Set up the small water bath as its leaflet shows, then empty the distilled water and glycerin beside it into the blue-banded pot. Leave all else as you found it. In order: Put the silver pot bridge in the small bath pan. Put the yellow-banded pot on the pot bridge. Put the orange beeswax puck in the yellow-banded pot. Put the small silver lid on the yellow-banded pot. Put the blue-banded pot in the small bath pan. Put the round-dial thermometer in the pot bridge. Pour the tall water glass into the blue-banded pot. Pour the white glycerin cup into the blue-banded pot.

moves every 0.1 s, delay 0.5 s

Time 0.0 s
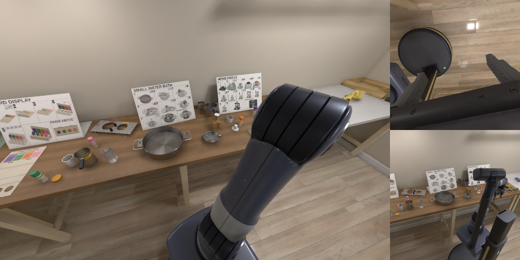C542 R592624339499600500589501545110e534533286

hold
B502502499
B506509497
B511518493
B517527490
R498499500 B523535487
B527542484
B531548482
B534552481
B536554479
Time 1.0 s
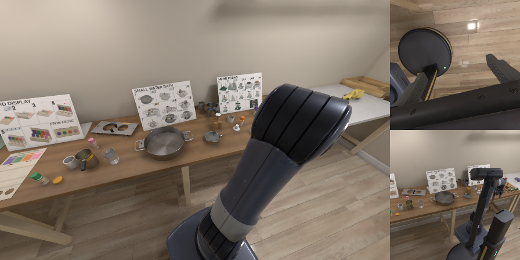C542 R591624339499600500589501546110e535533286

B537555478
B537556479
B536556479
B534552480
B531547482
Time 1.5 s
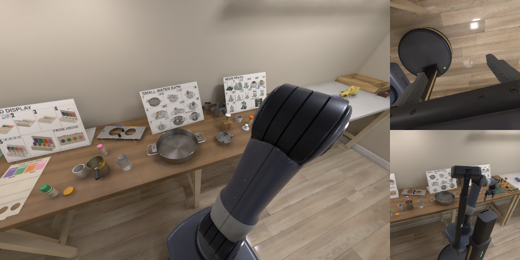C542 R592624339499600500589501545110e534533286

B527541485
B522535487
B518528489
B512518493
B506509496
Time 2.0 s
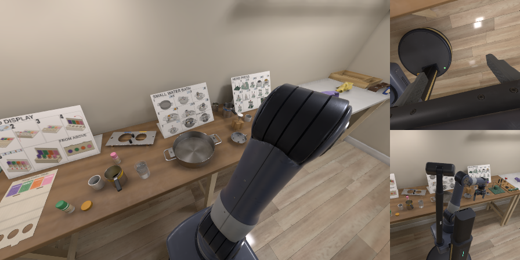C542 R592624339500600500589500545110e537533286

hold
hold
hold
hold
R497500501500499500460
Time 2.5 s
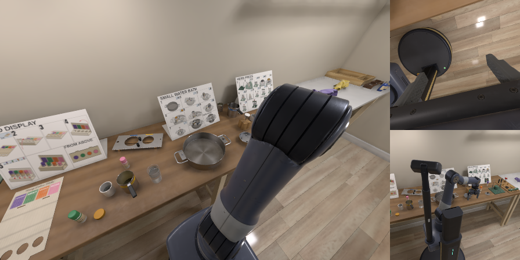C542 R592624339500600500589500545110e534533286

R485501504500496500460
R470502509500491500460
R456503513500486500460
R449504515500483500466
R447504516500482500500
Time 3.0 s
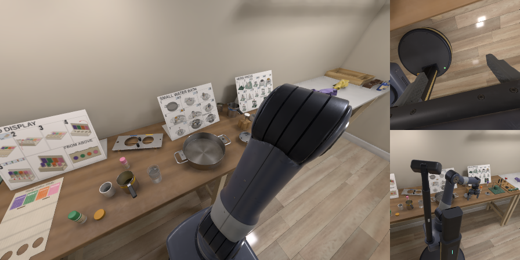C542 R591624339499600500589501546110e534533286

R447504516500480500500
R448504516501479500500
R448505516500478501500
R446505516500477501500
R446504516500476501500
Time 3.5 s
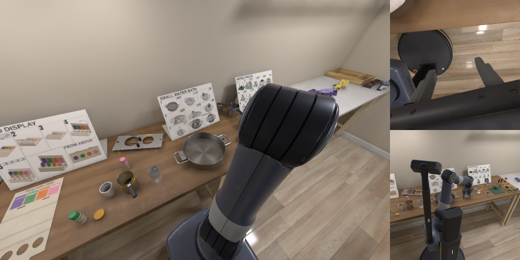C542 R568626346500600499574501567063e525531283

R447504516501476501500
R448505516500475501500
R447504516500474501500
R446504517500474501500
R447504517500474500500
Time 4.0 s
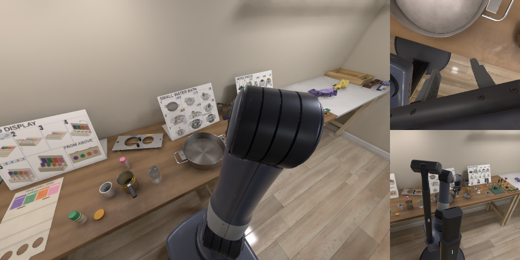C542 R540628354500600499540501591056e520531282

R447504516501474500500
R447504516501473501500
R447504516500473501500
R447504517500474501500
R448504517500474501500
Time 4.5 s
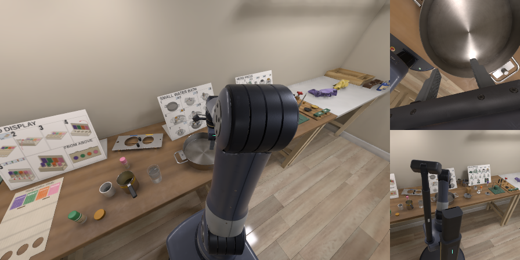C542 R511631363501600499494501600056e516532288

R447504517500473501500
R448504516500474501500
R447505516500474501500
R447504516500475501500
R447504516501476501500
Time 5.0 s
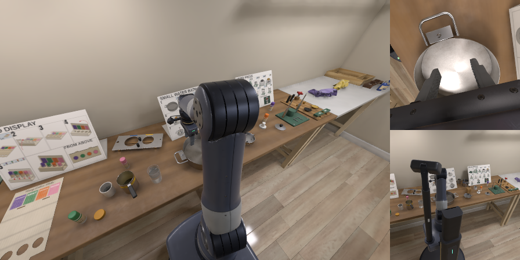C542 R486633370501600500451501587056e509534297

R448504516501477500500
R447504516500477500500
R447504516500478501500
R449504515501479501500
R449504515501480501500
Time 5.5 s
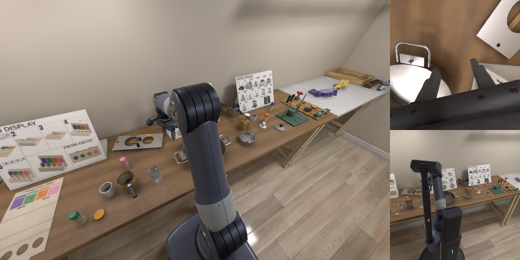C542 R454635380500600500414500551056e493543312

R448506515500481501500
R451508515500483501500
R460512512500486500500
R473514508500490500500
R488509504501495501500
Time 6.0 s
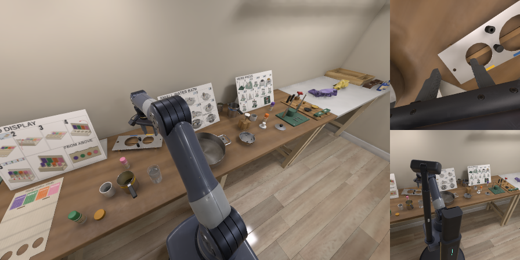C542 R425638388500600500401500512056e476559323

hold
hold
hold
R501499500
hold
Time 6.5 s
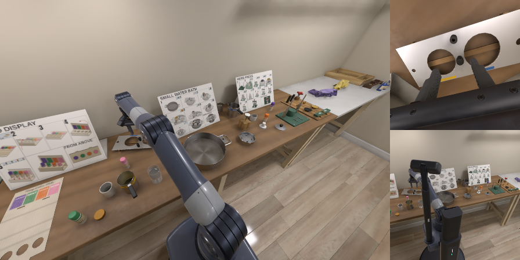C542 R407644393501600499401501490056e464578330

R500505501
R497517505500501500500
R496527507
R497531505500501500500
R499527502
R500522501
R501513500
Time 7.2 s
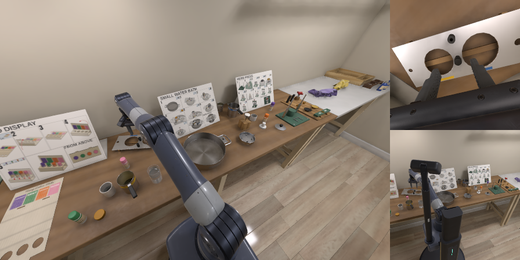C542 R407646394500600500401500490056e463581331

hold
hold
hold
hold
hold
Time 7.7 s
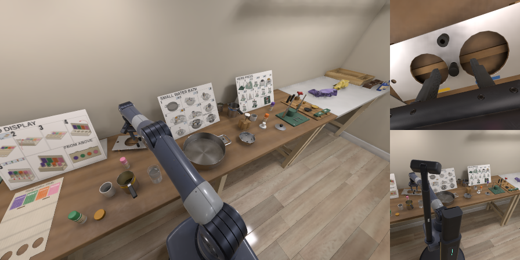C542 R405660396500600500400500491056e461587333

hold
R502498499
hold
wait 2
R501499500500500500460
R501499500500500500460
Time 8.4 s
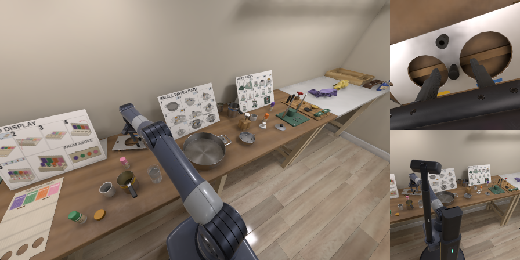C542 R405661396500600500400500491056e461587333

R501499500500500500460
R501499499500500500460
R502499499500500501464
hold
R501499500
hold
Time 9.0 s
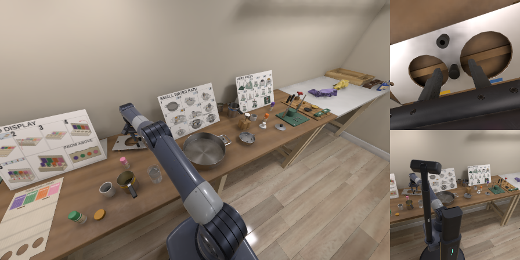C542 R405661396500600500400500491040e461587333

R501494500
R501485499
R503471498500505500500
R505458495500512500500
R512454488500518500500
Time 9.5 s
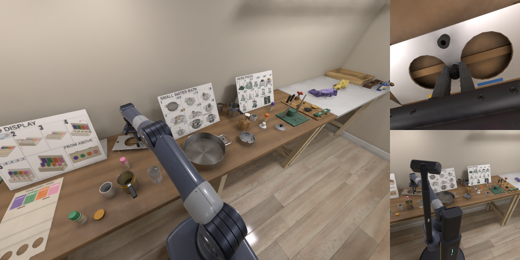C542 R406661396500600500400500491017e461586333

R521458478500523500500
R529468471500527500500
R534478466500528500500
R536486464499529500500
R536490463499531500500
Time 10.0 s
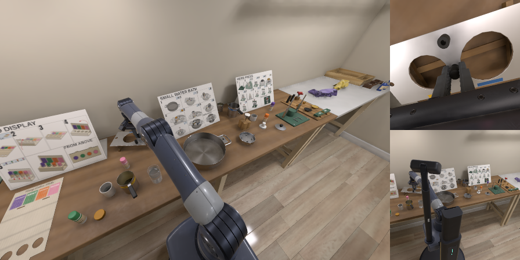C542 R406650395500600500400500500017e463582332

R535493465499531500500
R535493466499531500500
R536493468499531500500
R537492471500531500500
R539492476500531500500
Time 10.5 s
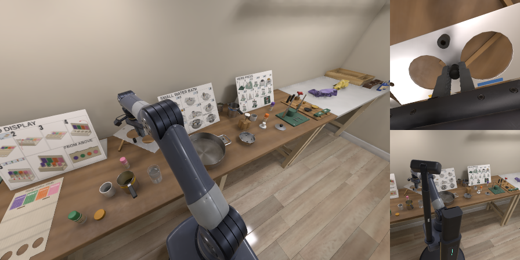C542 R423635378500600501415499553017e479551314

R541492479499530500500
R543493484499531500500
R544493488500531500500
R545493493500531500500
R547492497499531500500
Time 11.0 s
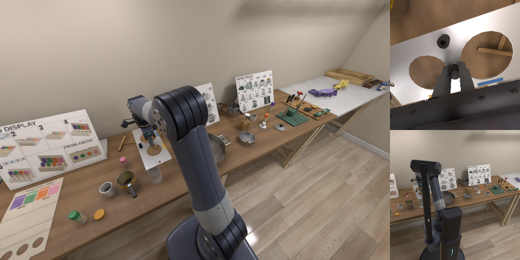C542 R442632362500600501459499591017e493538299

R548492502499530499500
R549493506500530499500
R550493508500530500500
R551492509500530500500
R552492510500529500500
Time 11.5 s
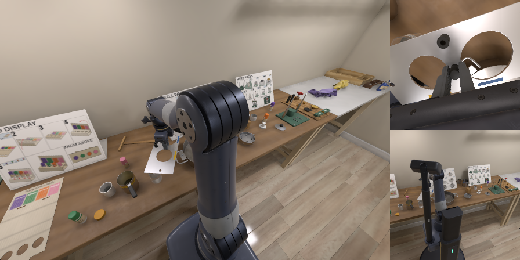C542 R463629355500600501512499599017e504533290

R552493511500526499500
R548493510500523499500
R539494508500517499500
R526496505500511500500
R511498502
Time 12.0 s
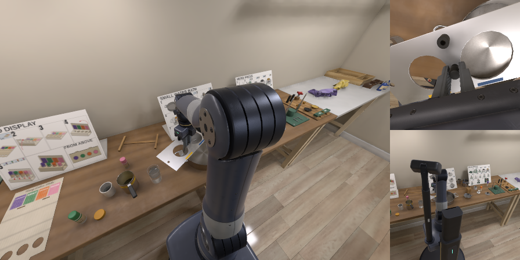C542 R492625359500600499568501573017e513531284

hold
R500498500501500499500
hold
R500499500
R499504504
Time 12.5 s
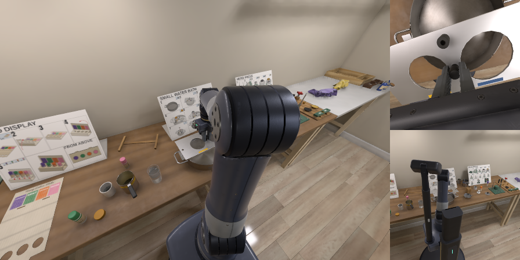C542 R511623362500600499588501547017e516531285

R498512510
R496520516500501500500
R494527520500503500500
R494530520500503499500
R496528516
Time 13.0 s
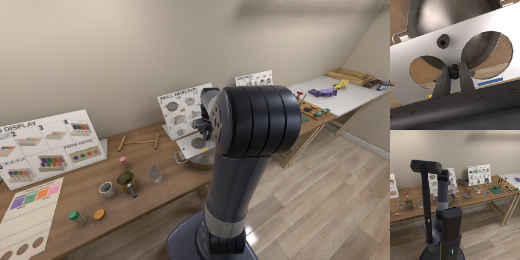C542 R512623363501600500588500547017e516531285

R498522510500501500500
R499516505
R500510501
hold
hold
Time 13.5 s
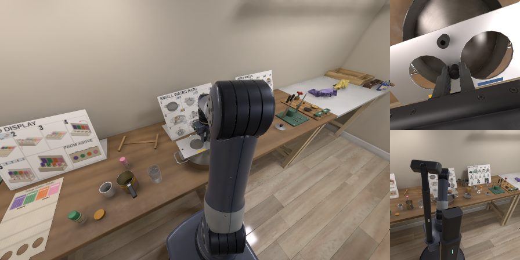C542 R509636372502600499590499544017e514535300

hold
R500502499
R499506500501500500500
R499508500
R500508499
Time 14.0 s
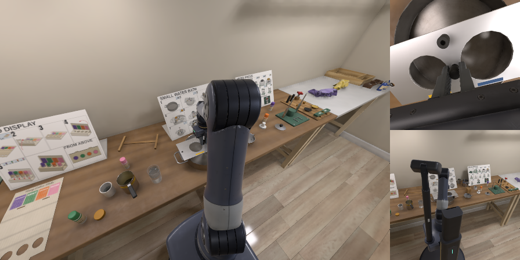C542 R508643374501600499590499543017e514536304

R500509499
R500510500
R501508500
hold
hold
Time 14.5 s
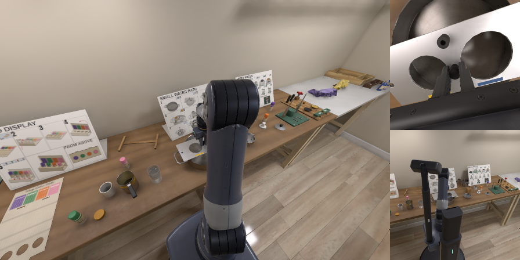C542 R508646374500600499590500543017e514537306

R501500500
R501494500
R500487500
R500484499
R500489499
hold
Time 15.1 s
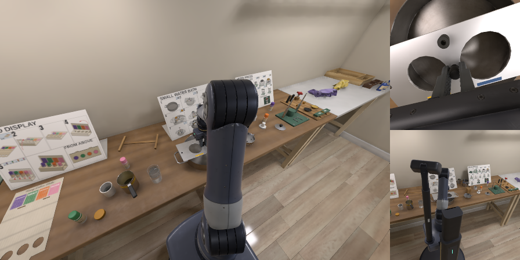C542 R508647374500600499590500543017e514538306

hold
hold
hold
hold
R500499500
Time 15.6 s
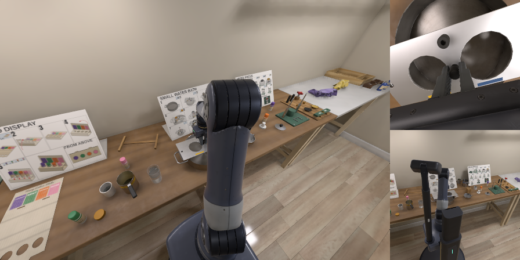C542 R508643374501600500590499543017e514536303

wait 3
R501503498501499500500
R501506498
R501507498
R500508499
R500510499
R500510500
R501506500
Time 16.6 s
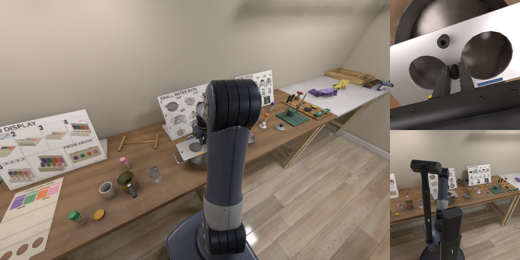C542 R508644373501600500590499544017e514536304

hold
hold
R500500499500500499539
hold
hold
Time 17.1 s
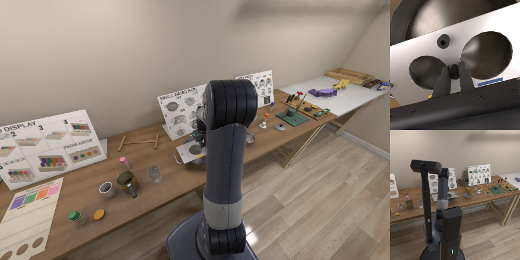C542 R508649373501600500590499544017e513537306

hold
R500500500
hold
hold
hold
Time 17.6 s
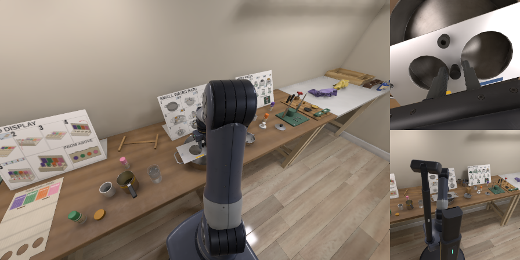C542 R508649373502600500590498544034e513538307

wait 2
R501490500
R499480498
R491473491500499500500
R480472482500497500500
R470478474500497501500
R464487469500497501500
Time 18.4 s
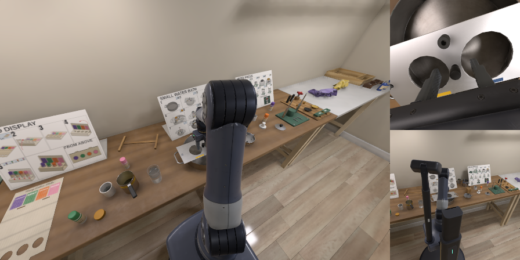C542 R508649373502600500590498544056e513538307

R461494467500496500500
R461497467500496500500
R461498467499496501500
R461498467499496501500
R460499466499495501500
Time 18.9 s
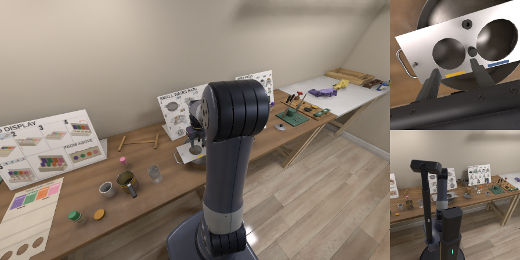C542 R496636363502600501588498547056e512533292

R460498466500495501500
R460499466499496501500
R460498466499496501500
R460498467499495501500
R460498467500495501500
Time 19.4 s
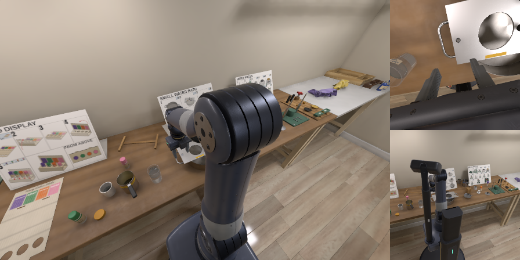C542 R477635347502600501584498554056e510531284

R460498467500496501500
R460498467499496501500
R461499467499497501500
R462499468499497501500
R467498473499497501500
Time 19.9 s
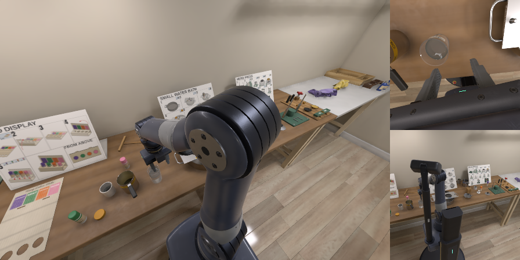C542 R456634329502600501579498561056e508531279

R474499479499498501500
R486499488
hold
hold
R501500501
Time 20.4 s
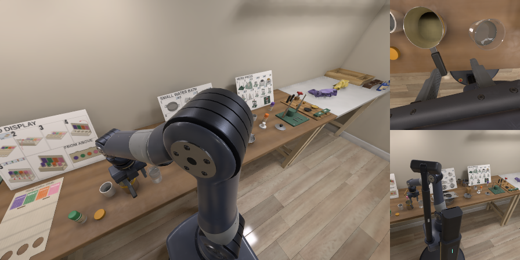C542 R433633310501600500575499566056e500532278

hold
hold
hold
R501499501
hold
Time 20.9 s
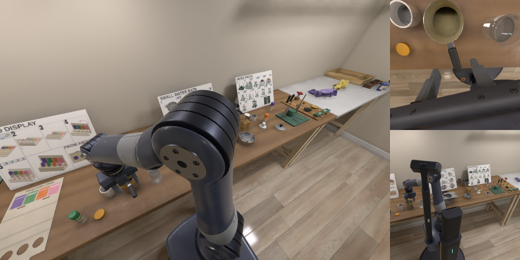C542 R430633307500600500575500567056e498532278

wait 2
R500511501
R500521502500501500500
R500525502
R500524501
R501520500
R501514500
R501507500
hold
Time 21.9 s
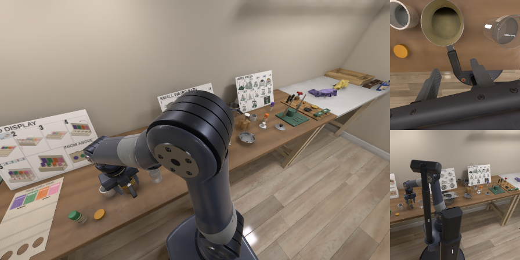C542 R429638307501600500575500566056e495533280

hold
hold
hold
R501499500500500500460
R501499500500500500460
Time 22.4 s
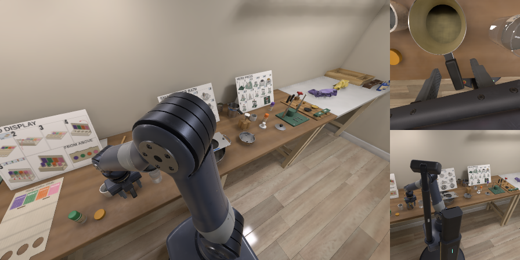C542 R429647307501600500575500566056e490535282

R501500500500500501460
R501500501500500501460
R501499501500500500466
hold
hold
hold
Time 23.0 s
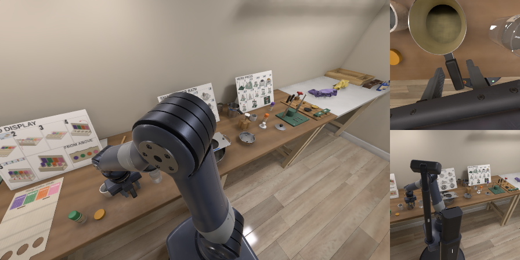C542 R429647307500600500575500566038e490535282

R501498500
R501491500
R501480500
R501466500
R503455501501501500500
R509452505501502501500
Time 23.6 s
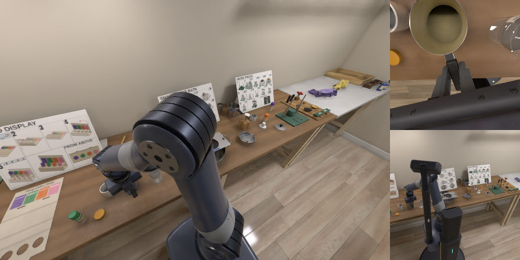C542 R430647308500600500575500566017e490535282

R517454510500503501500
R529463516500504500500
R537474522500504500500
R542486525501503500500
R545493526501504500500
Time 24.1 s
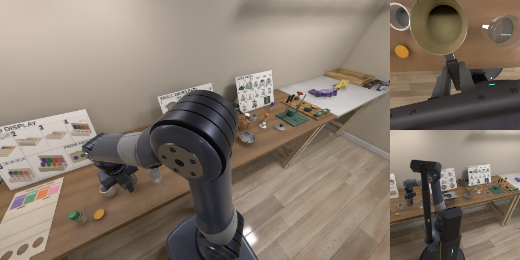C542 R431629308500600500576500565017e501532278

R546497526501504500500
R546498527501504499500
R545498527501504499500
R545498527501505500500
R546498526501505500500
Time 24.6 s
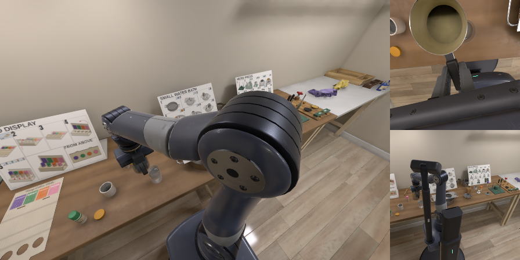C542 R450616320500600499581500559017e515530272

R546498527501504499500
R546498527500504499500
R546499527500504500500
R546502527501504500500
R544506527501503499500
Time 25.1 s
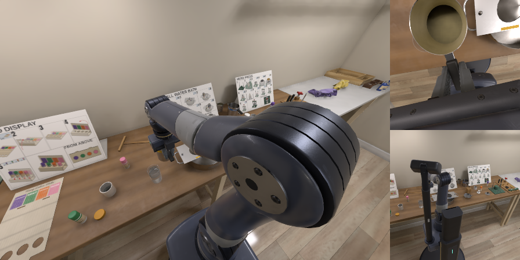C542 R471616332500600499585500553017e519530268

R536516522501502499500
R526526516501502499500
R514526509
R505522504
R501512501
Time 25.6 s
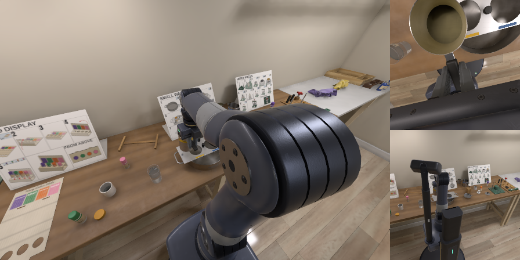C542 R496616347500600499588501547017e517530269

hold
R500499500
hold
hold
hold
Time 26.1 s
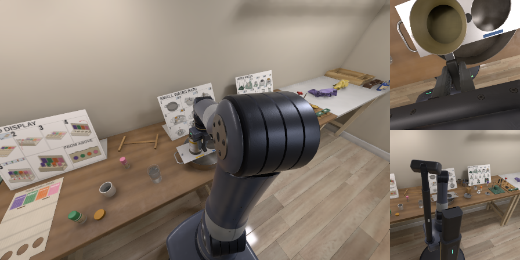C542 R505628352501600499589499545017e516530278

R500503500501501501500
R500506499501501502500
R500508499
R500509500
R500512500
R500516500
R500522500
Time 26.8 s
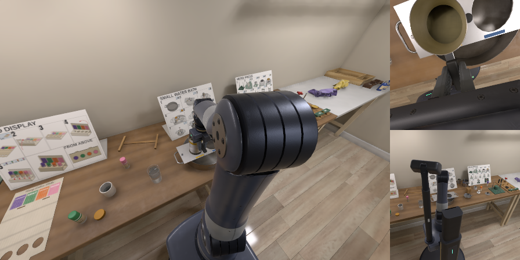C542 R505629352500600500590500544017e516530278

R500527500
R500526500
R500520500
R500510500
hold
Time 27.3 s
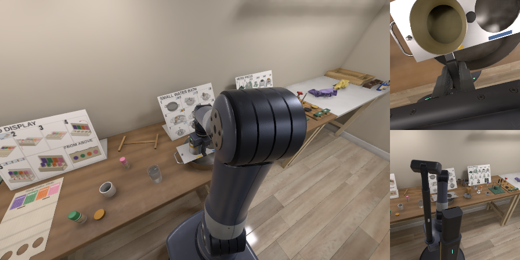C542 R505638352500600500590500544017e515531283

hold
R500502500500500500533
hold
hold
hold
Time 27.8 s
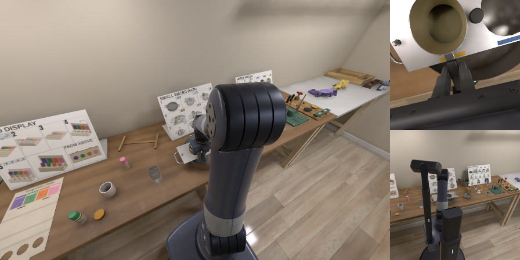C542 R505646352500600500590500544017e514532288

hold
hold
hold
hold
R501489500500500500522
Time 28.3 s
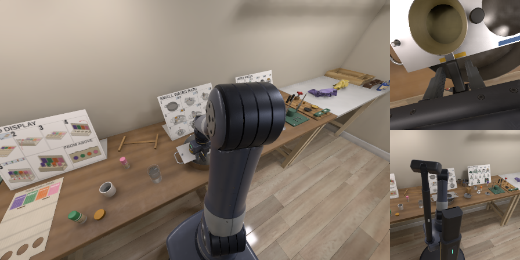C542 R505647352500600500590500544047e514532289

R499479498
R487473492500503500500
R474474485500507500500
R463482479500509500500
R457492476499510500500
R454499475499511500500
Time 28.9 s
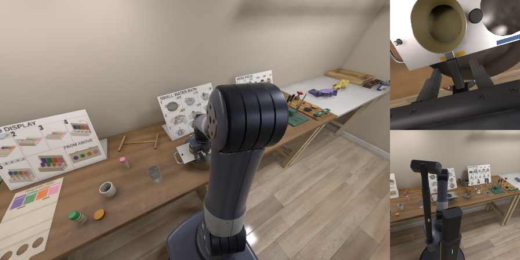C542 R505644352500600500590500544058e514532287

R452502474500512501500
R452503473500512501500
R453503473499513501500
R453503474499514501500
R453503474499514501500
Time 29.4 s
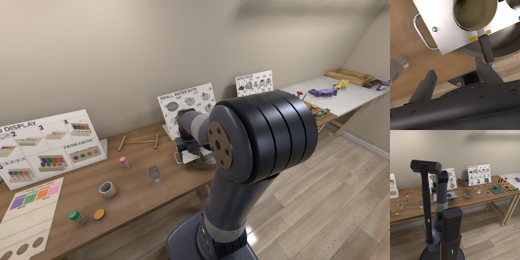C542 R485634341501600500596499528072e514530276

R452503473500514501500
R452503473500514501500
R453503474499514501500
R453503474499514501500
R452503474499514501500
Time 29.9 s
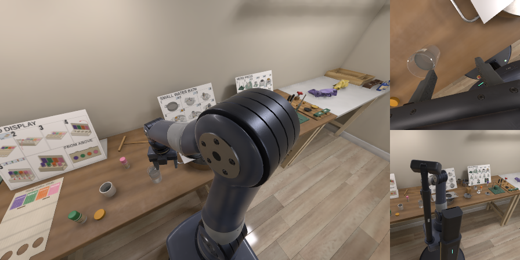C542 R459636327501600500600499504072e510530277

R453502474500514501500
R453502474500513501500
R453503474499513501500
R452504474499513501500
R453505474500512501500
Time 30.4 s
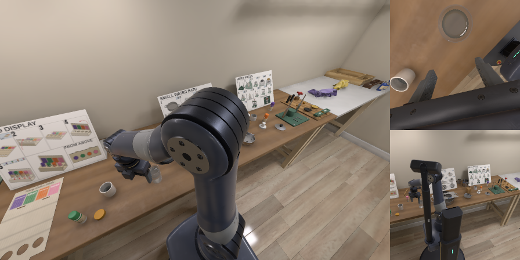C542 R434637313501600500598499478072e497533280

R455510474500511501500
R459517477499510501500
R471523484499507501500
R484524491500505501500
R494515497500503501500
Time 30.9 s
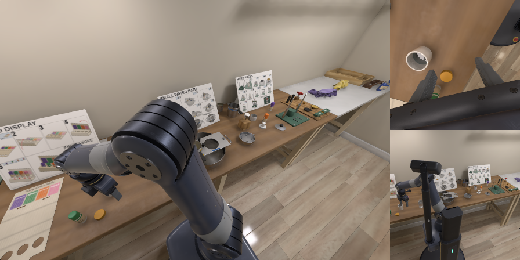C542 R411639300501600500590499457072e484537280

hold
hold
hold
R501511499
R501522498
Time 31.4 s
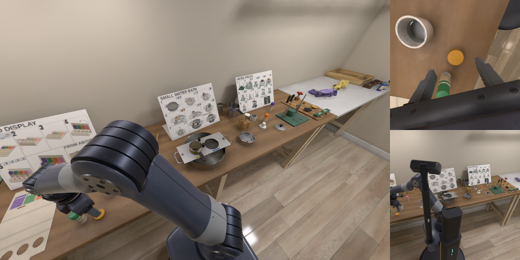C542 R395649291500600500583500445072e467545279

R501527498
R501527499
R501523500
R501515500
R501507500
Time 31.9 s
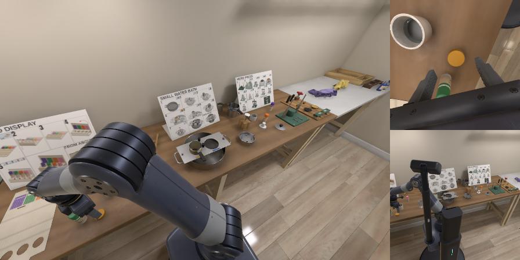C542 R395654290500600500583500444072e464547279

R501502500
hold
hold
R501499500500500500460
R501499500500500500460
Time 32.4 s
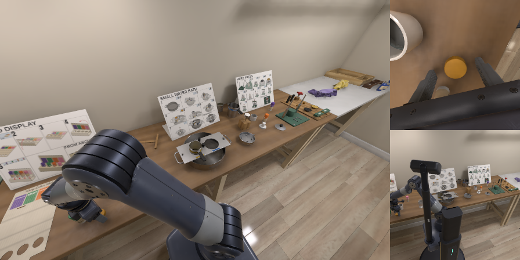C542 R395664290500600500583500444072e460551280

R501499500500500500460
R501499500500500500460
R501499500500500500460
R501500500500500500460
hold
hold
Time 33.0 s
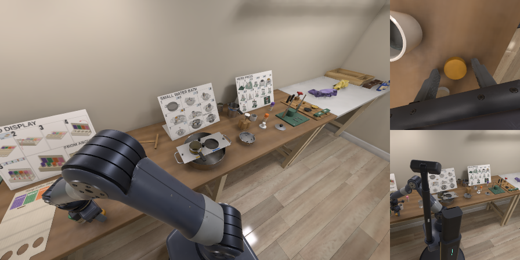C542 R395664290500600500583500444054e460551280

R501494500
R501485500
R502473501500499500500
R504461502500497500500
R509455506500494500500
R517455513500492500500
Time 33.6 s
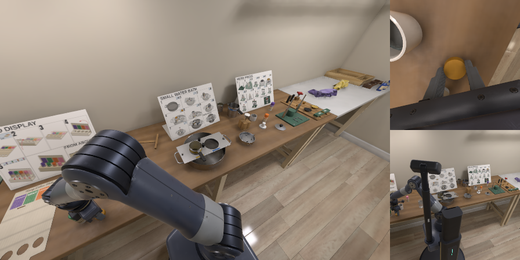C542 R395664290500600500583500444037e459551280

R527463520500491500500
R535473525500490500500
R540483529500490499500
R541490531500489499500
R541494531500489499500
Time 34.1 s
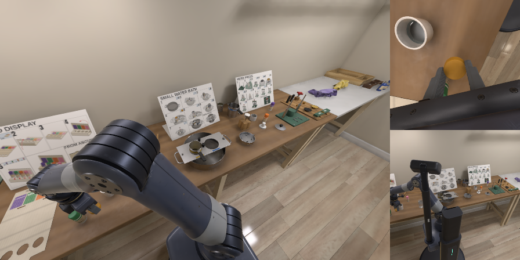C542 R398644293500600500587500451037e471543279

R542495532501488500500
R543495532501488500500
R543495532500488499500
R543495532500487499500
R542496532501487499500
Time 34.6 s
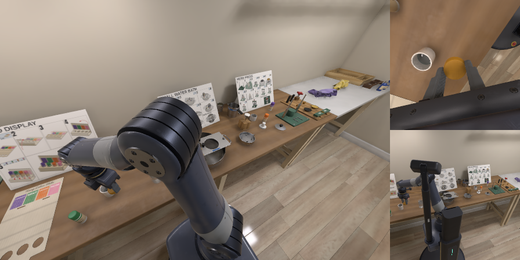C542 R418635308500600499595500469037e488535282

R542496532501488500500
R542495532500488500500
R542495532500487499500
R543495532501487499500
R542495532501488499500
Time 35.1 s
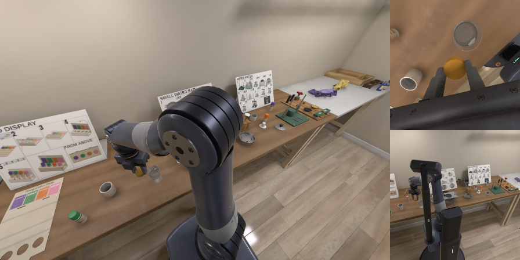C542 R441633326500600500600500493037e501532282

R542495532501488499500
R541495532501489499500
R542495532500489499500
R542496532500490499500
R542498533501490499500
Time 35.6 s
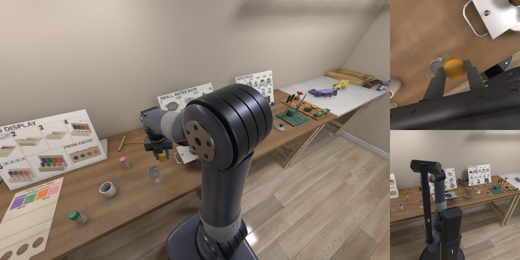C542 R463630343500600499599501516037e508531283

R540504531501491499500
R536511528500492500500
R526516520500494500500
R513518511
R504514503501499499500
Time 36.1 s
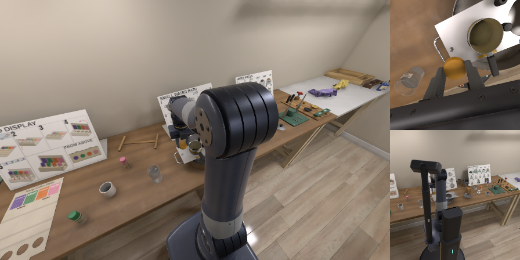C542 R483628358500600499594500534037e510532286

R500507500
hold
hold
hold
R501503500
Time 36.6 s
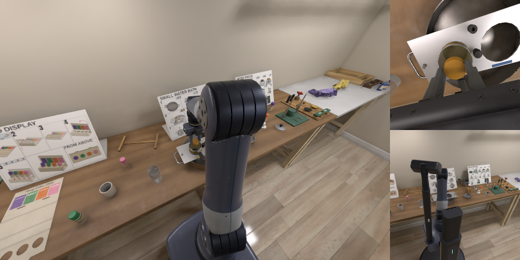C542 R497635368500600500590500544037e512534296

R501507500500499501500
R501509500
R501509500
R500511499
R500514499
R500516500500500500500
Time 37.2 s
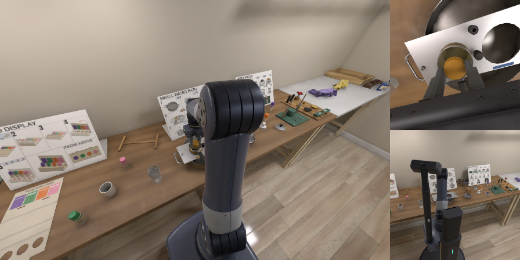C542 R497637368500600500590500544037e511534297

R500517500
R500511500
hold
hold
hold
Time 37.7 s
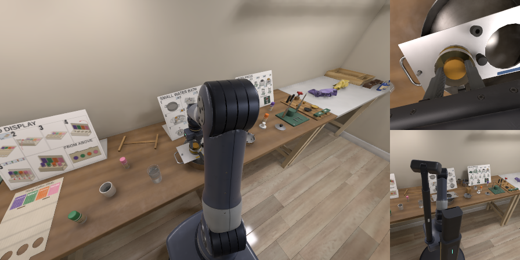C542 R497643368500600500589500545037e511535300

hold
R501499499
hold
R500499499
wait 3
R501500500500500500510
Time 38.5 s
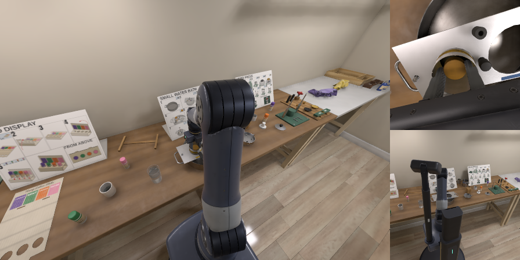C542 R497647368500600500589500545037e510536302

R501500500500500500504
hold
hold
hold
hold
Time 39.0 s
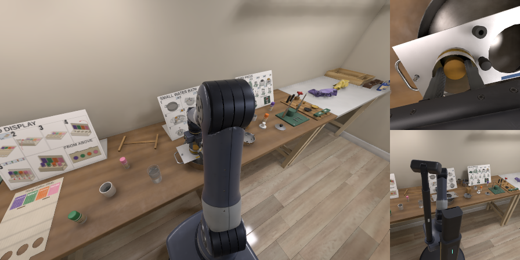C542 R496647368500600500589500545037e510536302

hold
hold
R500499499500500500494
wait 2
R500500500
R500495500
R501486500
R504474500
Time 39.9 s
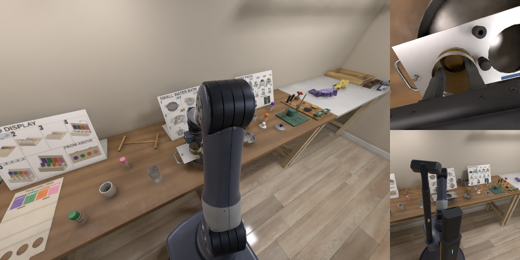C542 R497647368500600500589500545035e510536302

R508464502
R520466507
R535480513
R546493517
R549501519
R549504518
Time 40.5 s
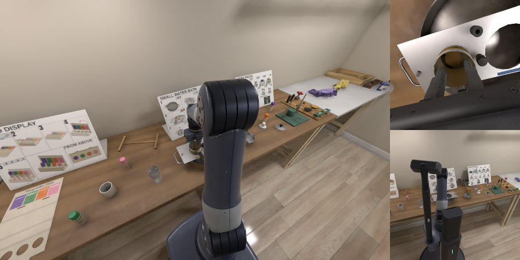C542 R498639368500600500589500545035e512534297

R549505518500500499500
R549506519
R548506519
R549506518
R549505518
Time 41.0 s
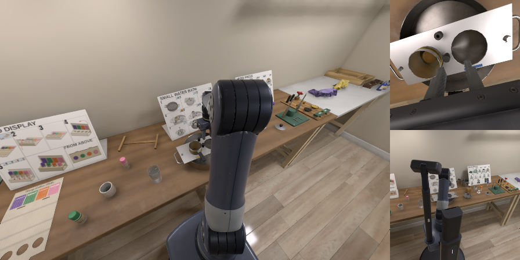C542 R515632376499600500589501545035e517535300

R545505517
R536504514
R523503508
R510501503
hold
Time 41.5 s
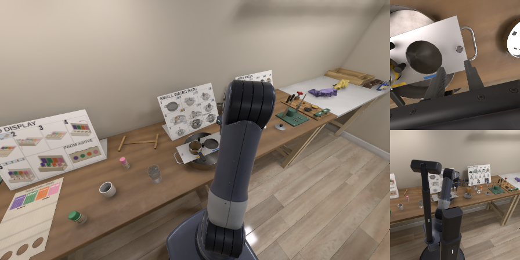C542 R544635387499600499589501545035e528542313

hold
hold
hold
hold
hold
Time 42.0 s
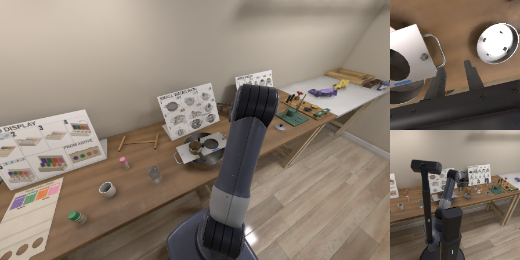C542 R558637392499600500589501545035e533545318

hold
B500498500
B500490500
B499480500
R501500500 B499469499
B499459499
B499451499
B498444499
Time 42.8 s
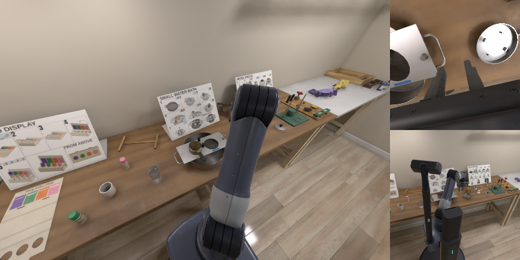C542 R558637392500600500589500545035e533545318

R501500500 B498438499
B498435499
B498432499
B498432499
B498434499
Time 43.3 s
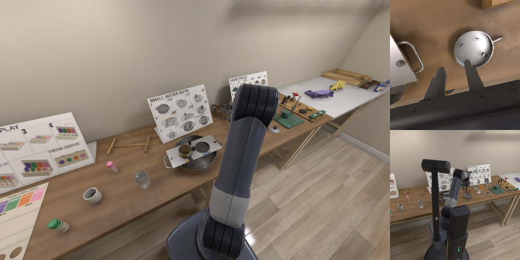C542 R558637392500600500589500545035e533545318

B498438499
B498443499
B498449499
B499458499
B499468500
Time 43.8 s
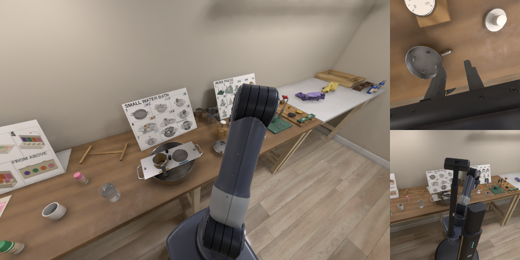C542 R558637392500600500589500545035e536545319

B499477500
B500489500
hold
hold
hold
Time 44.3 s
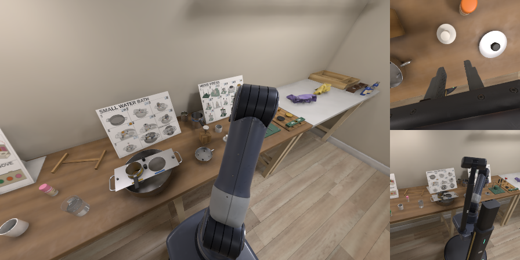C542 R557637392499600500589501545035e532545318

hold
hold
R502500500
R513501504
R527503509
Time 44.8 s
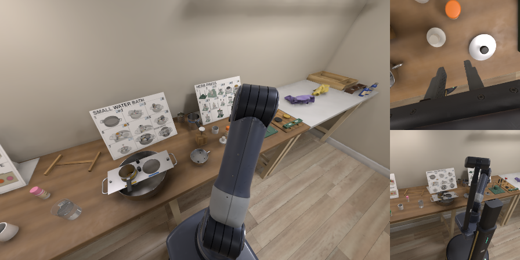C542 R558637392500600500589500545035e533545318

R537508513
R540514513
R530521510
R516524505
R505515501
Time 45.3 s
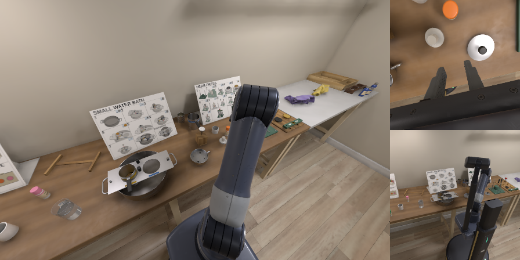C542 R560637393500600500589500545035e534546319

R501505500
hold
hold
R500510497500499500521
R500521496
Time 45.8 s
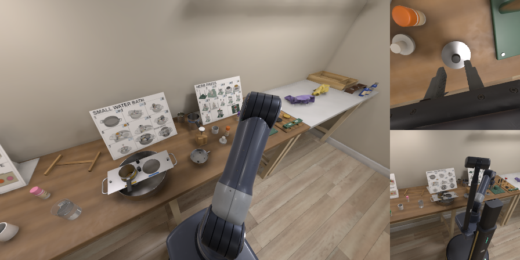C542 R576646399499600500589501545035e543555327

R500526497
R500524498
R500520498
R500515499
R500507499
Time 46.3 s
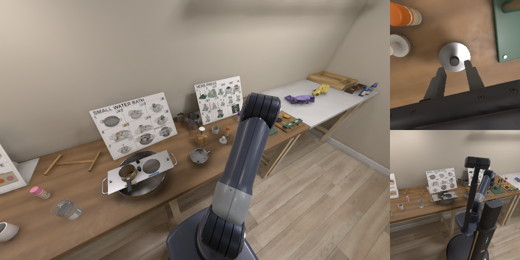C542 R576652398500600500589501546045e544557329

hold
R499499499
hold
R500499500501500500460
R500499500501500500460
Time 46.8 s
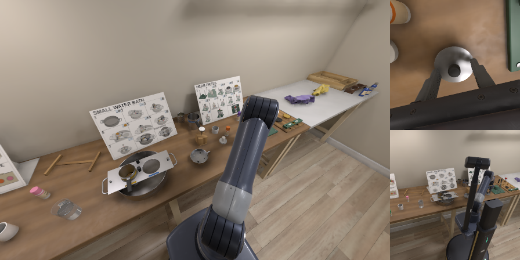C542 R576662397500600499589501546056e545560331

R500499499500500500460
R499499499500500500460
R500500500500500500464
hold
R500500499
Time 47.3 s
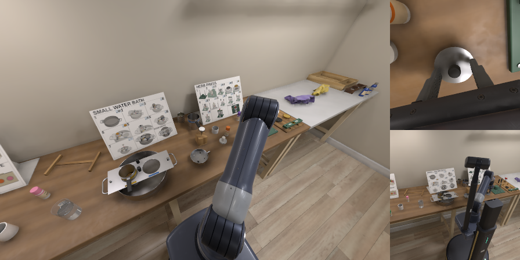C542 R576662398500600500589500546049e545560331

hold
R499498499
R499489499
R499477499
R498462498
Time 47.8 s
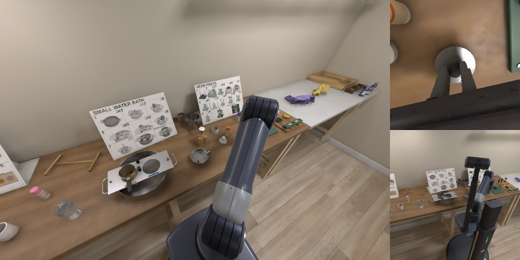C542 R576662398500600500589500546020e545560331

R494453496501501500500
R484450493
R473455488501500501500
R462467483501499501500
R455478480502500501500
R450488479502500501500
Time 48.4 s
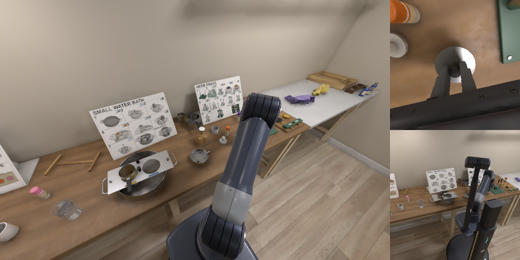C542 R575647397500600501589500545020e543554326

R449493478
R448496477501500502500
R448496477502500502500
R448496477502500502500
R448496478502500502500
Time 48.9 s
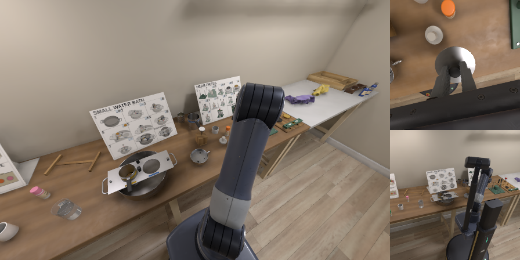C542 R558632390499600504589499545020e533543314

R449496478502500502500
R450496478
R448496478502500501500
R449496478502500502500
R448496478502499502500
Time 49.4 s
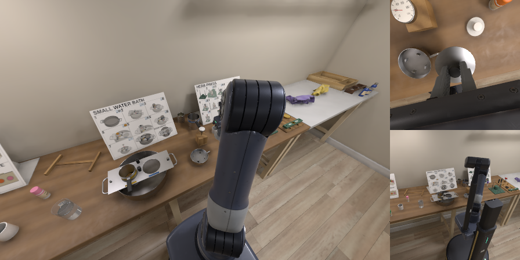C542 R527629376496600507589500545020e520534296

R449496478502499502500
R449496478502500502500
R449495479502500502500
R448495479502500502500
R448496478502500502500
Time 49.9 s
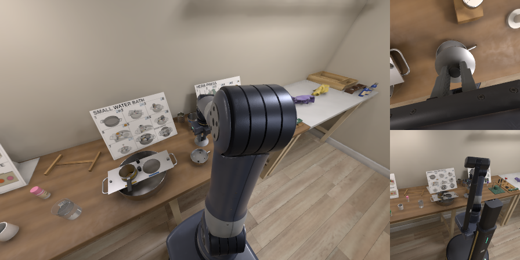C542 R502628366495599511589500545020e515531285

R449496479501500502500
R449496479501500502500
R449496479501500502500
R448496479502500502500
R448496479502500502500
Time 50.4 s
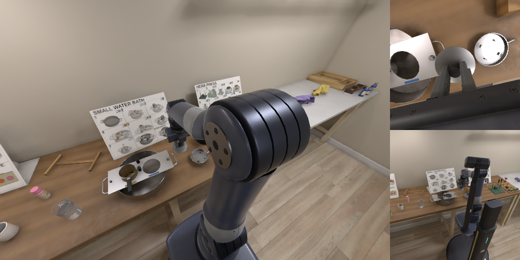C542 R474625354493599515589499545020e514530277

R448495479
R448496479501499502500
R448499479
R453506481501500501500
R459514483501500501500
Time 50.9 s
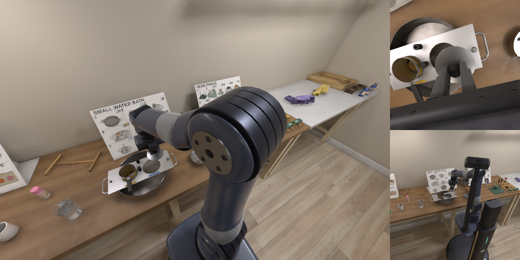C542 R447624342491598518589500545020e509531278

R475518490
R489518496501500501500
R499511500
R501503500
hold
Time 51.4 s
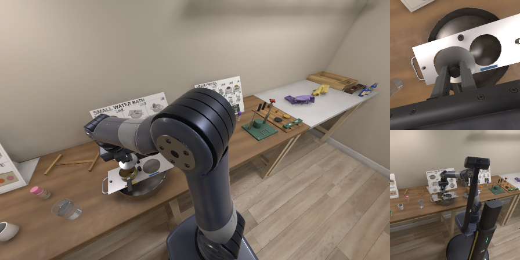C542 R418626330490597521589500545020e494534282

hold
hold
hold
R503499501
hold
R502499501
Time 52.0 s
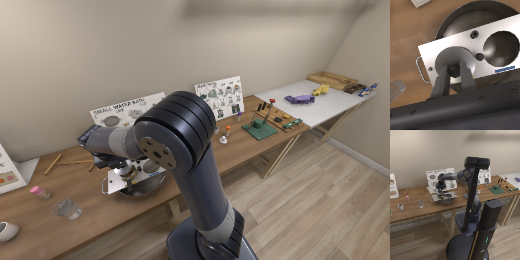C542 R415631328489597522589500545020e490535283

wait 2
R502507501
R503513502499499500500
R503512502
R503508501499500500500
R502505498497500499500
R502503497495500498500
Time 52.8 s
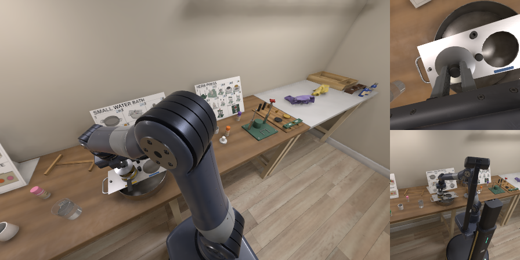C542 R416631329489597522589500545020e490535283

R501502498492500496500
R501503500489500495500
R500505502488500494500
R500505502490500495500
R501502501494500497500
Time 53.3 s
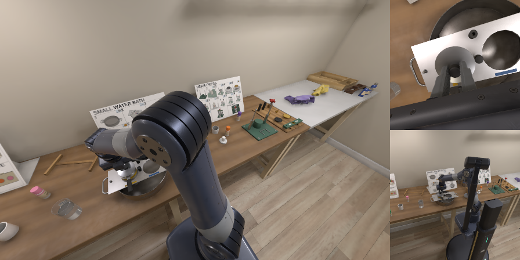C542 R417636329490598518589501546020e488536285

R501500500
hold
hold
R501500500500500500530
hold
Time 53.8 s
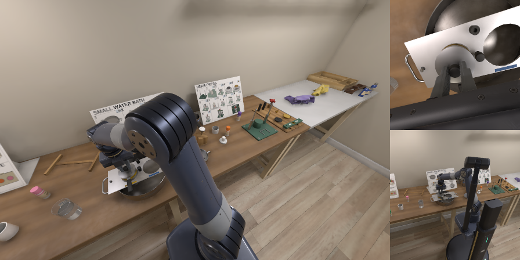C542 R416638329499600500589501546020e482540291

hold
hold
hold
hold
hold
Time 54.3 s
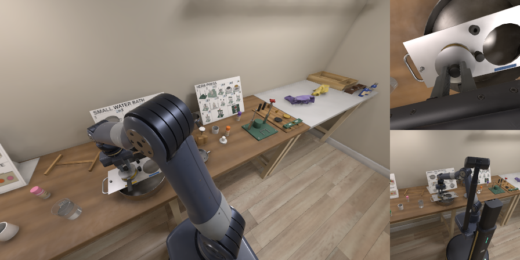C542 R416639329500600500589500546023e481540291

hold
R501490500500500500506
R503480501
R511474509
R520473520500501500500
R528481530
R533491535500501500500
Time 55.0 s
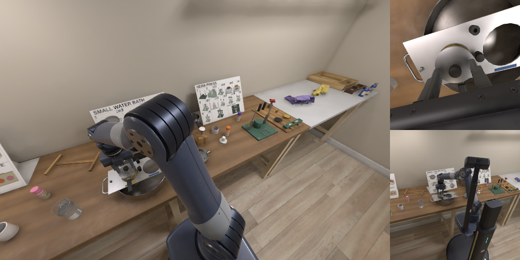C542 R416638329500600499589500546051e482540291

R536499538
R536501538500501500500
R535502538
R535503538501502500500
R535503538
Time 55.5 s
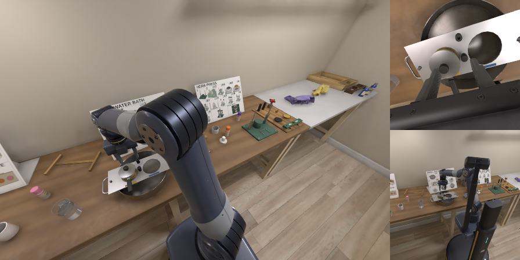C542 R423627337499600500589501545056e488537291

R536503537501501499500
R536502537500501499500
R535502538500502499500
R536503538
R535503537501501500500
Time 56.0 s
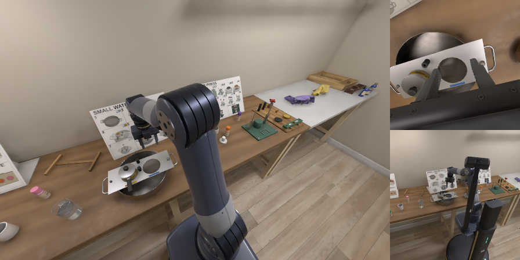C542 R444628360499600499591501543056e495538300

R535502538501502500500
R535502538
R535502538
R535502537501501500500
R536502538501502500500
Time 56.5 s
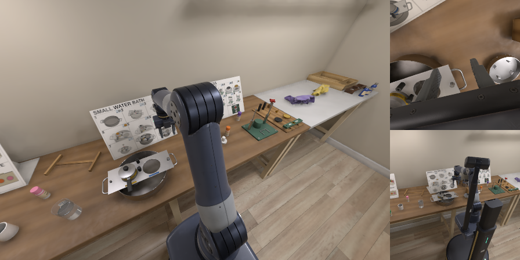C542 R463630380500600499591501541056e498541310

R535502537
R535503537500501499500
R534503536
R528502530501501500500
R522501523501501500500
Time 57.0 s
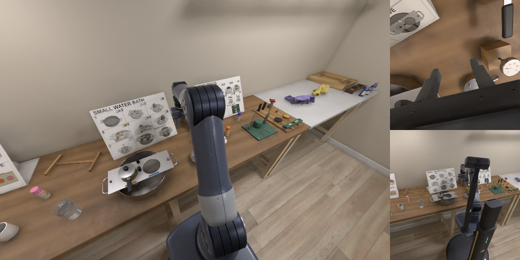C542 R480631399499600500592501539056e502547321

R513500512
hold
hold
hold
hold
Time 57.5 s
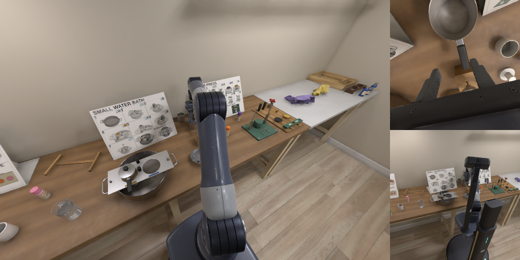C542 R497633419500600500593501537056e508559336

hold
hold
R499499498
hold
hold
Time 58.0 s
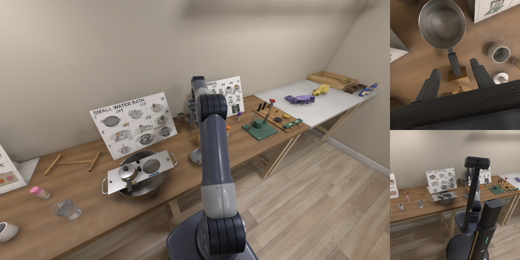C542 R500633422500600500593500536056e509561338

hold
R501509496500501500500
R501520492
R500525492500501500500
R500523495
R500520498
R501515499
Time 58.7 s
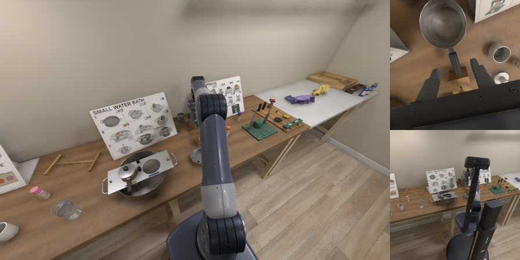C542 R500635421500600500593500536056e509561338

R501508499
hold
hold
R500498499500500500460
R500498499500500500460
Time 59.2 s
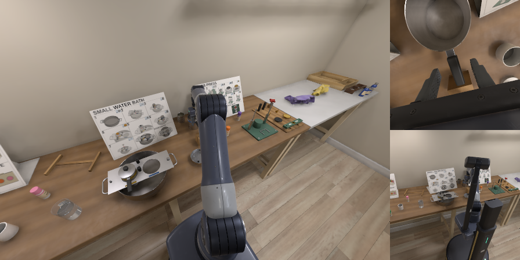C542 R500646419500600500594500535056e509561338

R500499499500500500460
R500499499500500500460
R500499499500500500466
hold
hold
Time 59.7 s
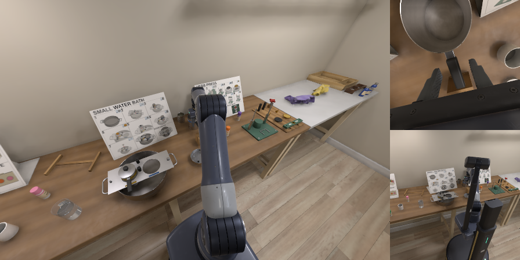C542 R500647419500600500594500535047e509562339

hold
R501498499
R501490499
R500478499
R499462498
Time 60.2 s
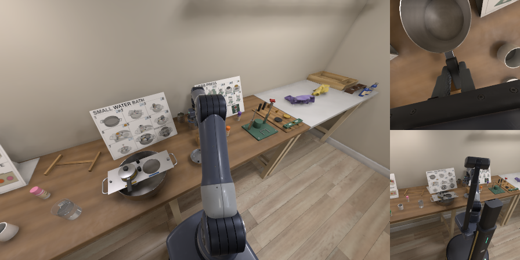C542 R500647419500600500594500535017e509562339

R498452495
R493453485501499500500
R487459473
R481470462501499500500
R477481456500499501500
R475490452500498501500
R475495452
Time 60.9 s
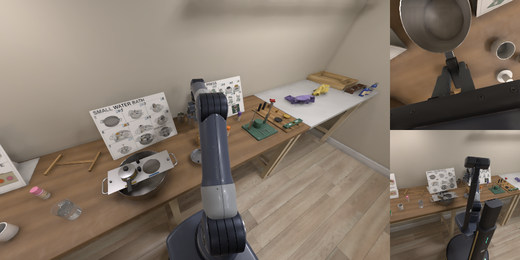C542 R500633418500600499594500535017e509558335

R475496451500499500500
R475496451500498500500
R475495451
R475496451500498501500
R475496452
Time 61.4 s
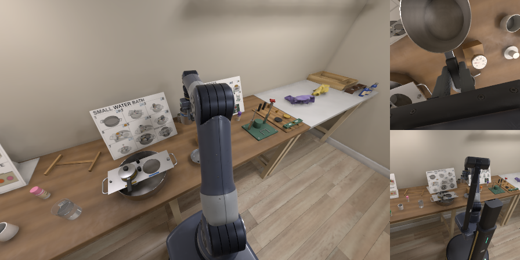C542 R488619396500600500593500538017e506541313

R475496452500499501500
R475496452500498501500
R475496452
R475496452500499500500
R475496452500499500500
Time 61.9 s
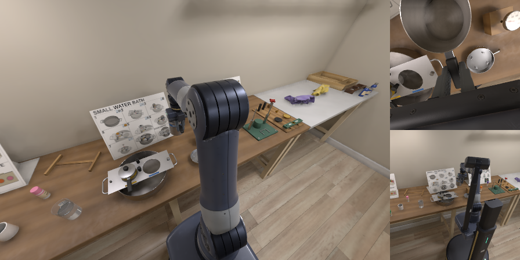C542 R474618370500600500591500541017e506534293

R475499452500498501500
R476503454
R479513462500499501500
R483523471
R491525484
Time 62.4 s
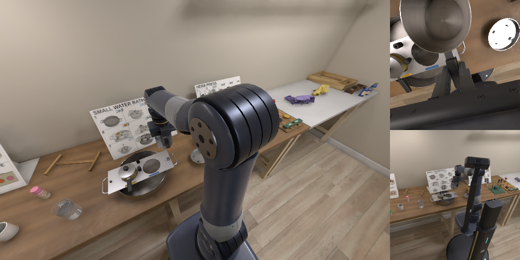C542 R461616344501600500590499543017e510531279

R497521495
R500512500
hold
hold
hold
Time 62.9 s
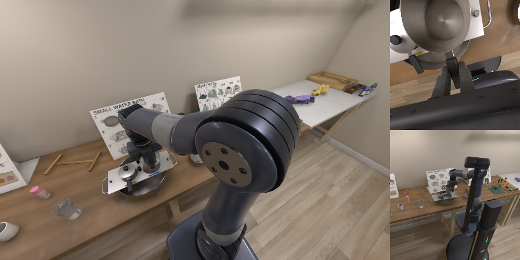C542 R450623323500600500589500545017e511530275

hold
hold
R501499502
hold
hold
hold
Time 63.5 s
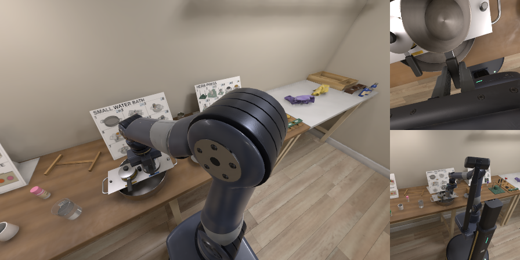C542 R449628323500600500590500544017e509530276

R501503501
R500506501501499501500
R500508501
R501509501
R501512500
R501515500
R500522500
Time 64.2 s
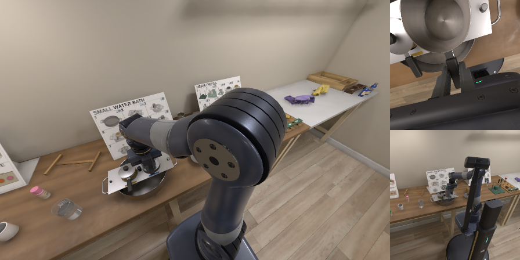C542 R449629324500600500589500545017e509531277

R500527501
R500526501
R501520500
R501510500
hold
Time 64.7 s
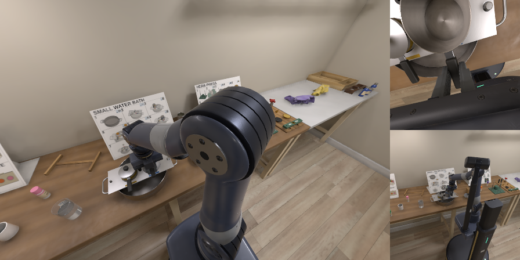C542 R449635324500600500589500545017e506531279

hold
R501503501499500499533
hold
hold
hold
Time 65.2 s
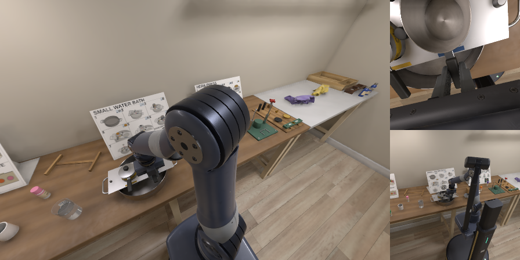C542 R449646324499600501589500545017e501532283

hold
hold
hold
hold
R501490500500500500522
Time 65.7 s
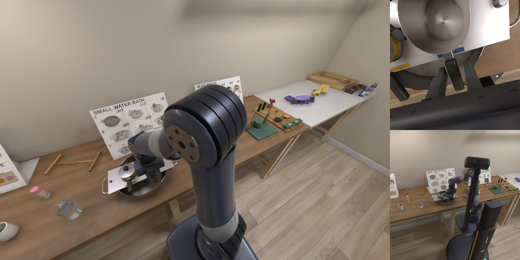C542 R449647324500600500589500545040e500532284

R502479501
R509471510
R518470522
R526478533
R531487539
R533493541
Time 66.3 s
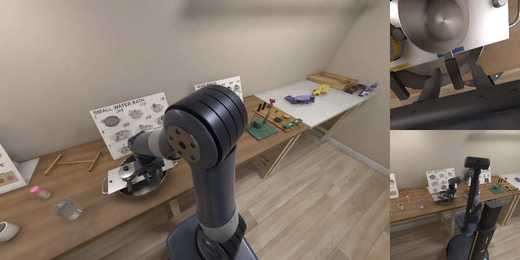C542 R449645324500600500589500545054e501532283

R533495542
R533496543
R534497543
R534497542
R534497543
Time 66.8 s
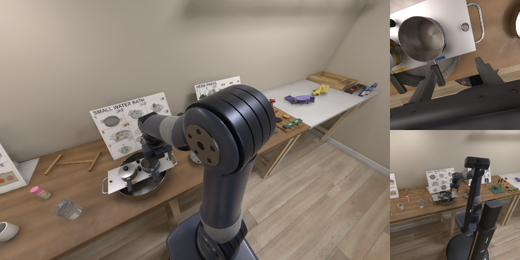C542 R459633337500600500589500545072e508531281

R533497543
R533497543
R533497542
R533497542
R533497542
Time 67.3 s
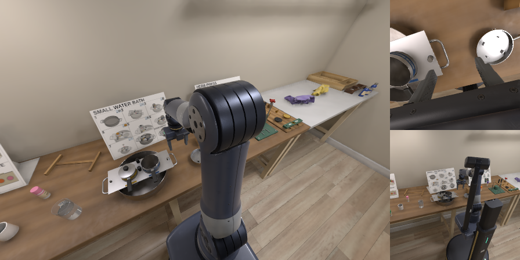C542 R477630359499600500589501545072e508533290

R533497541
R528497535
R521497526
R512498514
R504500504
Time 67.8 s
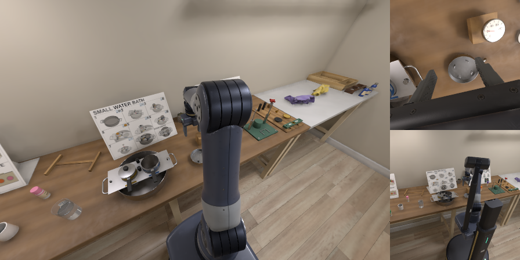C542 R494629382499600500589501545072e510537305

hold
hold
hold
R500499499
hold
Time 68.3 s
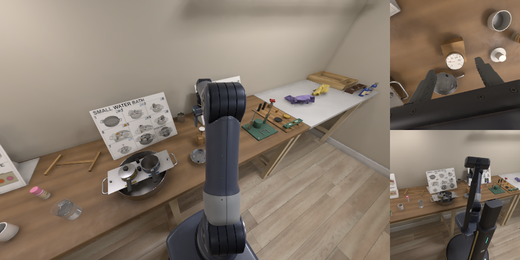C542 R507628399499600500589501545072e513544318

R499499498
hold
R500499499
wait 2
R501509498
R501518497
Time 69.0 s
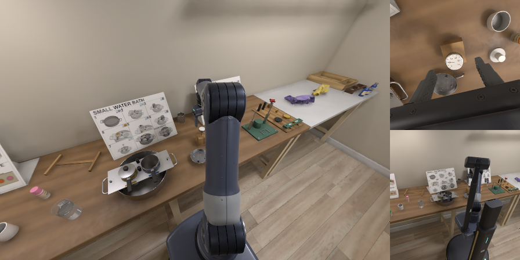C542 R507628399500600500589500545072e513543318

R501522497
R500520498
R500517499
R500513499
R501506499
hold
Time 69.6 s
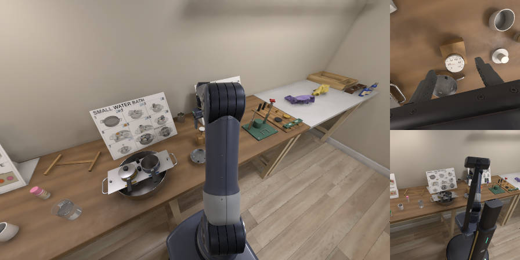C542 R507633398500600500589500545072e513544318

R500500499
hold
hold
hold
R501499499500500500460
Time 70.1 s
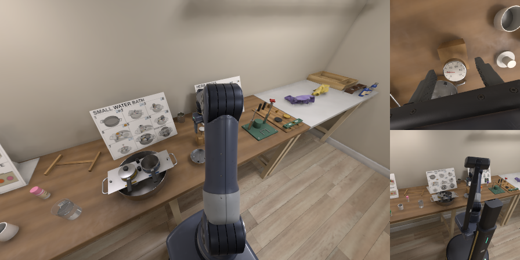C542 R507640398500600500589500545072e513545320

R501499499500500500460
R500499500500500500460
R500499500500500500460
R500500499500500500460
R501500499500500500460
R500500499500500500490
R500500499500500500490
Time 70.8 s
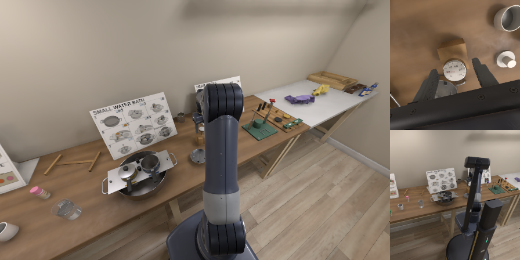C542 R507640398500600500589500545058e513545320

R500494499500500500490
R501485499
R501472499
R500459499
R499460494
R498473485
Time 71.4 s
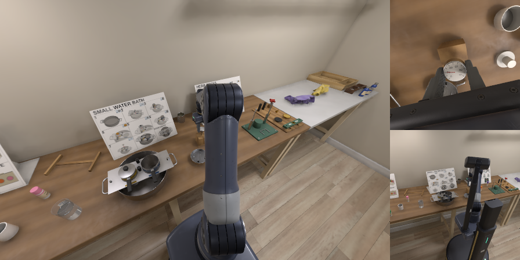C542 R507640398500600500589500545038e513545320

R498487483
hold
R500499498
hold
hold
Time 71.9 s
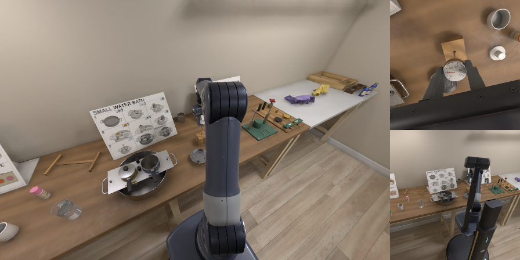C542 R507624397500600500589500545037e513542315

hold
hold
hold
R501500500
hold
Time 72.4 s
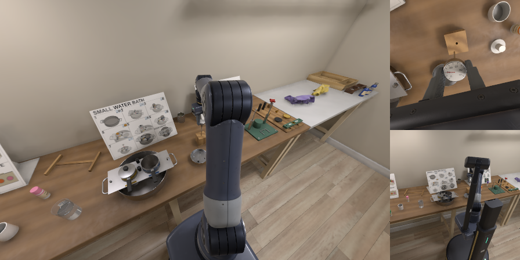C542 R506621393500600500589500545037e513540311

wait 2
R487496492
R473494484
R462491478
R456490475
R454490473500500500500
R454490473
R454489474500500500500
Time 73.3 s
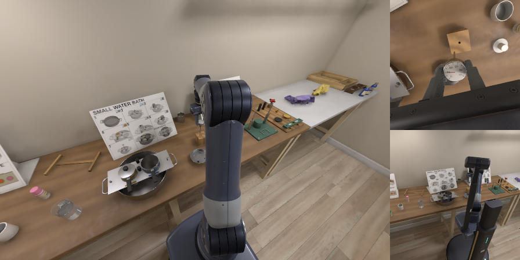C542 R502621391500600500589500545037e513539310

R454489474
R454490473
R454490474500500500500
R455490475
R455489474
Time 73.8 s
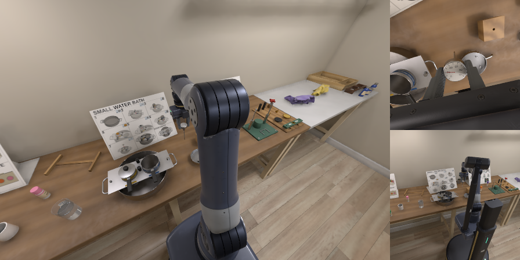C542 R476615376501600501589499545037e506535299

R454489474
R454490474
R455493474499500500500
R456496475
R460507478500500500500
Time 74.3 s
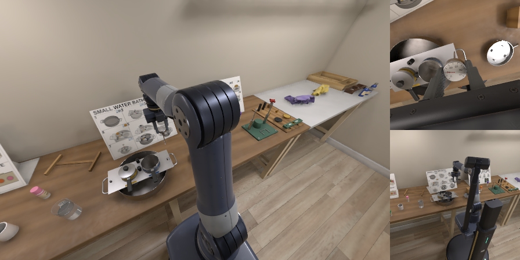C542 R454610364502600501589498545037e501535295

R469518482
R482522490
R495520497
R502512500
hold
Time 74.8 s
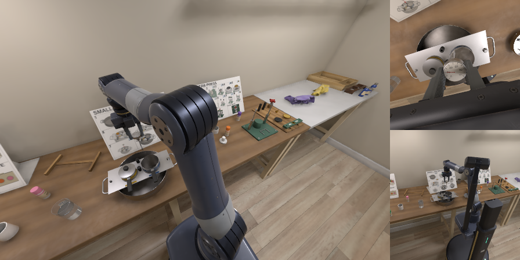C542 R429607350502600500589498545037e492537294

hold
hold
hold
hold
hold
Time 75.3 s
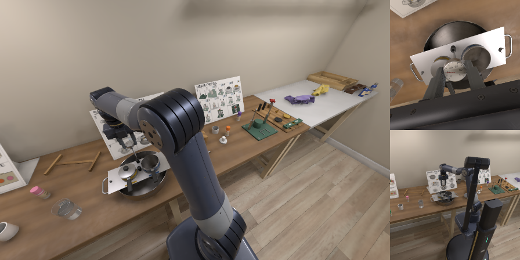C542 R422616346502600501589498545037e486539294

R502499500
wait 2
R501499500
hold
R500501500
R499503501500499500500
R498505501500498500500
R498505500
R499506500
R501506500
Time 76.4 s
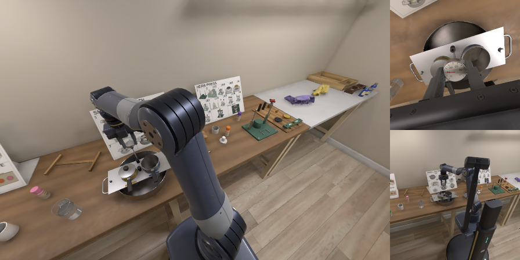C542 R422616346502600501589498545037e486539294

R502505500
R501502500
hold
hold
hold
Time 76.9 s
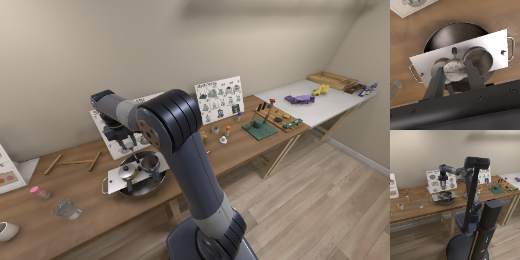C542 R421619347502600501588498547037e485539295

R501512500
R501525500
R501533500
R501534500
R501529500
R500520500
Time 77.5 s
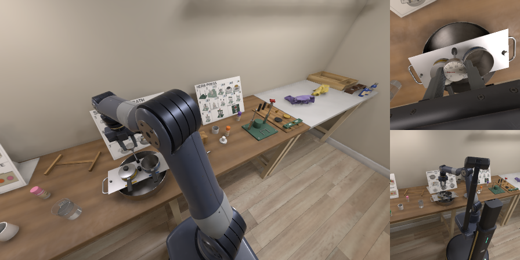C542 R421621347502600500588498547038e485540296

R500510500
hold
hold
R500502500500500500524
hold
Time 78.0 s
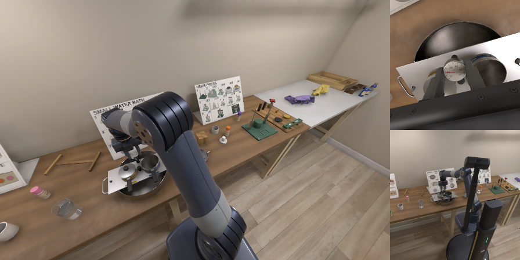C542 R421637346503600500588497547038e481542298

hold
R502499500500500501500
hold
hold
hold
hold
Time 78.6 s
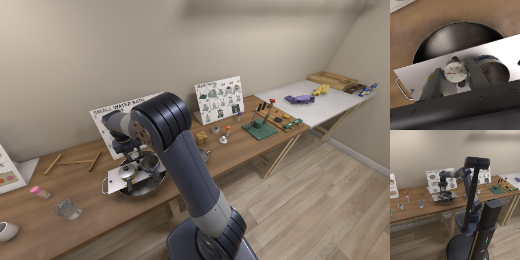C542 R421639346503600501588497547055e480543299

R501490500500500500526
R500480498499501500500
R493473489495508498500
R484473479491515496500
R475481469487520496500
R471492464485524497500
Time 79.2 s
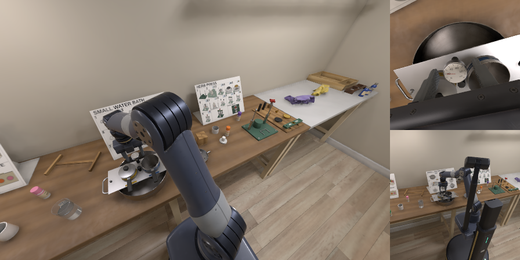C542 R421639346502600500588498547062e480543299

R470498463484525498500
R470500464483526499500
R470500465483526501500
R470500466483526503500
R469500467483526505500
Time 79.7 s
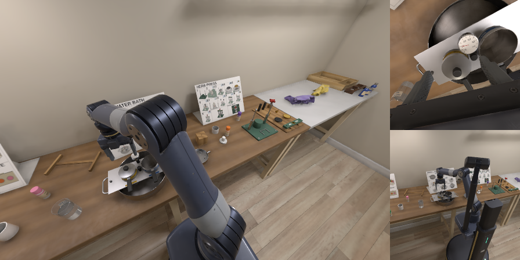C542 R411627334505598482598499520088e476545299

R468501467484526506500
R466501467485526508500
R465502467485525509500
R465508468486525510500
R467515469488523510500
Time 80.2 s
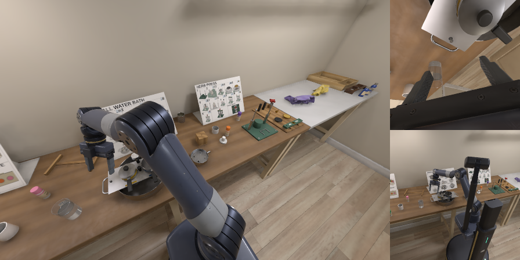C542 R396627318491590456597499477088e471548300

R478521480492517508500
R490524492496511505500
R498516499
hold
R501500500500500501500
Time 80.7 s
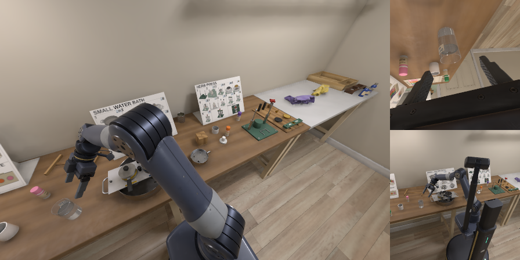C542 R376631299453571447574499433088e469548295

hold
hold
R495510494
R488522489
R484529486
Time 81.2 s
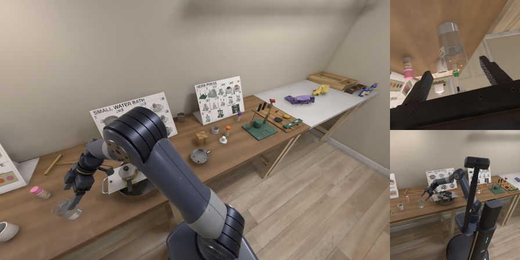C542 R373638296445567449568500426088e467549295

R484529486
R488523488
R492515492
R497507496
hold
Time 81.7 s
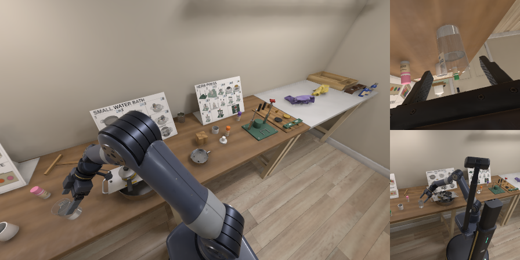C542 R369645293445566449568500426088e464552295

hold
hold
R501499500500500500460
R501499500500500500460
R501499500500500500460
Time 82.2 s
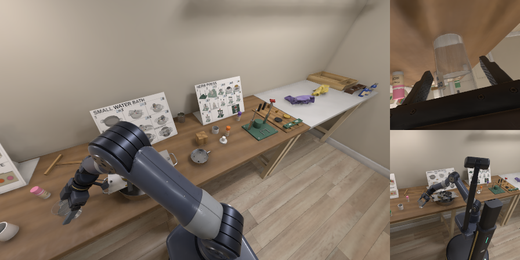C542 R364654289445566449568500426088e456558295

R501499500500500500460
R501499500500500500460
R501499500500500501460
R501499499500500501490
R501499500500500500490
R501495500500500500490
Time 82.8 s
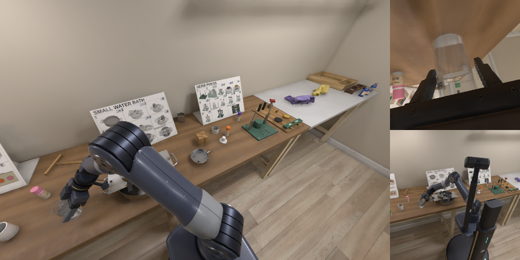C542 R364654289445566449568500426060e456558295

R501486500
R502472501500500500500
R504460503501498499500
R509457511502496498500
R516459522503495497500
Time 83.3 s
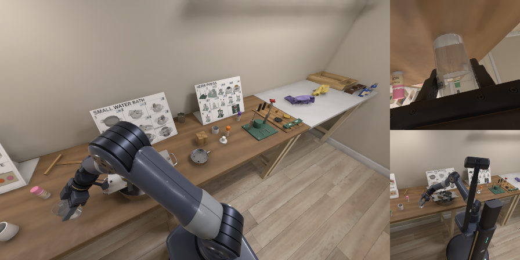C542 R364654289445566449568500426056e456558295

R522469533503495497500
R526482541504494497500
R529493545504494497500
R530498547504493496500
R530500546504493496500
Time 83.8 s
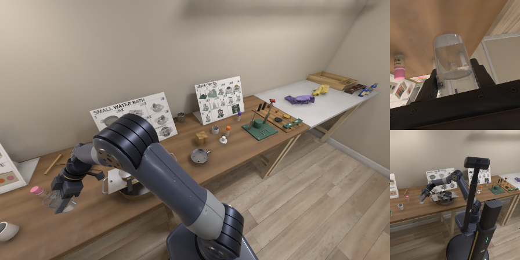C542 R367635294449569449571500429056e464551294

R530501546505493496500
R531501547505493497500
R530501546505493497500
R531500547505493497500
R530500547506492497500
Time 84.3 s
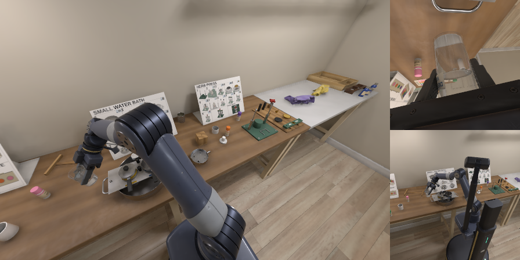C542 R382631317460576448579500438056e470551303

R531500545506492497500
R534500543505493497500
R538500539505493497500
R543500533505493497500
R548500521505494498500
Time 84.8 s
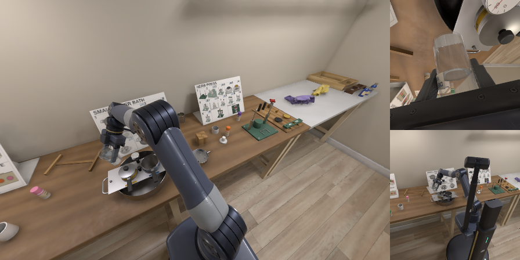C542 R398631343471583451586500449056e472555315

R552500507505494498500
R553500494505494498500
R551501486505495498500
R543503484504496498500
R531505487502497499500
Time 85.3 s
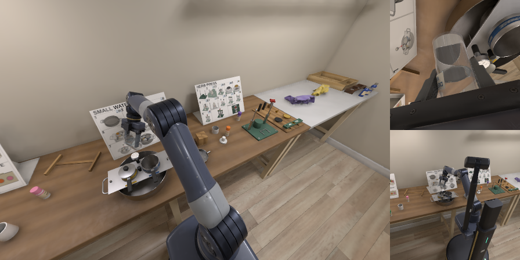C542 R416632361481588456592500460056e476558322

R519505491501497499500
R508502496
R502500499
hold
hold
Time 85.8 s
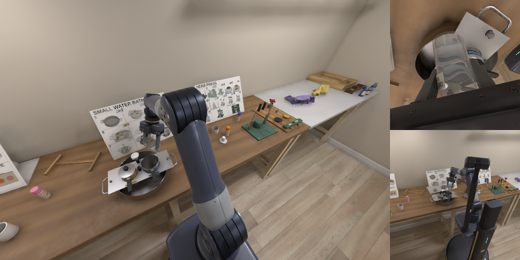C542 R441633357487591462595500468056e489546314

R502500501507500498500
R502502502515500496500
R502502502518500495500
R501501501517501495500
R501501501514501496500
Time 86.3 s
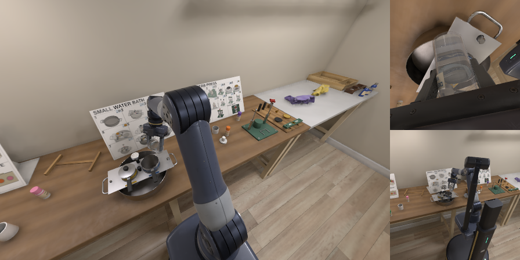C542 R445635356488592462595500470056e491544312

R501500501511500496500
R501500501510500497500
R501500500510500497500
R502500499509500497500
R501500500509500497500
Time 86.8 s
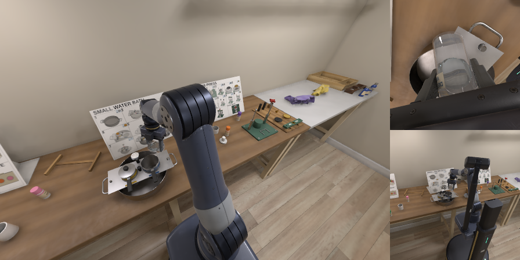C542 R445636357496599489595500469056e493539303

R501500500509500497500
R501500500509500497500
R501499500510500497500
R501498500510500497500
R501498500509500498500
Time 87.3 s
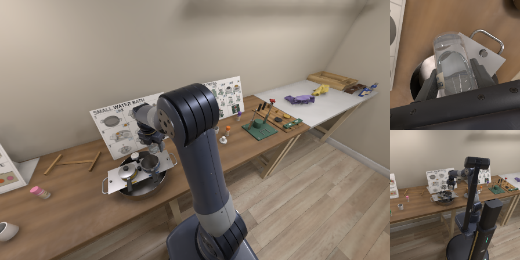C542 R445637357502600504595500470056e493538298

R501499500509500498500
R501499500510500497500
R501498499510500497500
R500497499509500497500
R501496499509500497500
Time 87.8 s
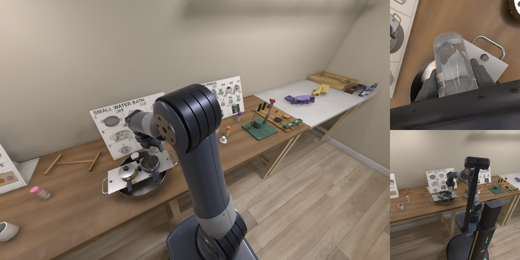C542 R445637358507597522595500470056e493536294

R501496499510500497500
R500496499512500496500
R500496499512500496500
R500496498512500496500
R501494498512500497500
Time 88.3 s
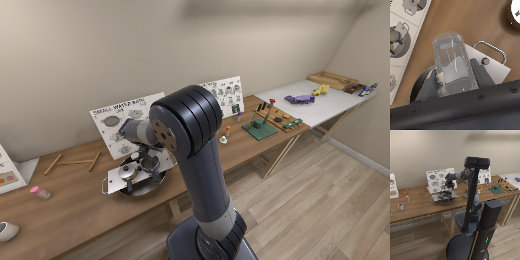C542 R445637358512591539595500470056e493535290

R501494497512500496500
R500494497514501495500
R499494496516501495500
R499493495517500495500
R500493495516500495500
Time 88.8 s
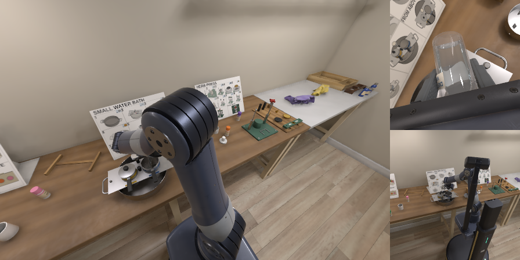C542 R445635357518579559595500470056e491535287

R500495497510500497500
R500498499504500499500
hold
hold
hold
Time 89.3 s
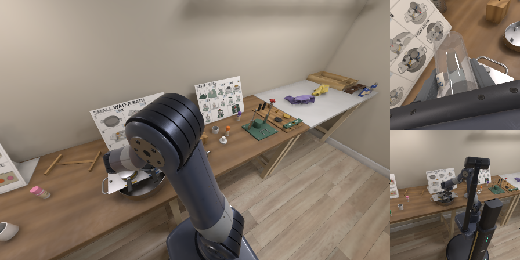C542 R444631355525557578595500470056e484537285

hold
hold
hold
hold
hold
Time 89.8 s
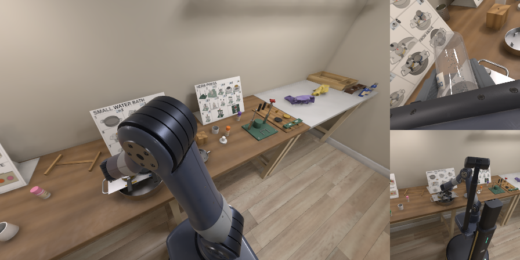C542 R444631354526554580595500470056e483538285

hold
hold
hold
hold
hold
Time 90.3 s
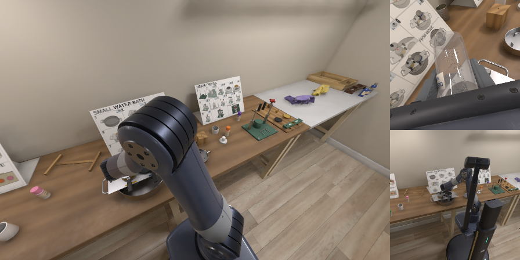C542 R444631354526554580595500470056e483538285

hold
hold
R502501502494500502500
R503504504488500504500
R503505505484500505500
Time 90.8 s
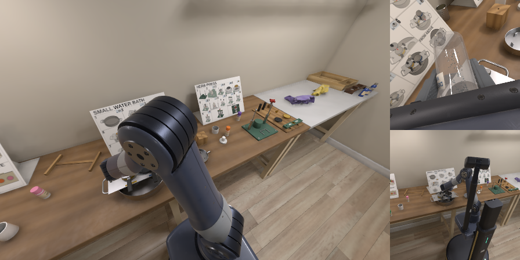C542 R444631354526554580595500470056e483538285

R502506504483500506500
R502506504482500506500
R502505504482500506500
R502499502483500505500
R501490500484501505500
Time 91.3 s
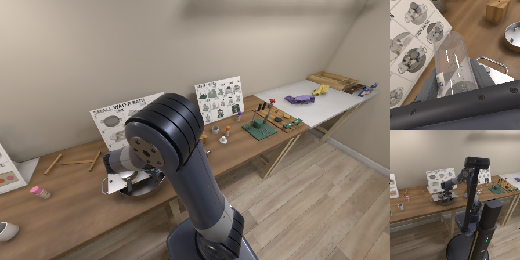C542 R445633356523566571595500470056e487536285

R498472496486502505500
R493459490488504505500
R481465480489505504500
R468480471488505505500
R460493465486505505500
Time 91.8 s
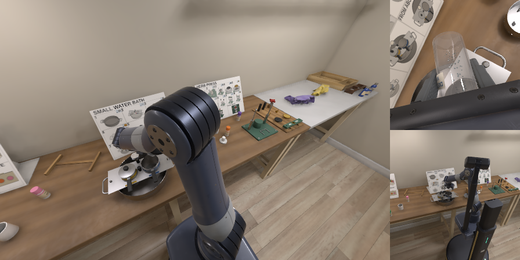C542 R445633357515587546595500469056e493535288

R457499462485506506500
R457501462485506507500
R457501462485506508500
R457501462485507508500
R457501462485507508500
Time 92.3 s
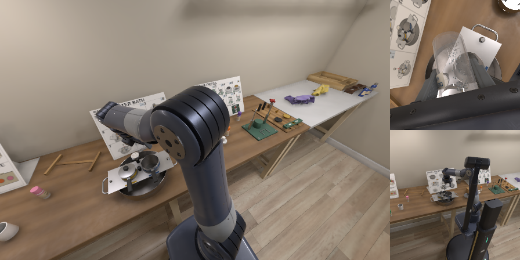C542 R434619347510596526592501462056e495534286

R457500463485507509500
R457499463485507510500
R457499462485507510500
R457499463486507510500
R456499463486507510500
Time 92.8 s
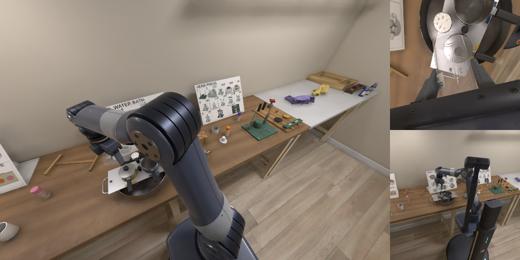C542 R411620327499600498587500451056e485538288

R456499463486507511500
R457501464486507511500
R460507466487507511500
R470524475488506511500
R481541485489506511500
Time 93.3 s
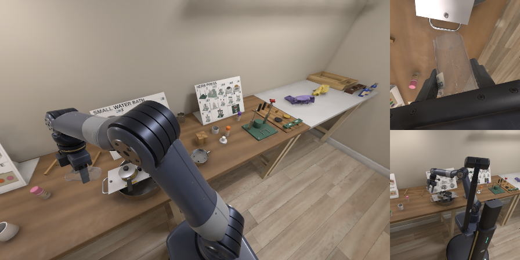C542 R384619305478593471580500440056e473543289

R490551493490506510500
R495552496491505509500
R499550498493505507500
R500544499495504505500
R501531500
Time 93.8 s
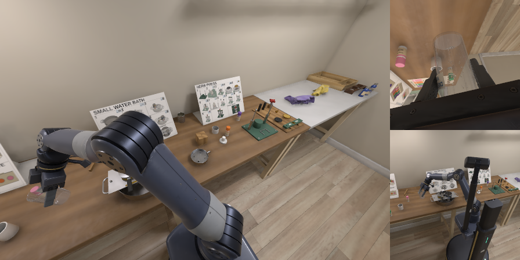C542 R367625291458579455573500432056e467548289

R502520500
R502508500500500500500
hold
hold
R501500500500500500528
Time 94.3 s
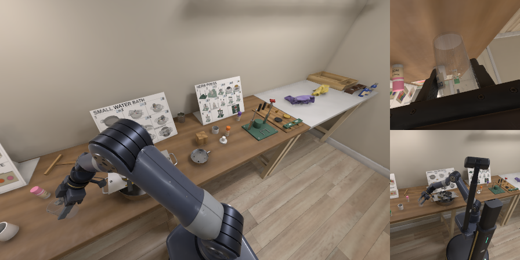C542 R364650289445566450567500426056e458556294

hold
hold
hold
hold
hold
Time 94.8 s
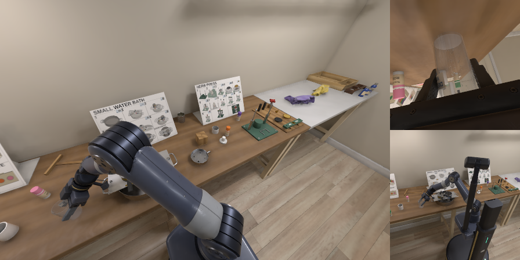C542 R364654289445566450567500426056e456558295

hold
hold
R506491503
R510482507500500500497
R515471513
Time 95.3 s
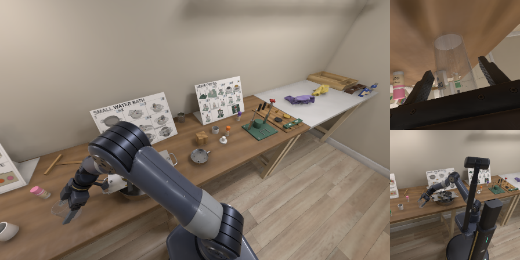C542 R364654289445566450567500426084e456558295

R516465514
R501464506500502500500
R481469495500504500500
R464481486500506500500
R456492484500507500500
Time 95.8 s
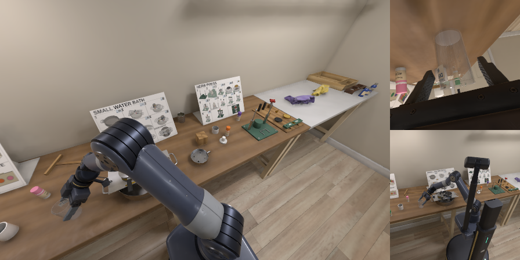C542 R368647292445566450567500426081e461554295

R452497483500507500500
R452499483500508501500
R451500482500508501500
R452502482500508501500
R454508483500507501500
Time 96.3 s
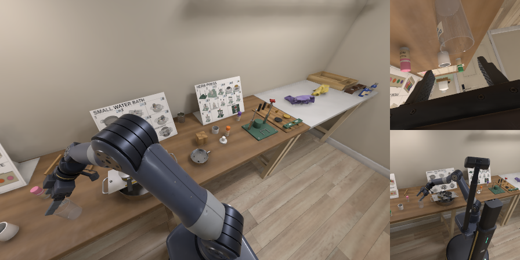C542 R355635289441567454561500421081e460553291

R458515485500506501500
R471522490500504501500
R487524495500503501500
R497515499
hold
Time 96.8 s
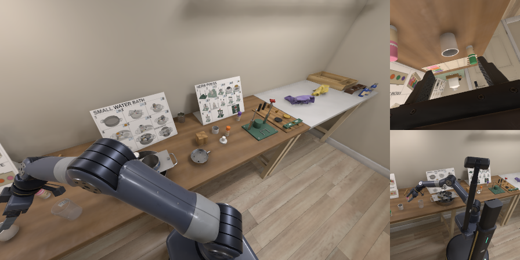C542 R329636280435567463550500413081e445567286

hold
hold
R495511497
R488523493
R483530491
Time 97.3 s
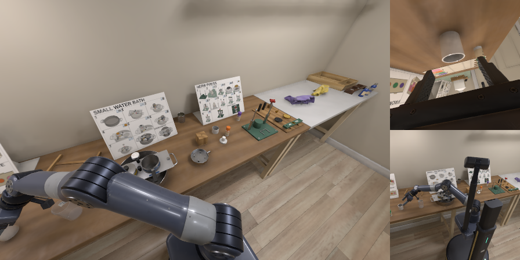C542 R321645277433566466546500411081e439576284

R482529491
R486524492500500500500
R491515494
R496506497
R499502499
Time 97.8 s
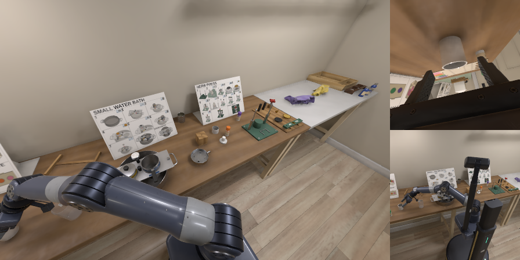C542 R317652275433566466546500411081e436581283

hold
hold
R502499500500500500460
R502499500500500500460
R501498500500500500460
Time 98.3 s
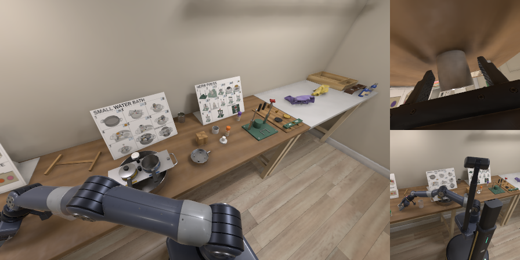C542 R311661272433566466546500411081e431595282

R501498500500500500460
R501499500500500500460
R501499500500500500490
R501498500500500500490
R501490500500500501490
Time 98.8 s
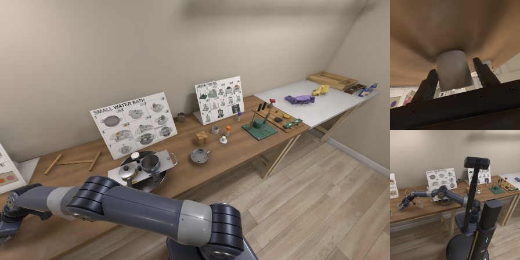C542 R311662272434566466546500411057e431595282

R502479500
R503465500500498499500
R505456502501495498500
R509450506501492498500
R514451511501491498500
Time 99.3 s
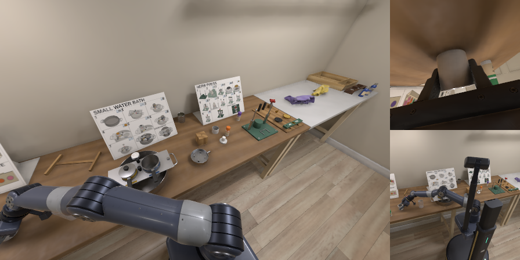C542 R311660272433566466546500411050e431595282

R523461520502490497500
R531474529502490497500
R536487536502489497500
R539496538503488497500
R540500539503488497500
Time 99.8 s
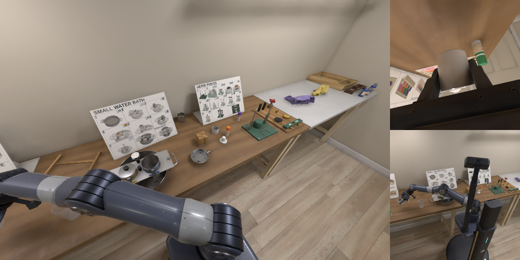C542 R315638275439568460555500416050e434587285

R540501539503488497500
R540501540503487497500
R540501539503487497500
R540500539504487497500
R541500540504486497500
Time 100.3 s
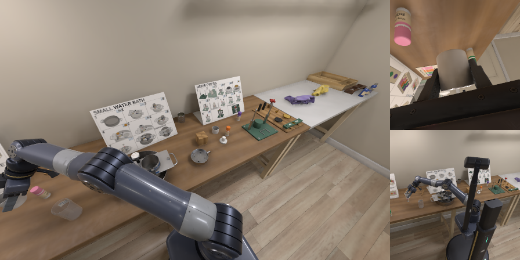C542 R331631291450573453569500428050e440579293

R541501541504486497500
R540501540504486497500
R541501540504486498500
R541501540504486498500
R540501540504487498500
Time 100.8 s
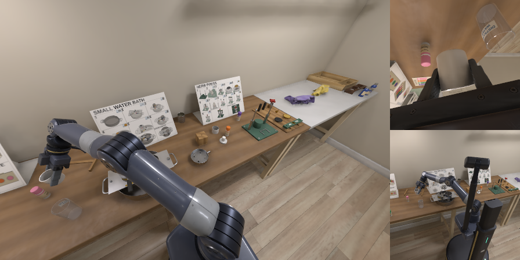C542 R353631315468579447585500448050e448575307

R540500541505487498500
R541500540505487499500
R541501538504487499500
R545501535504487499500
R548500531504487499500
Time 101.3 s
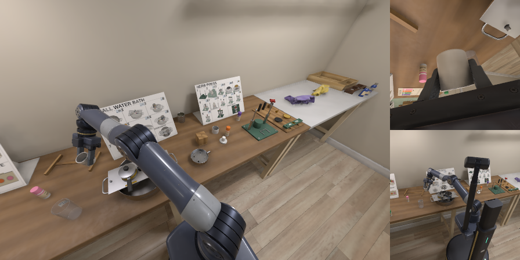C542 R372632335482583447595500469050e451577316

R552499523504488499500
R553500515504489500500
R555499504504489500500
R555499496504489500500
R553500489504490500500
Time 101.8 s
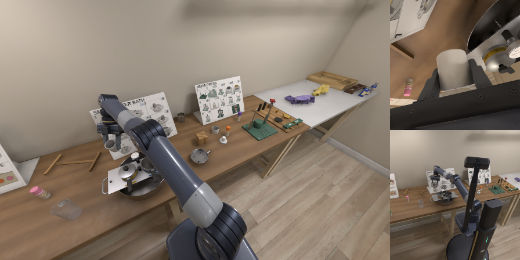C542 R397632357497587452600500494050e460577326

R549502486503492500500
R538506487502494499500
R525510492502495499500
R513507496501497500500
hold
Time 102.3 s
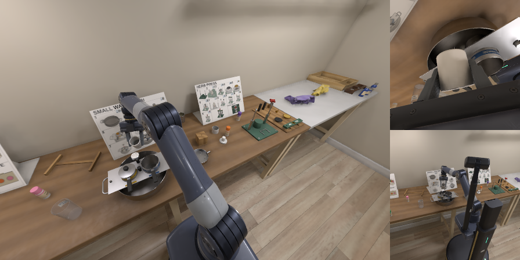C542 R426633359505591458599501514050e475557320

R501499499
hold
hold
hold
R501501499507500502500
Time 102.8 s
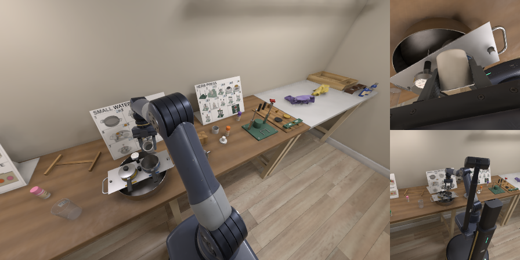C542 R437636355509592461598500522050e481551316

R501503498514500503500
R501502498517500504500
R501502500517500504500
R501501500515500503500
R501499500513500503500
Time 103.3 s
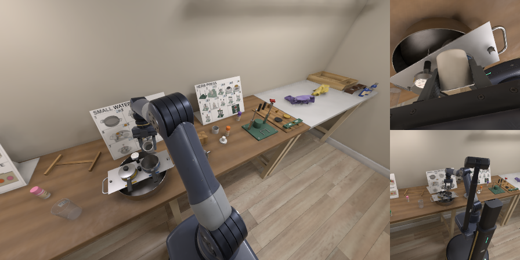C542 R437636355508592462598500522050e481551315

R501497500512500503500
R501496499512500503500
R501497499511500503500
R501497499511500503500
R501498500512500502500
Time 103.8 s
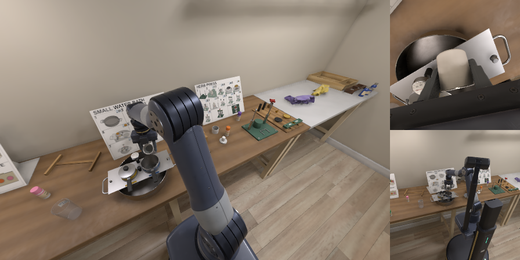C542 R437638355502599490598500522050e487542305

R501498500512500502500
R500499500511500503500
R501498500511500503500
R501498499512500503500
R501498499512501503500
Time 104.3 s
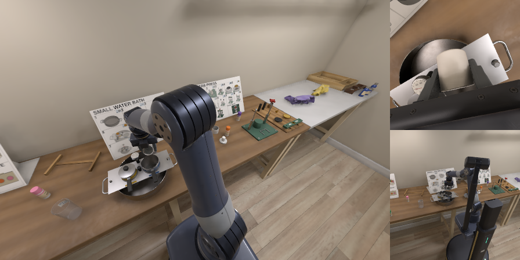C542 R437637355497599514598500522050e492537294

R501498499512501502500
R501498499512500502500
R501497499512500503500
R501497499511500503500
R501497499511500502500
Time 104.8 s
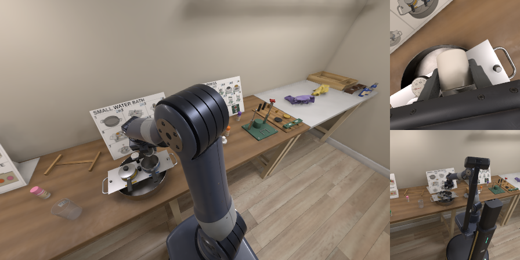C542 R437637354492594533598500522050e495535289

R502497499512500502500
R502496498514500503500
R502495497516500504500
R501494496517500504500
R501494496518500504500
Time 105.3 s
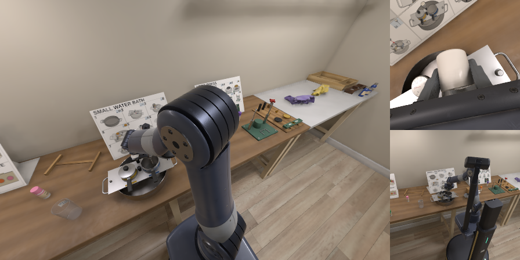C542 R437636354489584552598500521050e498533284

R501494496518500504500
R501495496517500504500
R501495495517500505500
R501495495516500505500
R500497497510500503500
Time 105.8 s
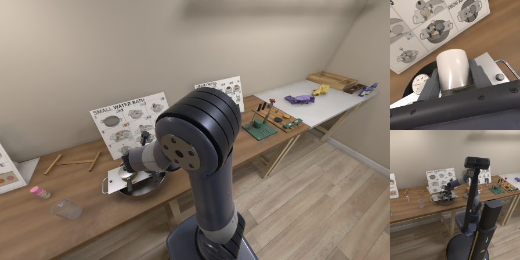C542 R438634352484566573598499521050e498533281

R500498499
hold
hold
R501500500
hold
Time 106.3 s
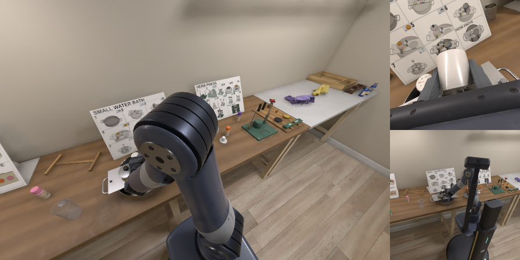C542 R438631350480539590598500522050e490535281

hold
hold
hold
hold
hold
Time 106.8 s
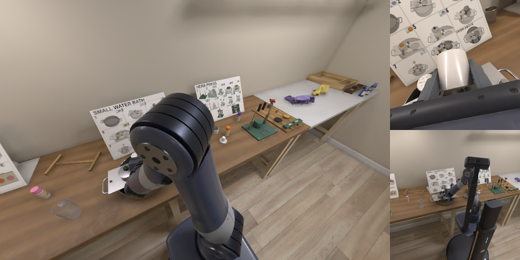C542 R438631350480539590598500521050e490535281

hold
hold
hold
hold
hold
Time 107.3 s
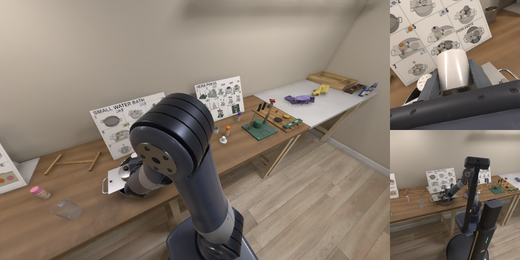C542 R438631350480539590598500521050e490535281

hold
hold
hold
hold
hold
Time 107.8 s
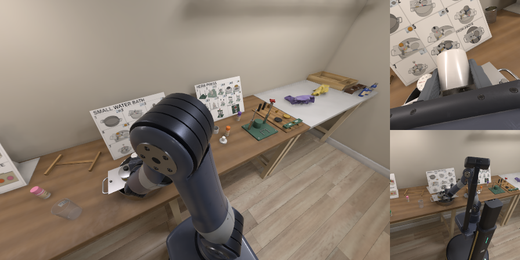C542 R438631350480539590598500521050e490535281

hold
hold
hold
hold
hold
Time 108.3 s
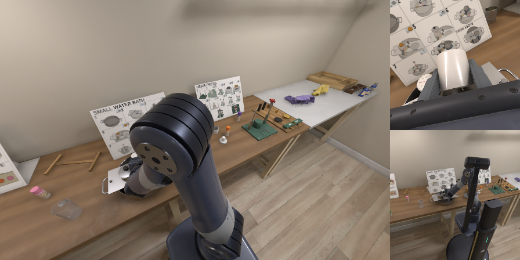C542 R438631350480539590598500521050e490535281

hold
hold
hold
R501502503492500498500
R501504506483500496500
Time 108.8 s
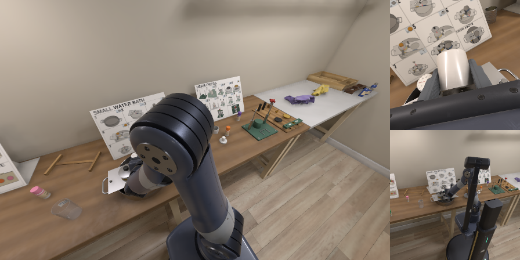C542 R438631350480539590598500521050e490535281

R501505508477500495500
R500506507476500494500
R499506506476500495500
R500505504475500495500
R500498503477501495500
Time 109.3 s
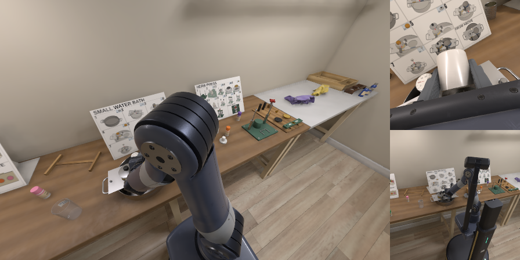C542 R438632351482550585598500521050e494534281

R498490500478503496500
R490480491480507497500
R479473481483511498500
R468481473484514499500
R460493469483516500500
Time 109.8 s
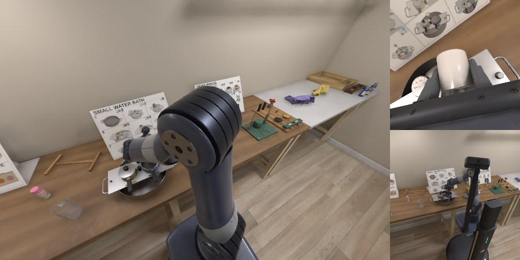C542 R438634354489583555598500520050e499533283

R457501468482517500500
R457501467482517501500
R457501467482517503500
R458501468482518505500
R459500470482518506500
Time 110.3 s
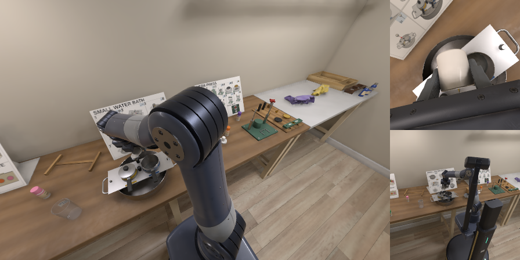C542 R427625346499596529600501502050e494534286

R459500470482518507500
R458500470483518508500
R458499471483518509500
R457498471484518510500
R456499471485518511500
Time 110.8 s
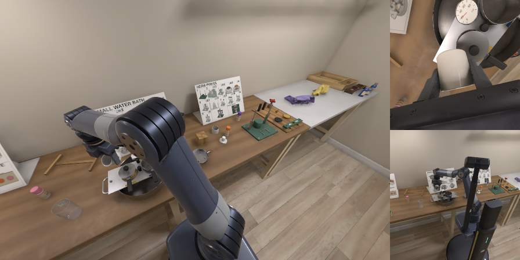C542 R401625327497600493594500467050e475543293

R455498470486518512500
R453498470486519513500
R452497470487518514500
R452498471488517514500
R451498471490516513500
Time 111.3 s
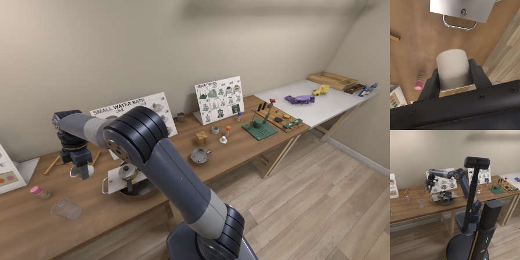C542 R380625313477593470580500440050e468549295

R452498471492515512500
R453498471495510509500
R454499471497506505500
R455500471499503502500
R456501471
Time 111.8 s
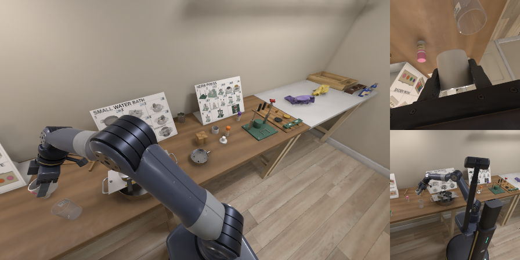C542 R353624298446575462557500418050e462552292

R458505472
R461513474
R472529481
R485544490
R493550495
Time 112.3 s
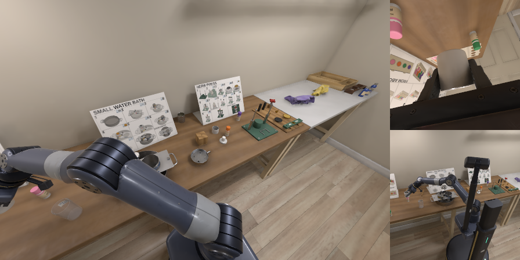C542 R327623283434566465546500411050e449562286

R497553497
R499549499
R501543500
R502531500
R501519500
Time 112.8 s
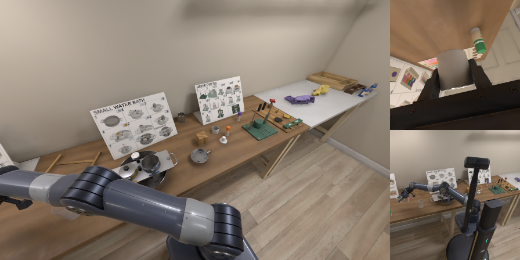C542 R312640273433566465546500411050e434586282

R501507500
hold
R502500499
hold
hold
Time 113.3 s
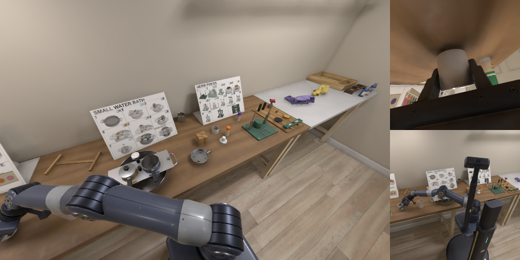C542 R312660273433566465546500411050e431594282

R501500500
hold
hold
R501500500500500500528
hold
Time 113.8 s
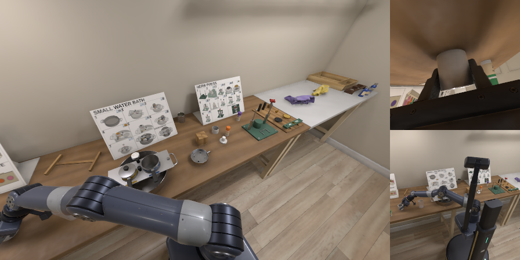C542 R311661272433566466546500411050e431595282

hold
hold
hold
hold
hold
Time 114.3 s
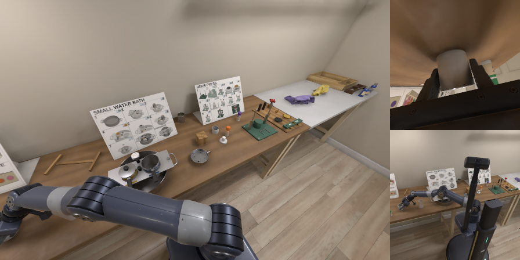C542 R311662273434566466546500411058e431595282

hold
R506492502
R512483505
R518471509
R521463510
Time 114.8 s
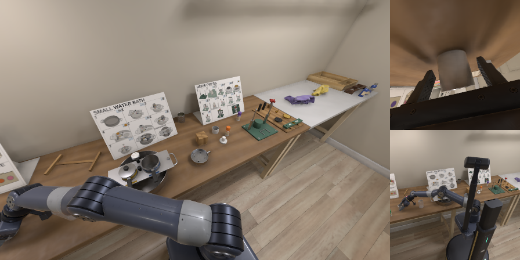C542 R311662273434566466546500411078e431595282

R518456508
R513454504
R508459503
R506468502
R503482501
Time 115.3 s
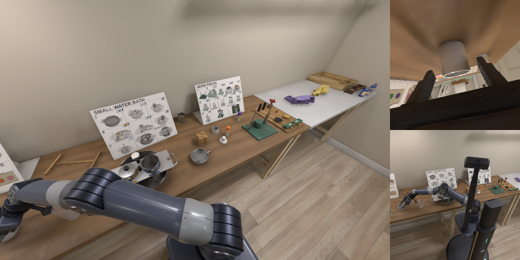C542 R317653275433566466546500411078e434587283

hold
hold
hold
R502499500
hold
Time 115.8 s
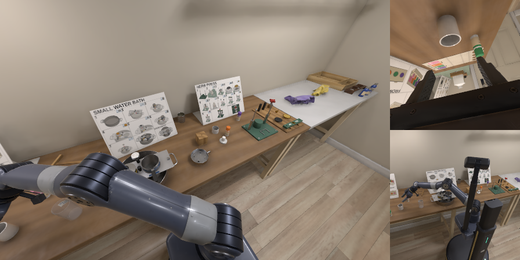C542 R321632278433566466546500411078e442572284

hold
hold
hold
hold
hold
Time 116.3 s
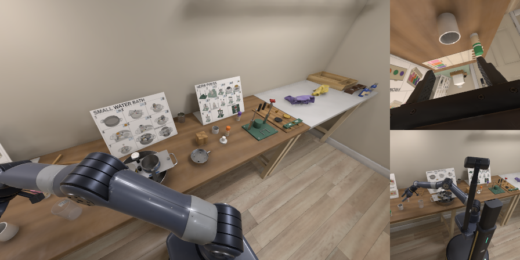C542 R321632278433566465546500411078e442572284

hold
hold
hold
hold
hold
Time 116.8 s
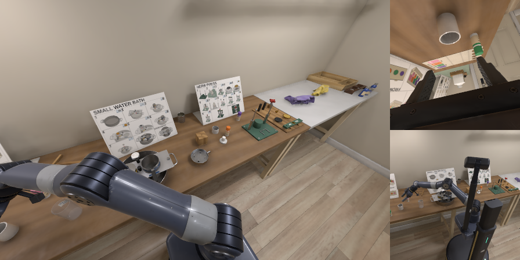C542 R321632278433566465546500411078e442572284

hold
hold
hold
hold
hold
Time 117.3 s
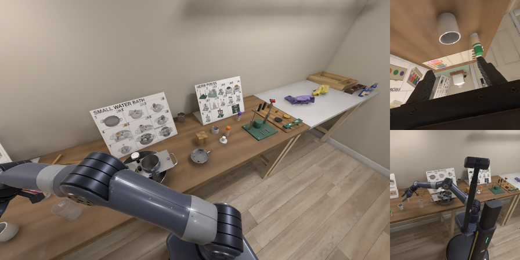C542 R321632278433566465546500411078e442572284

done
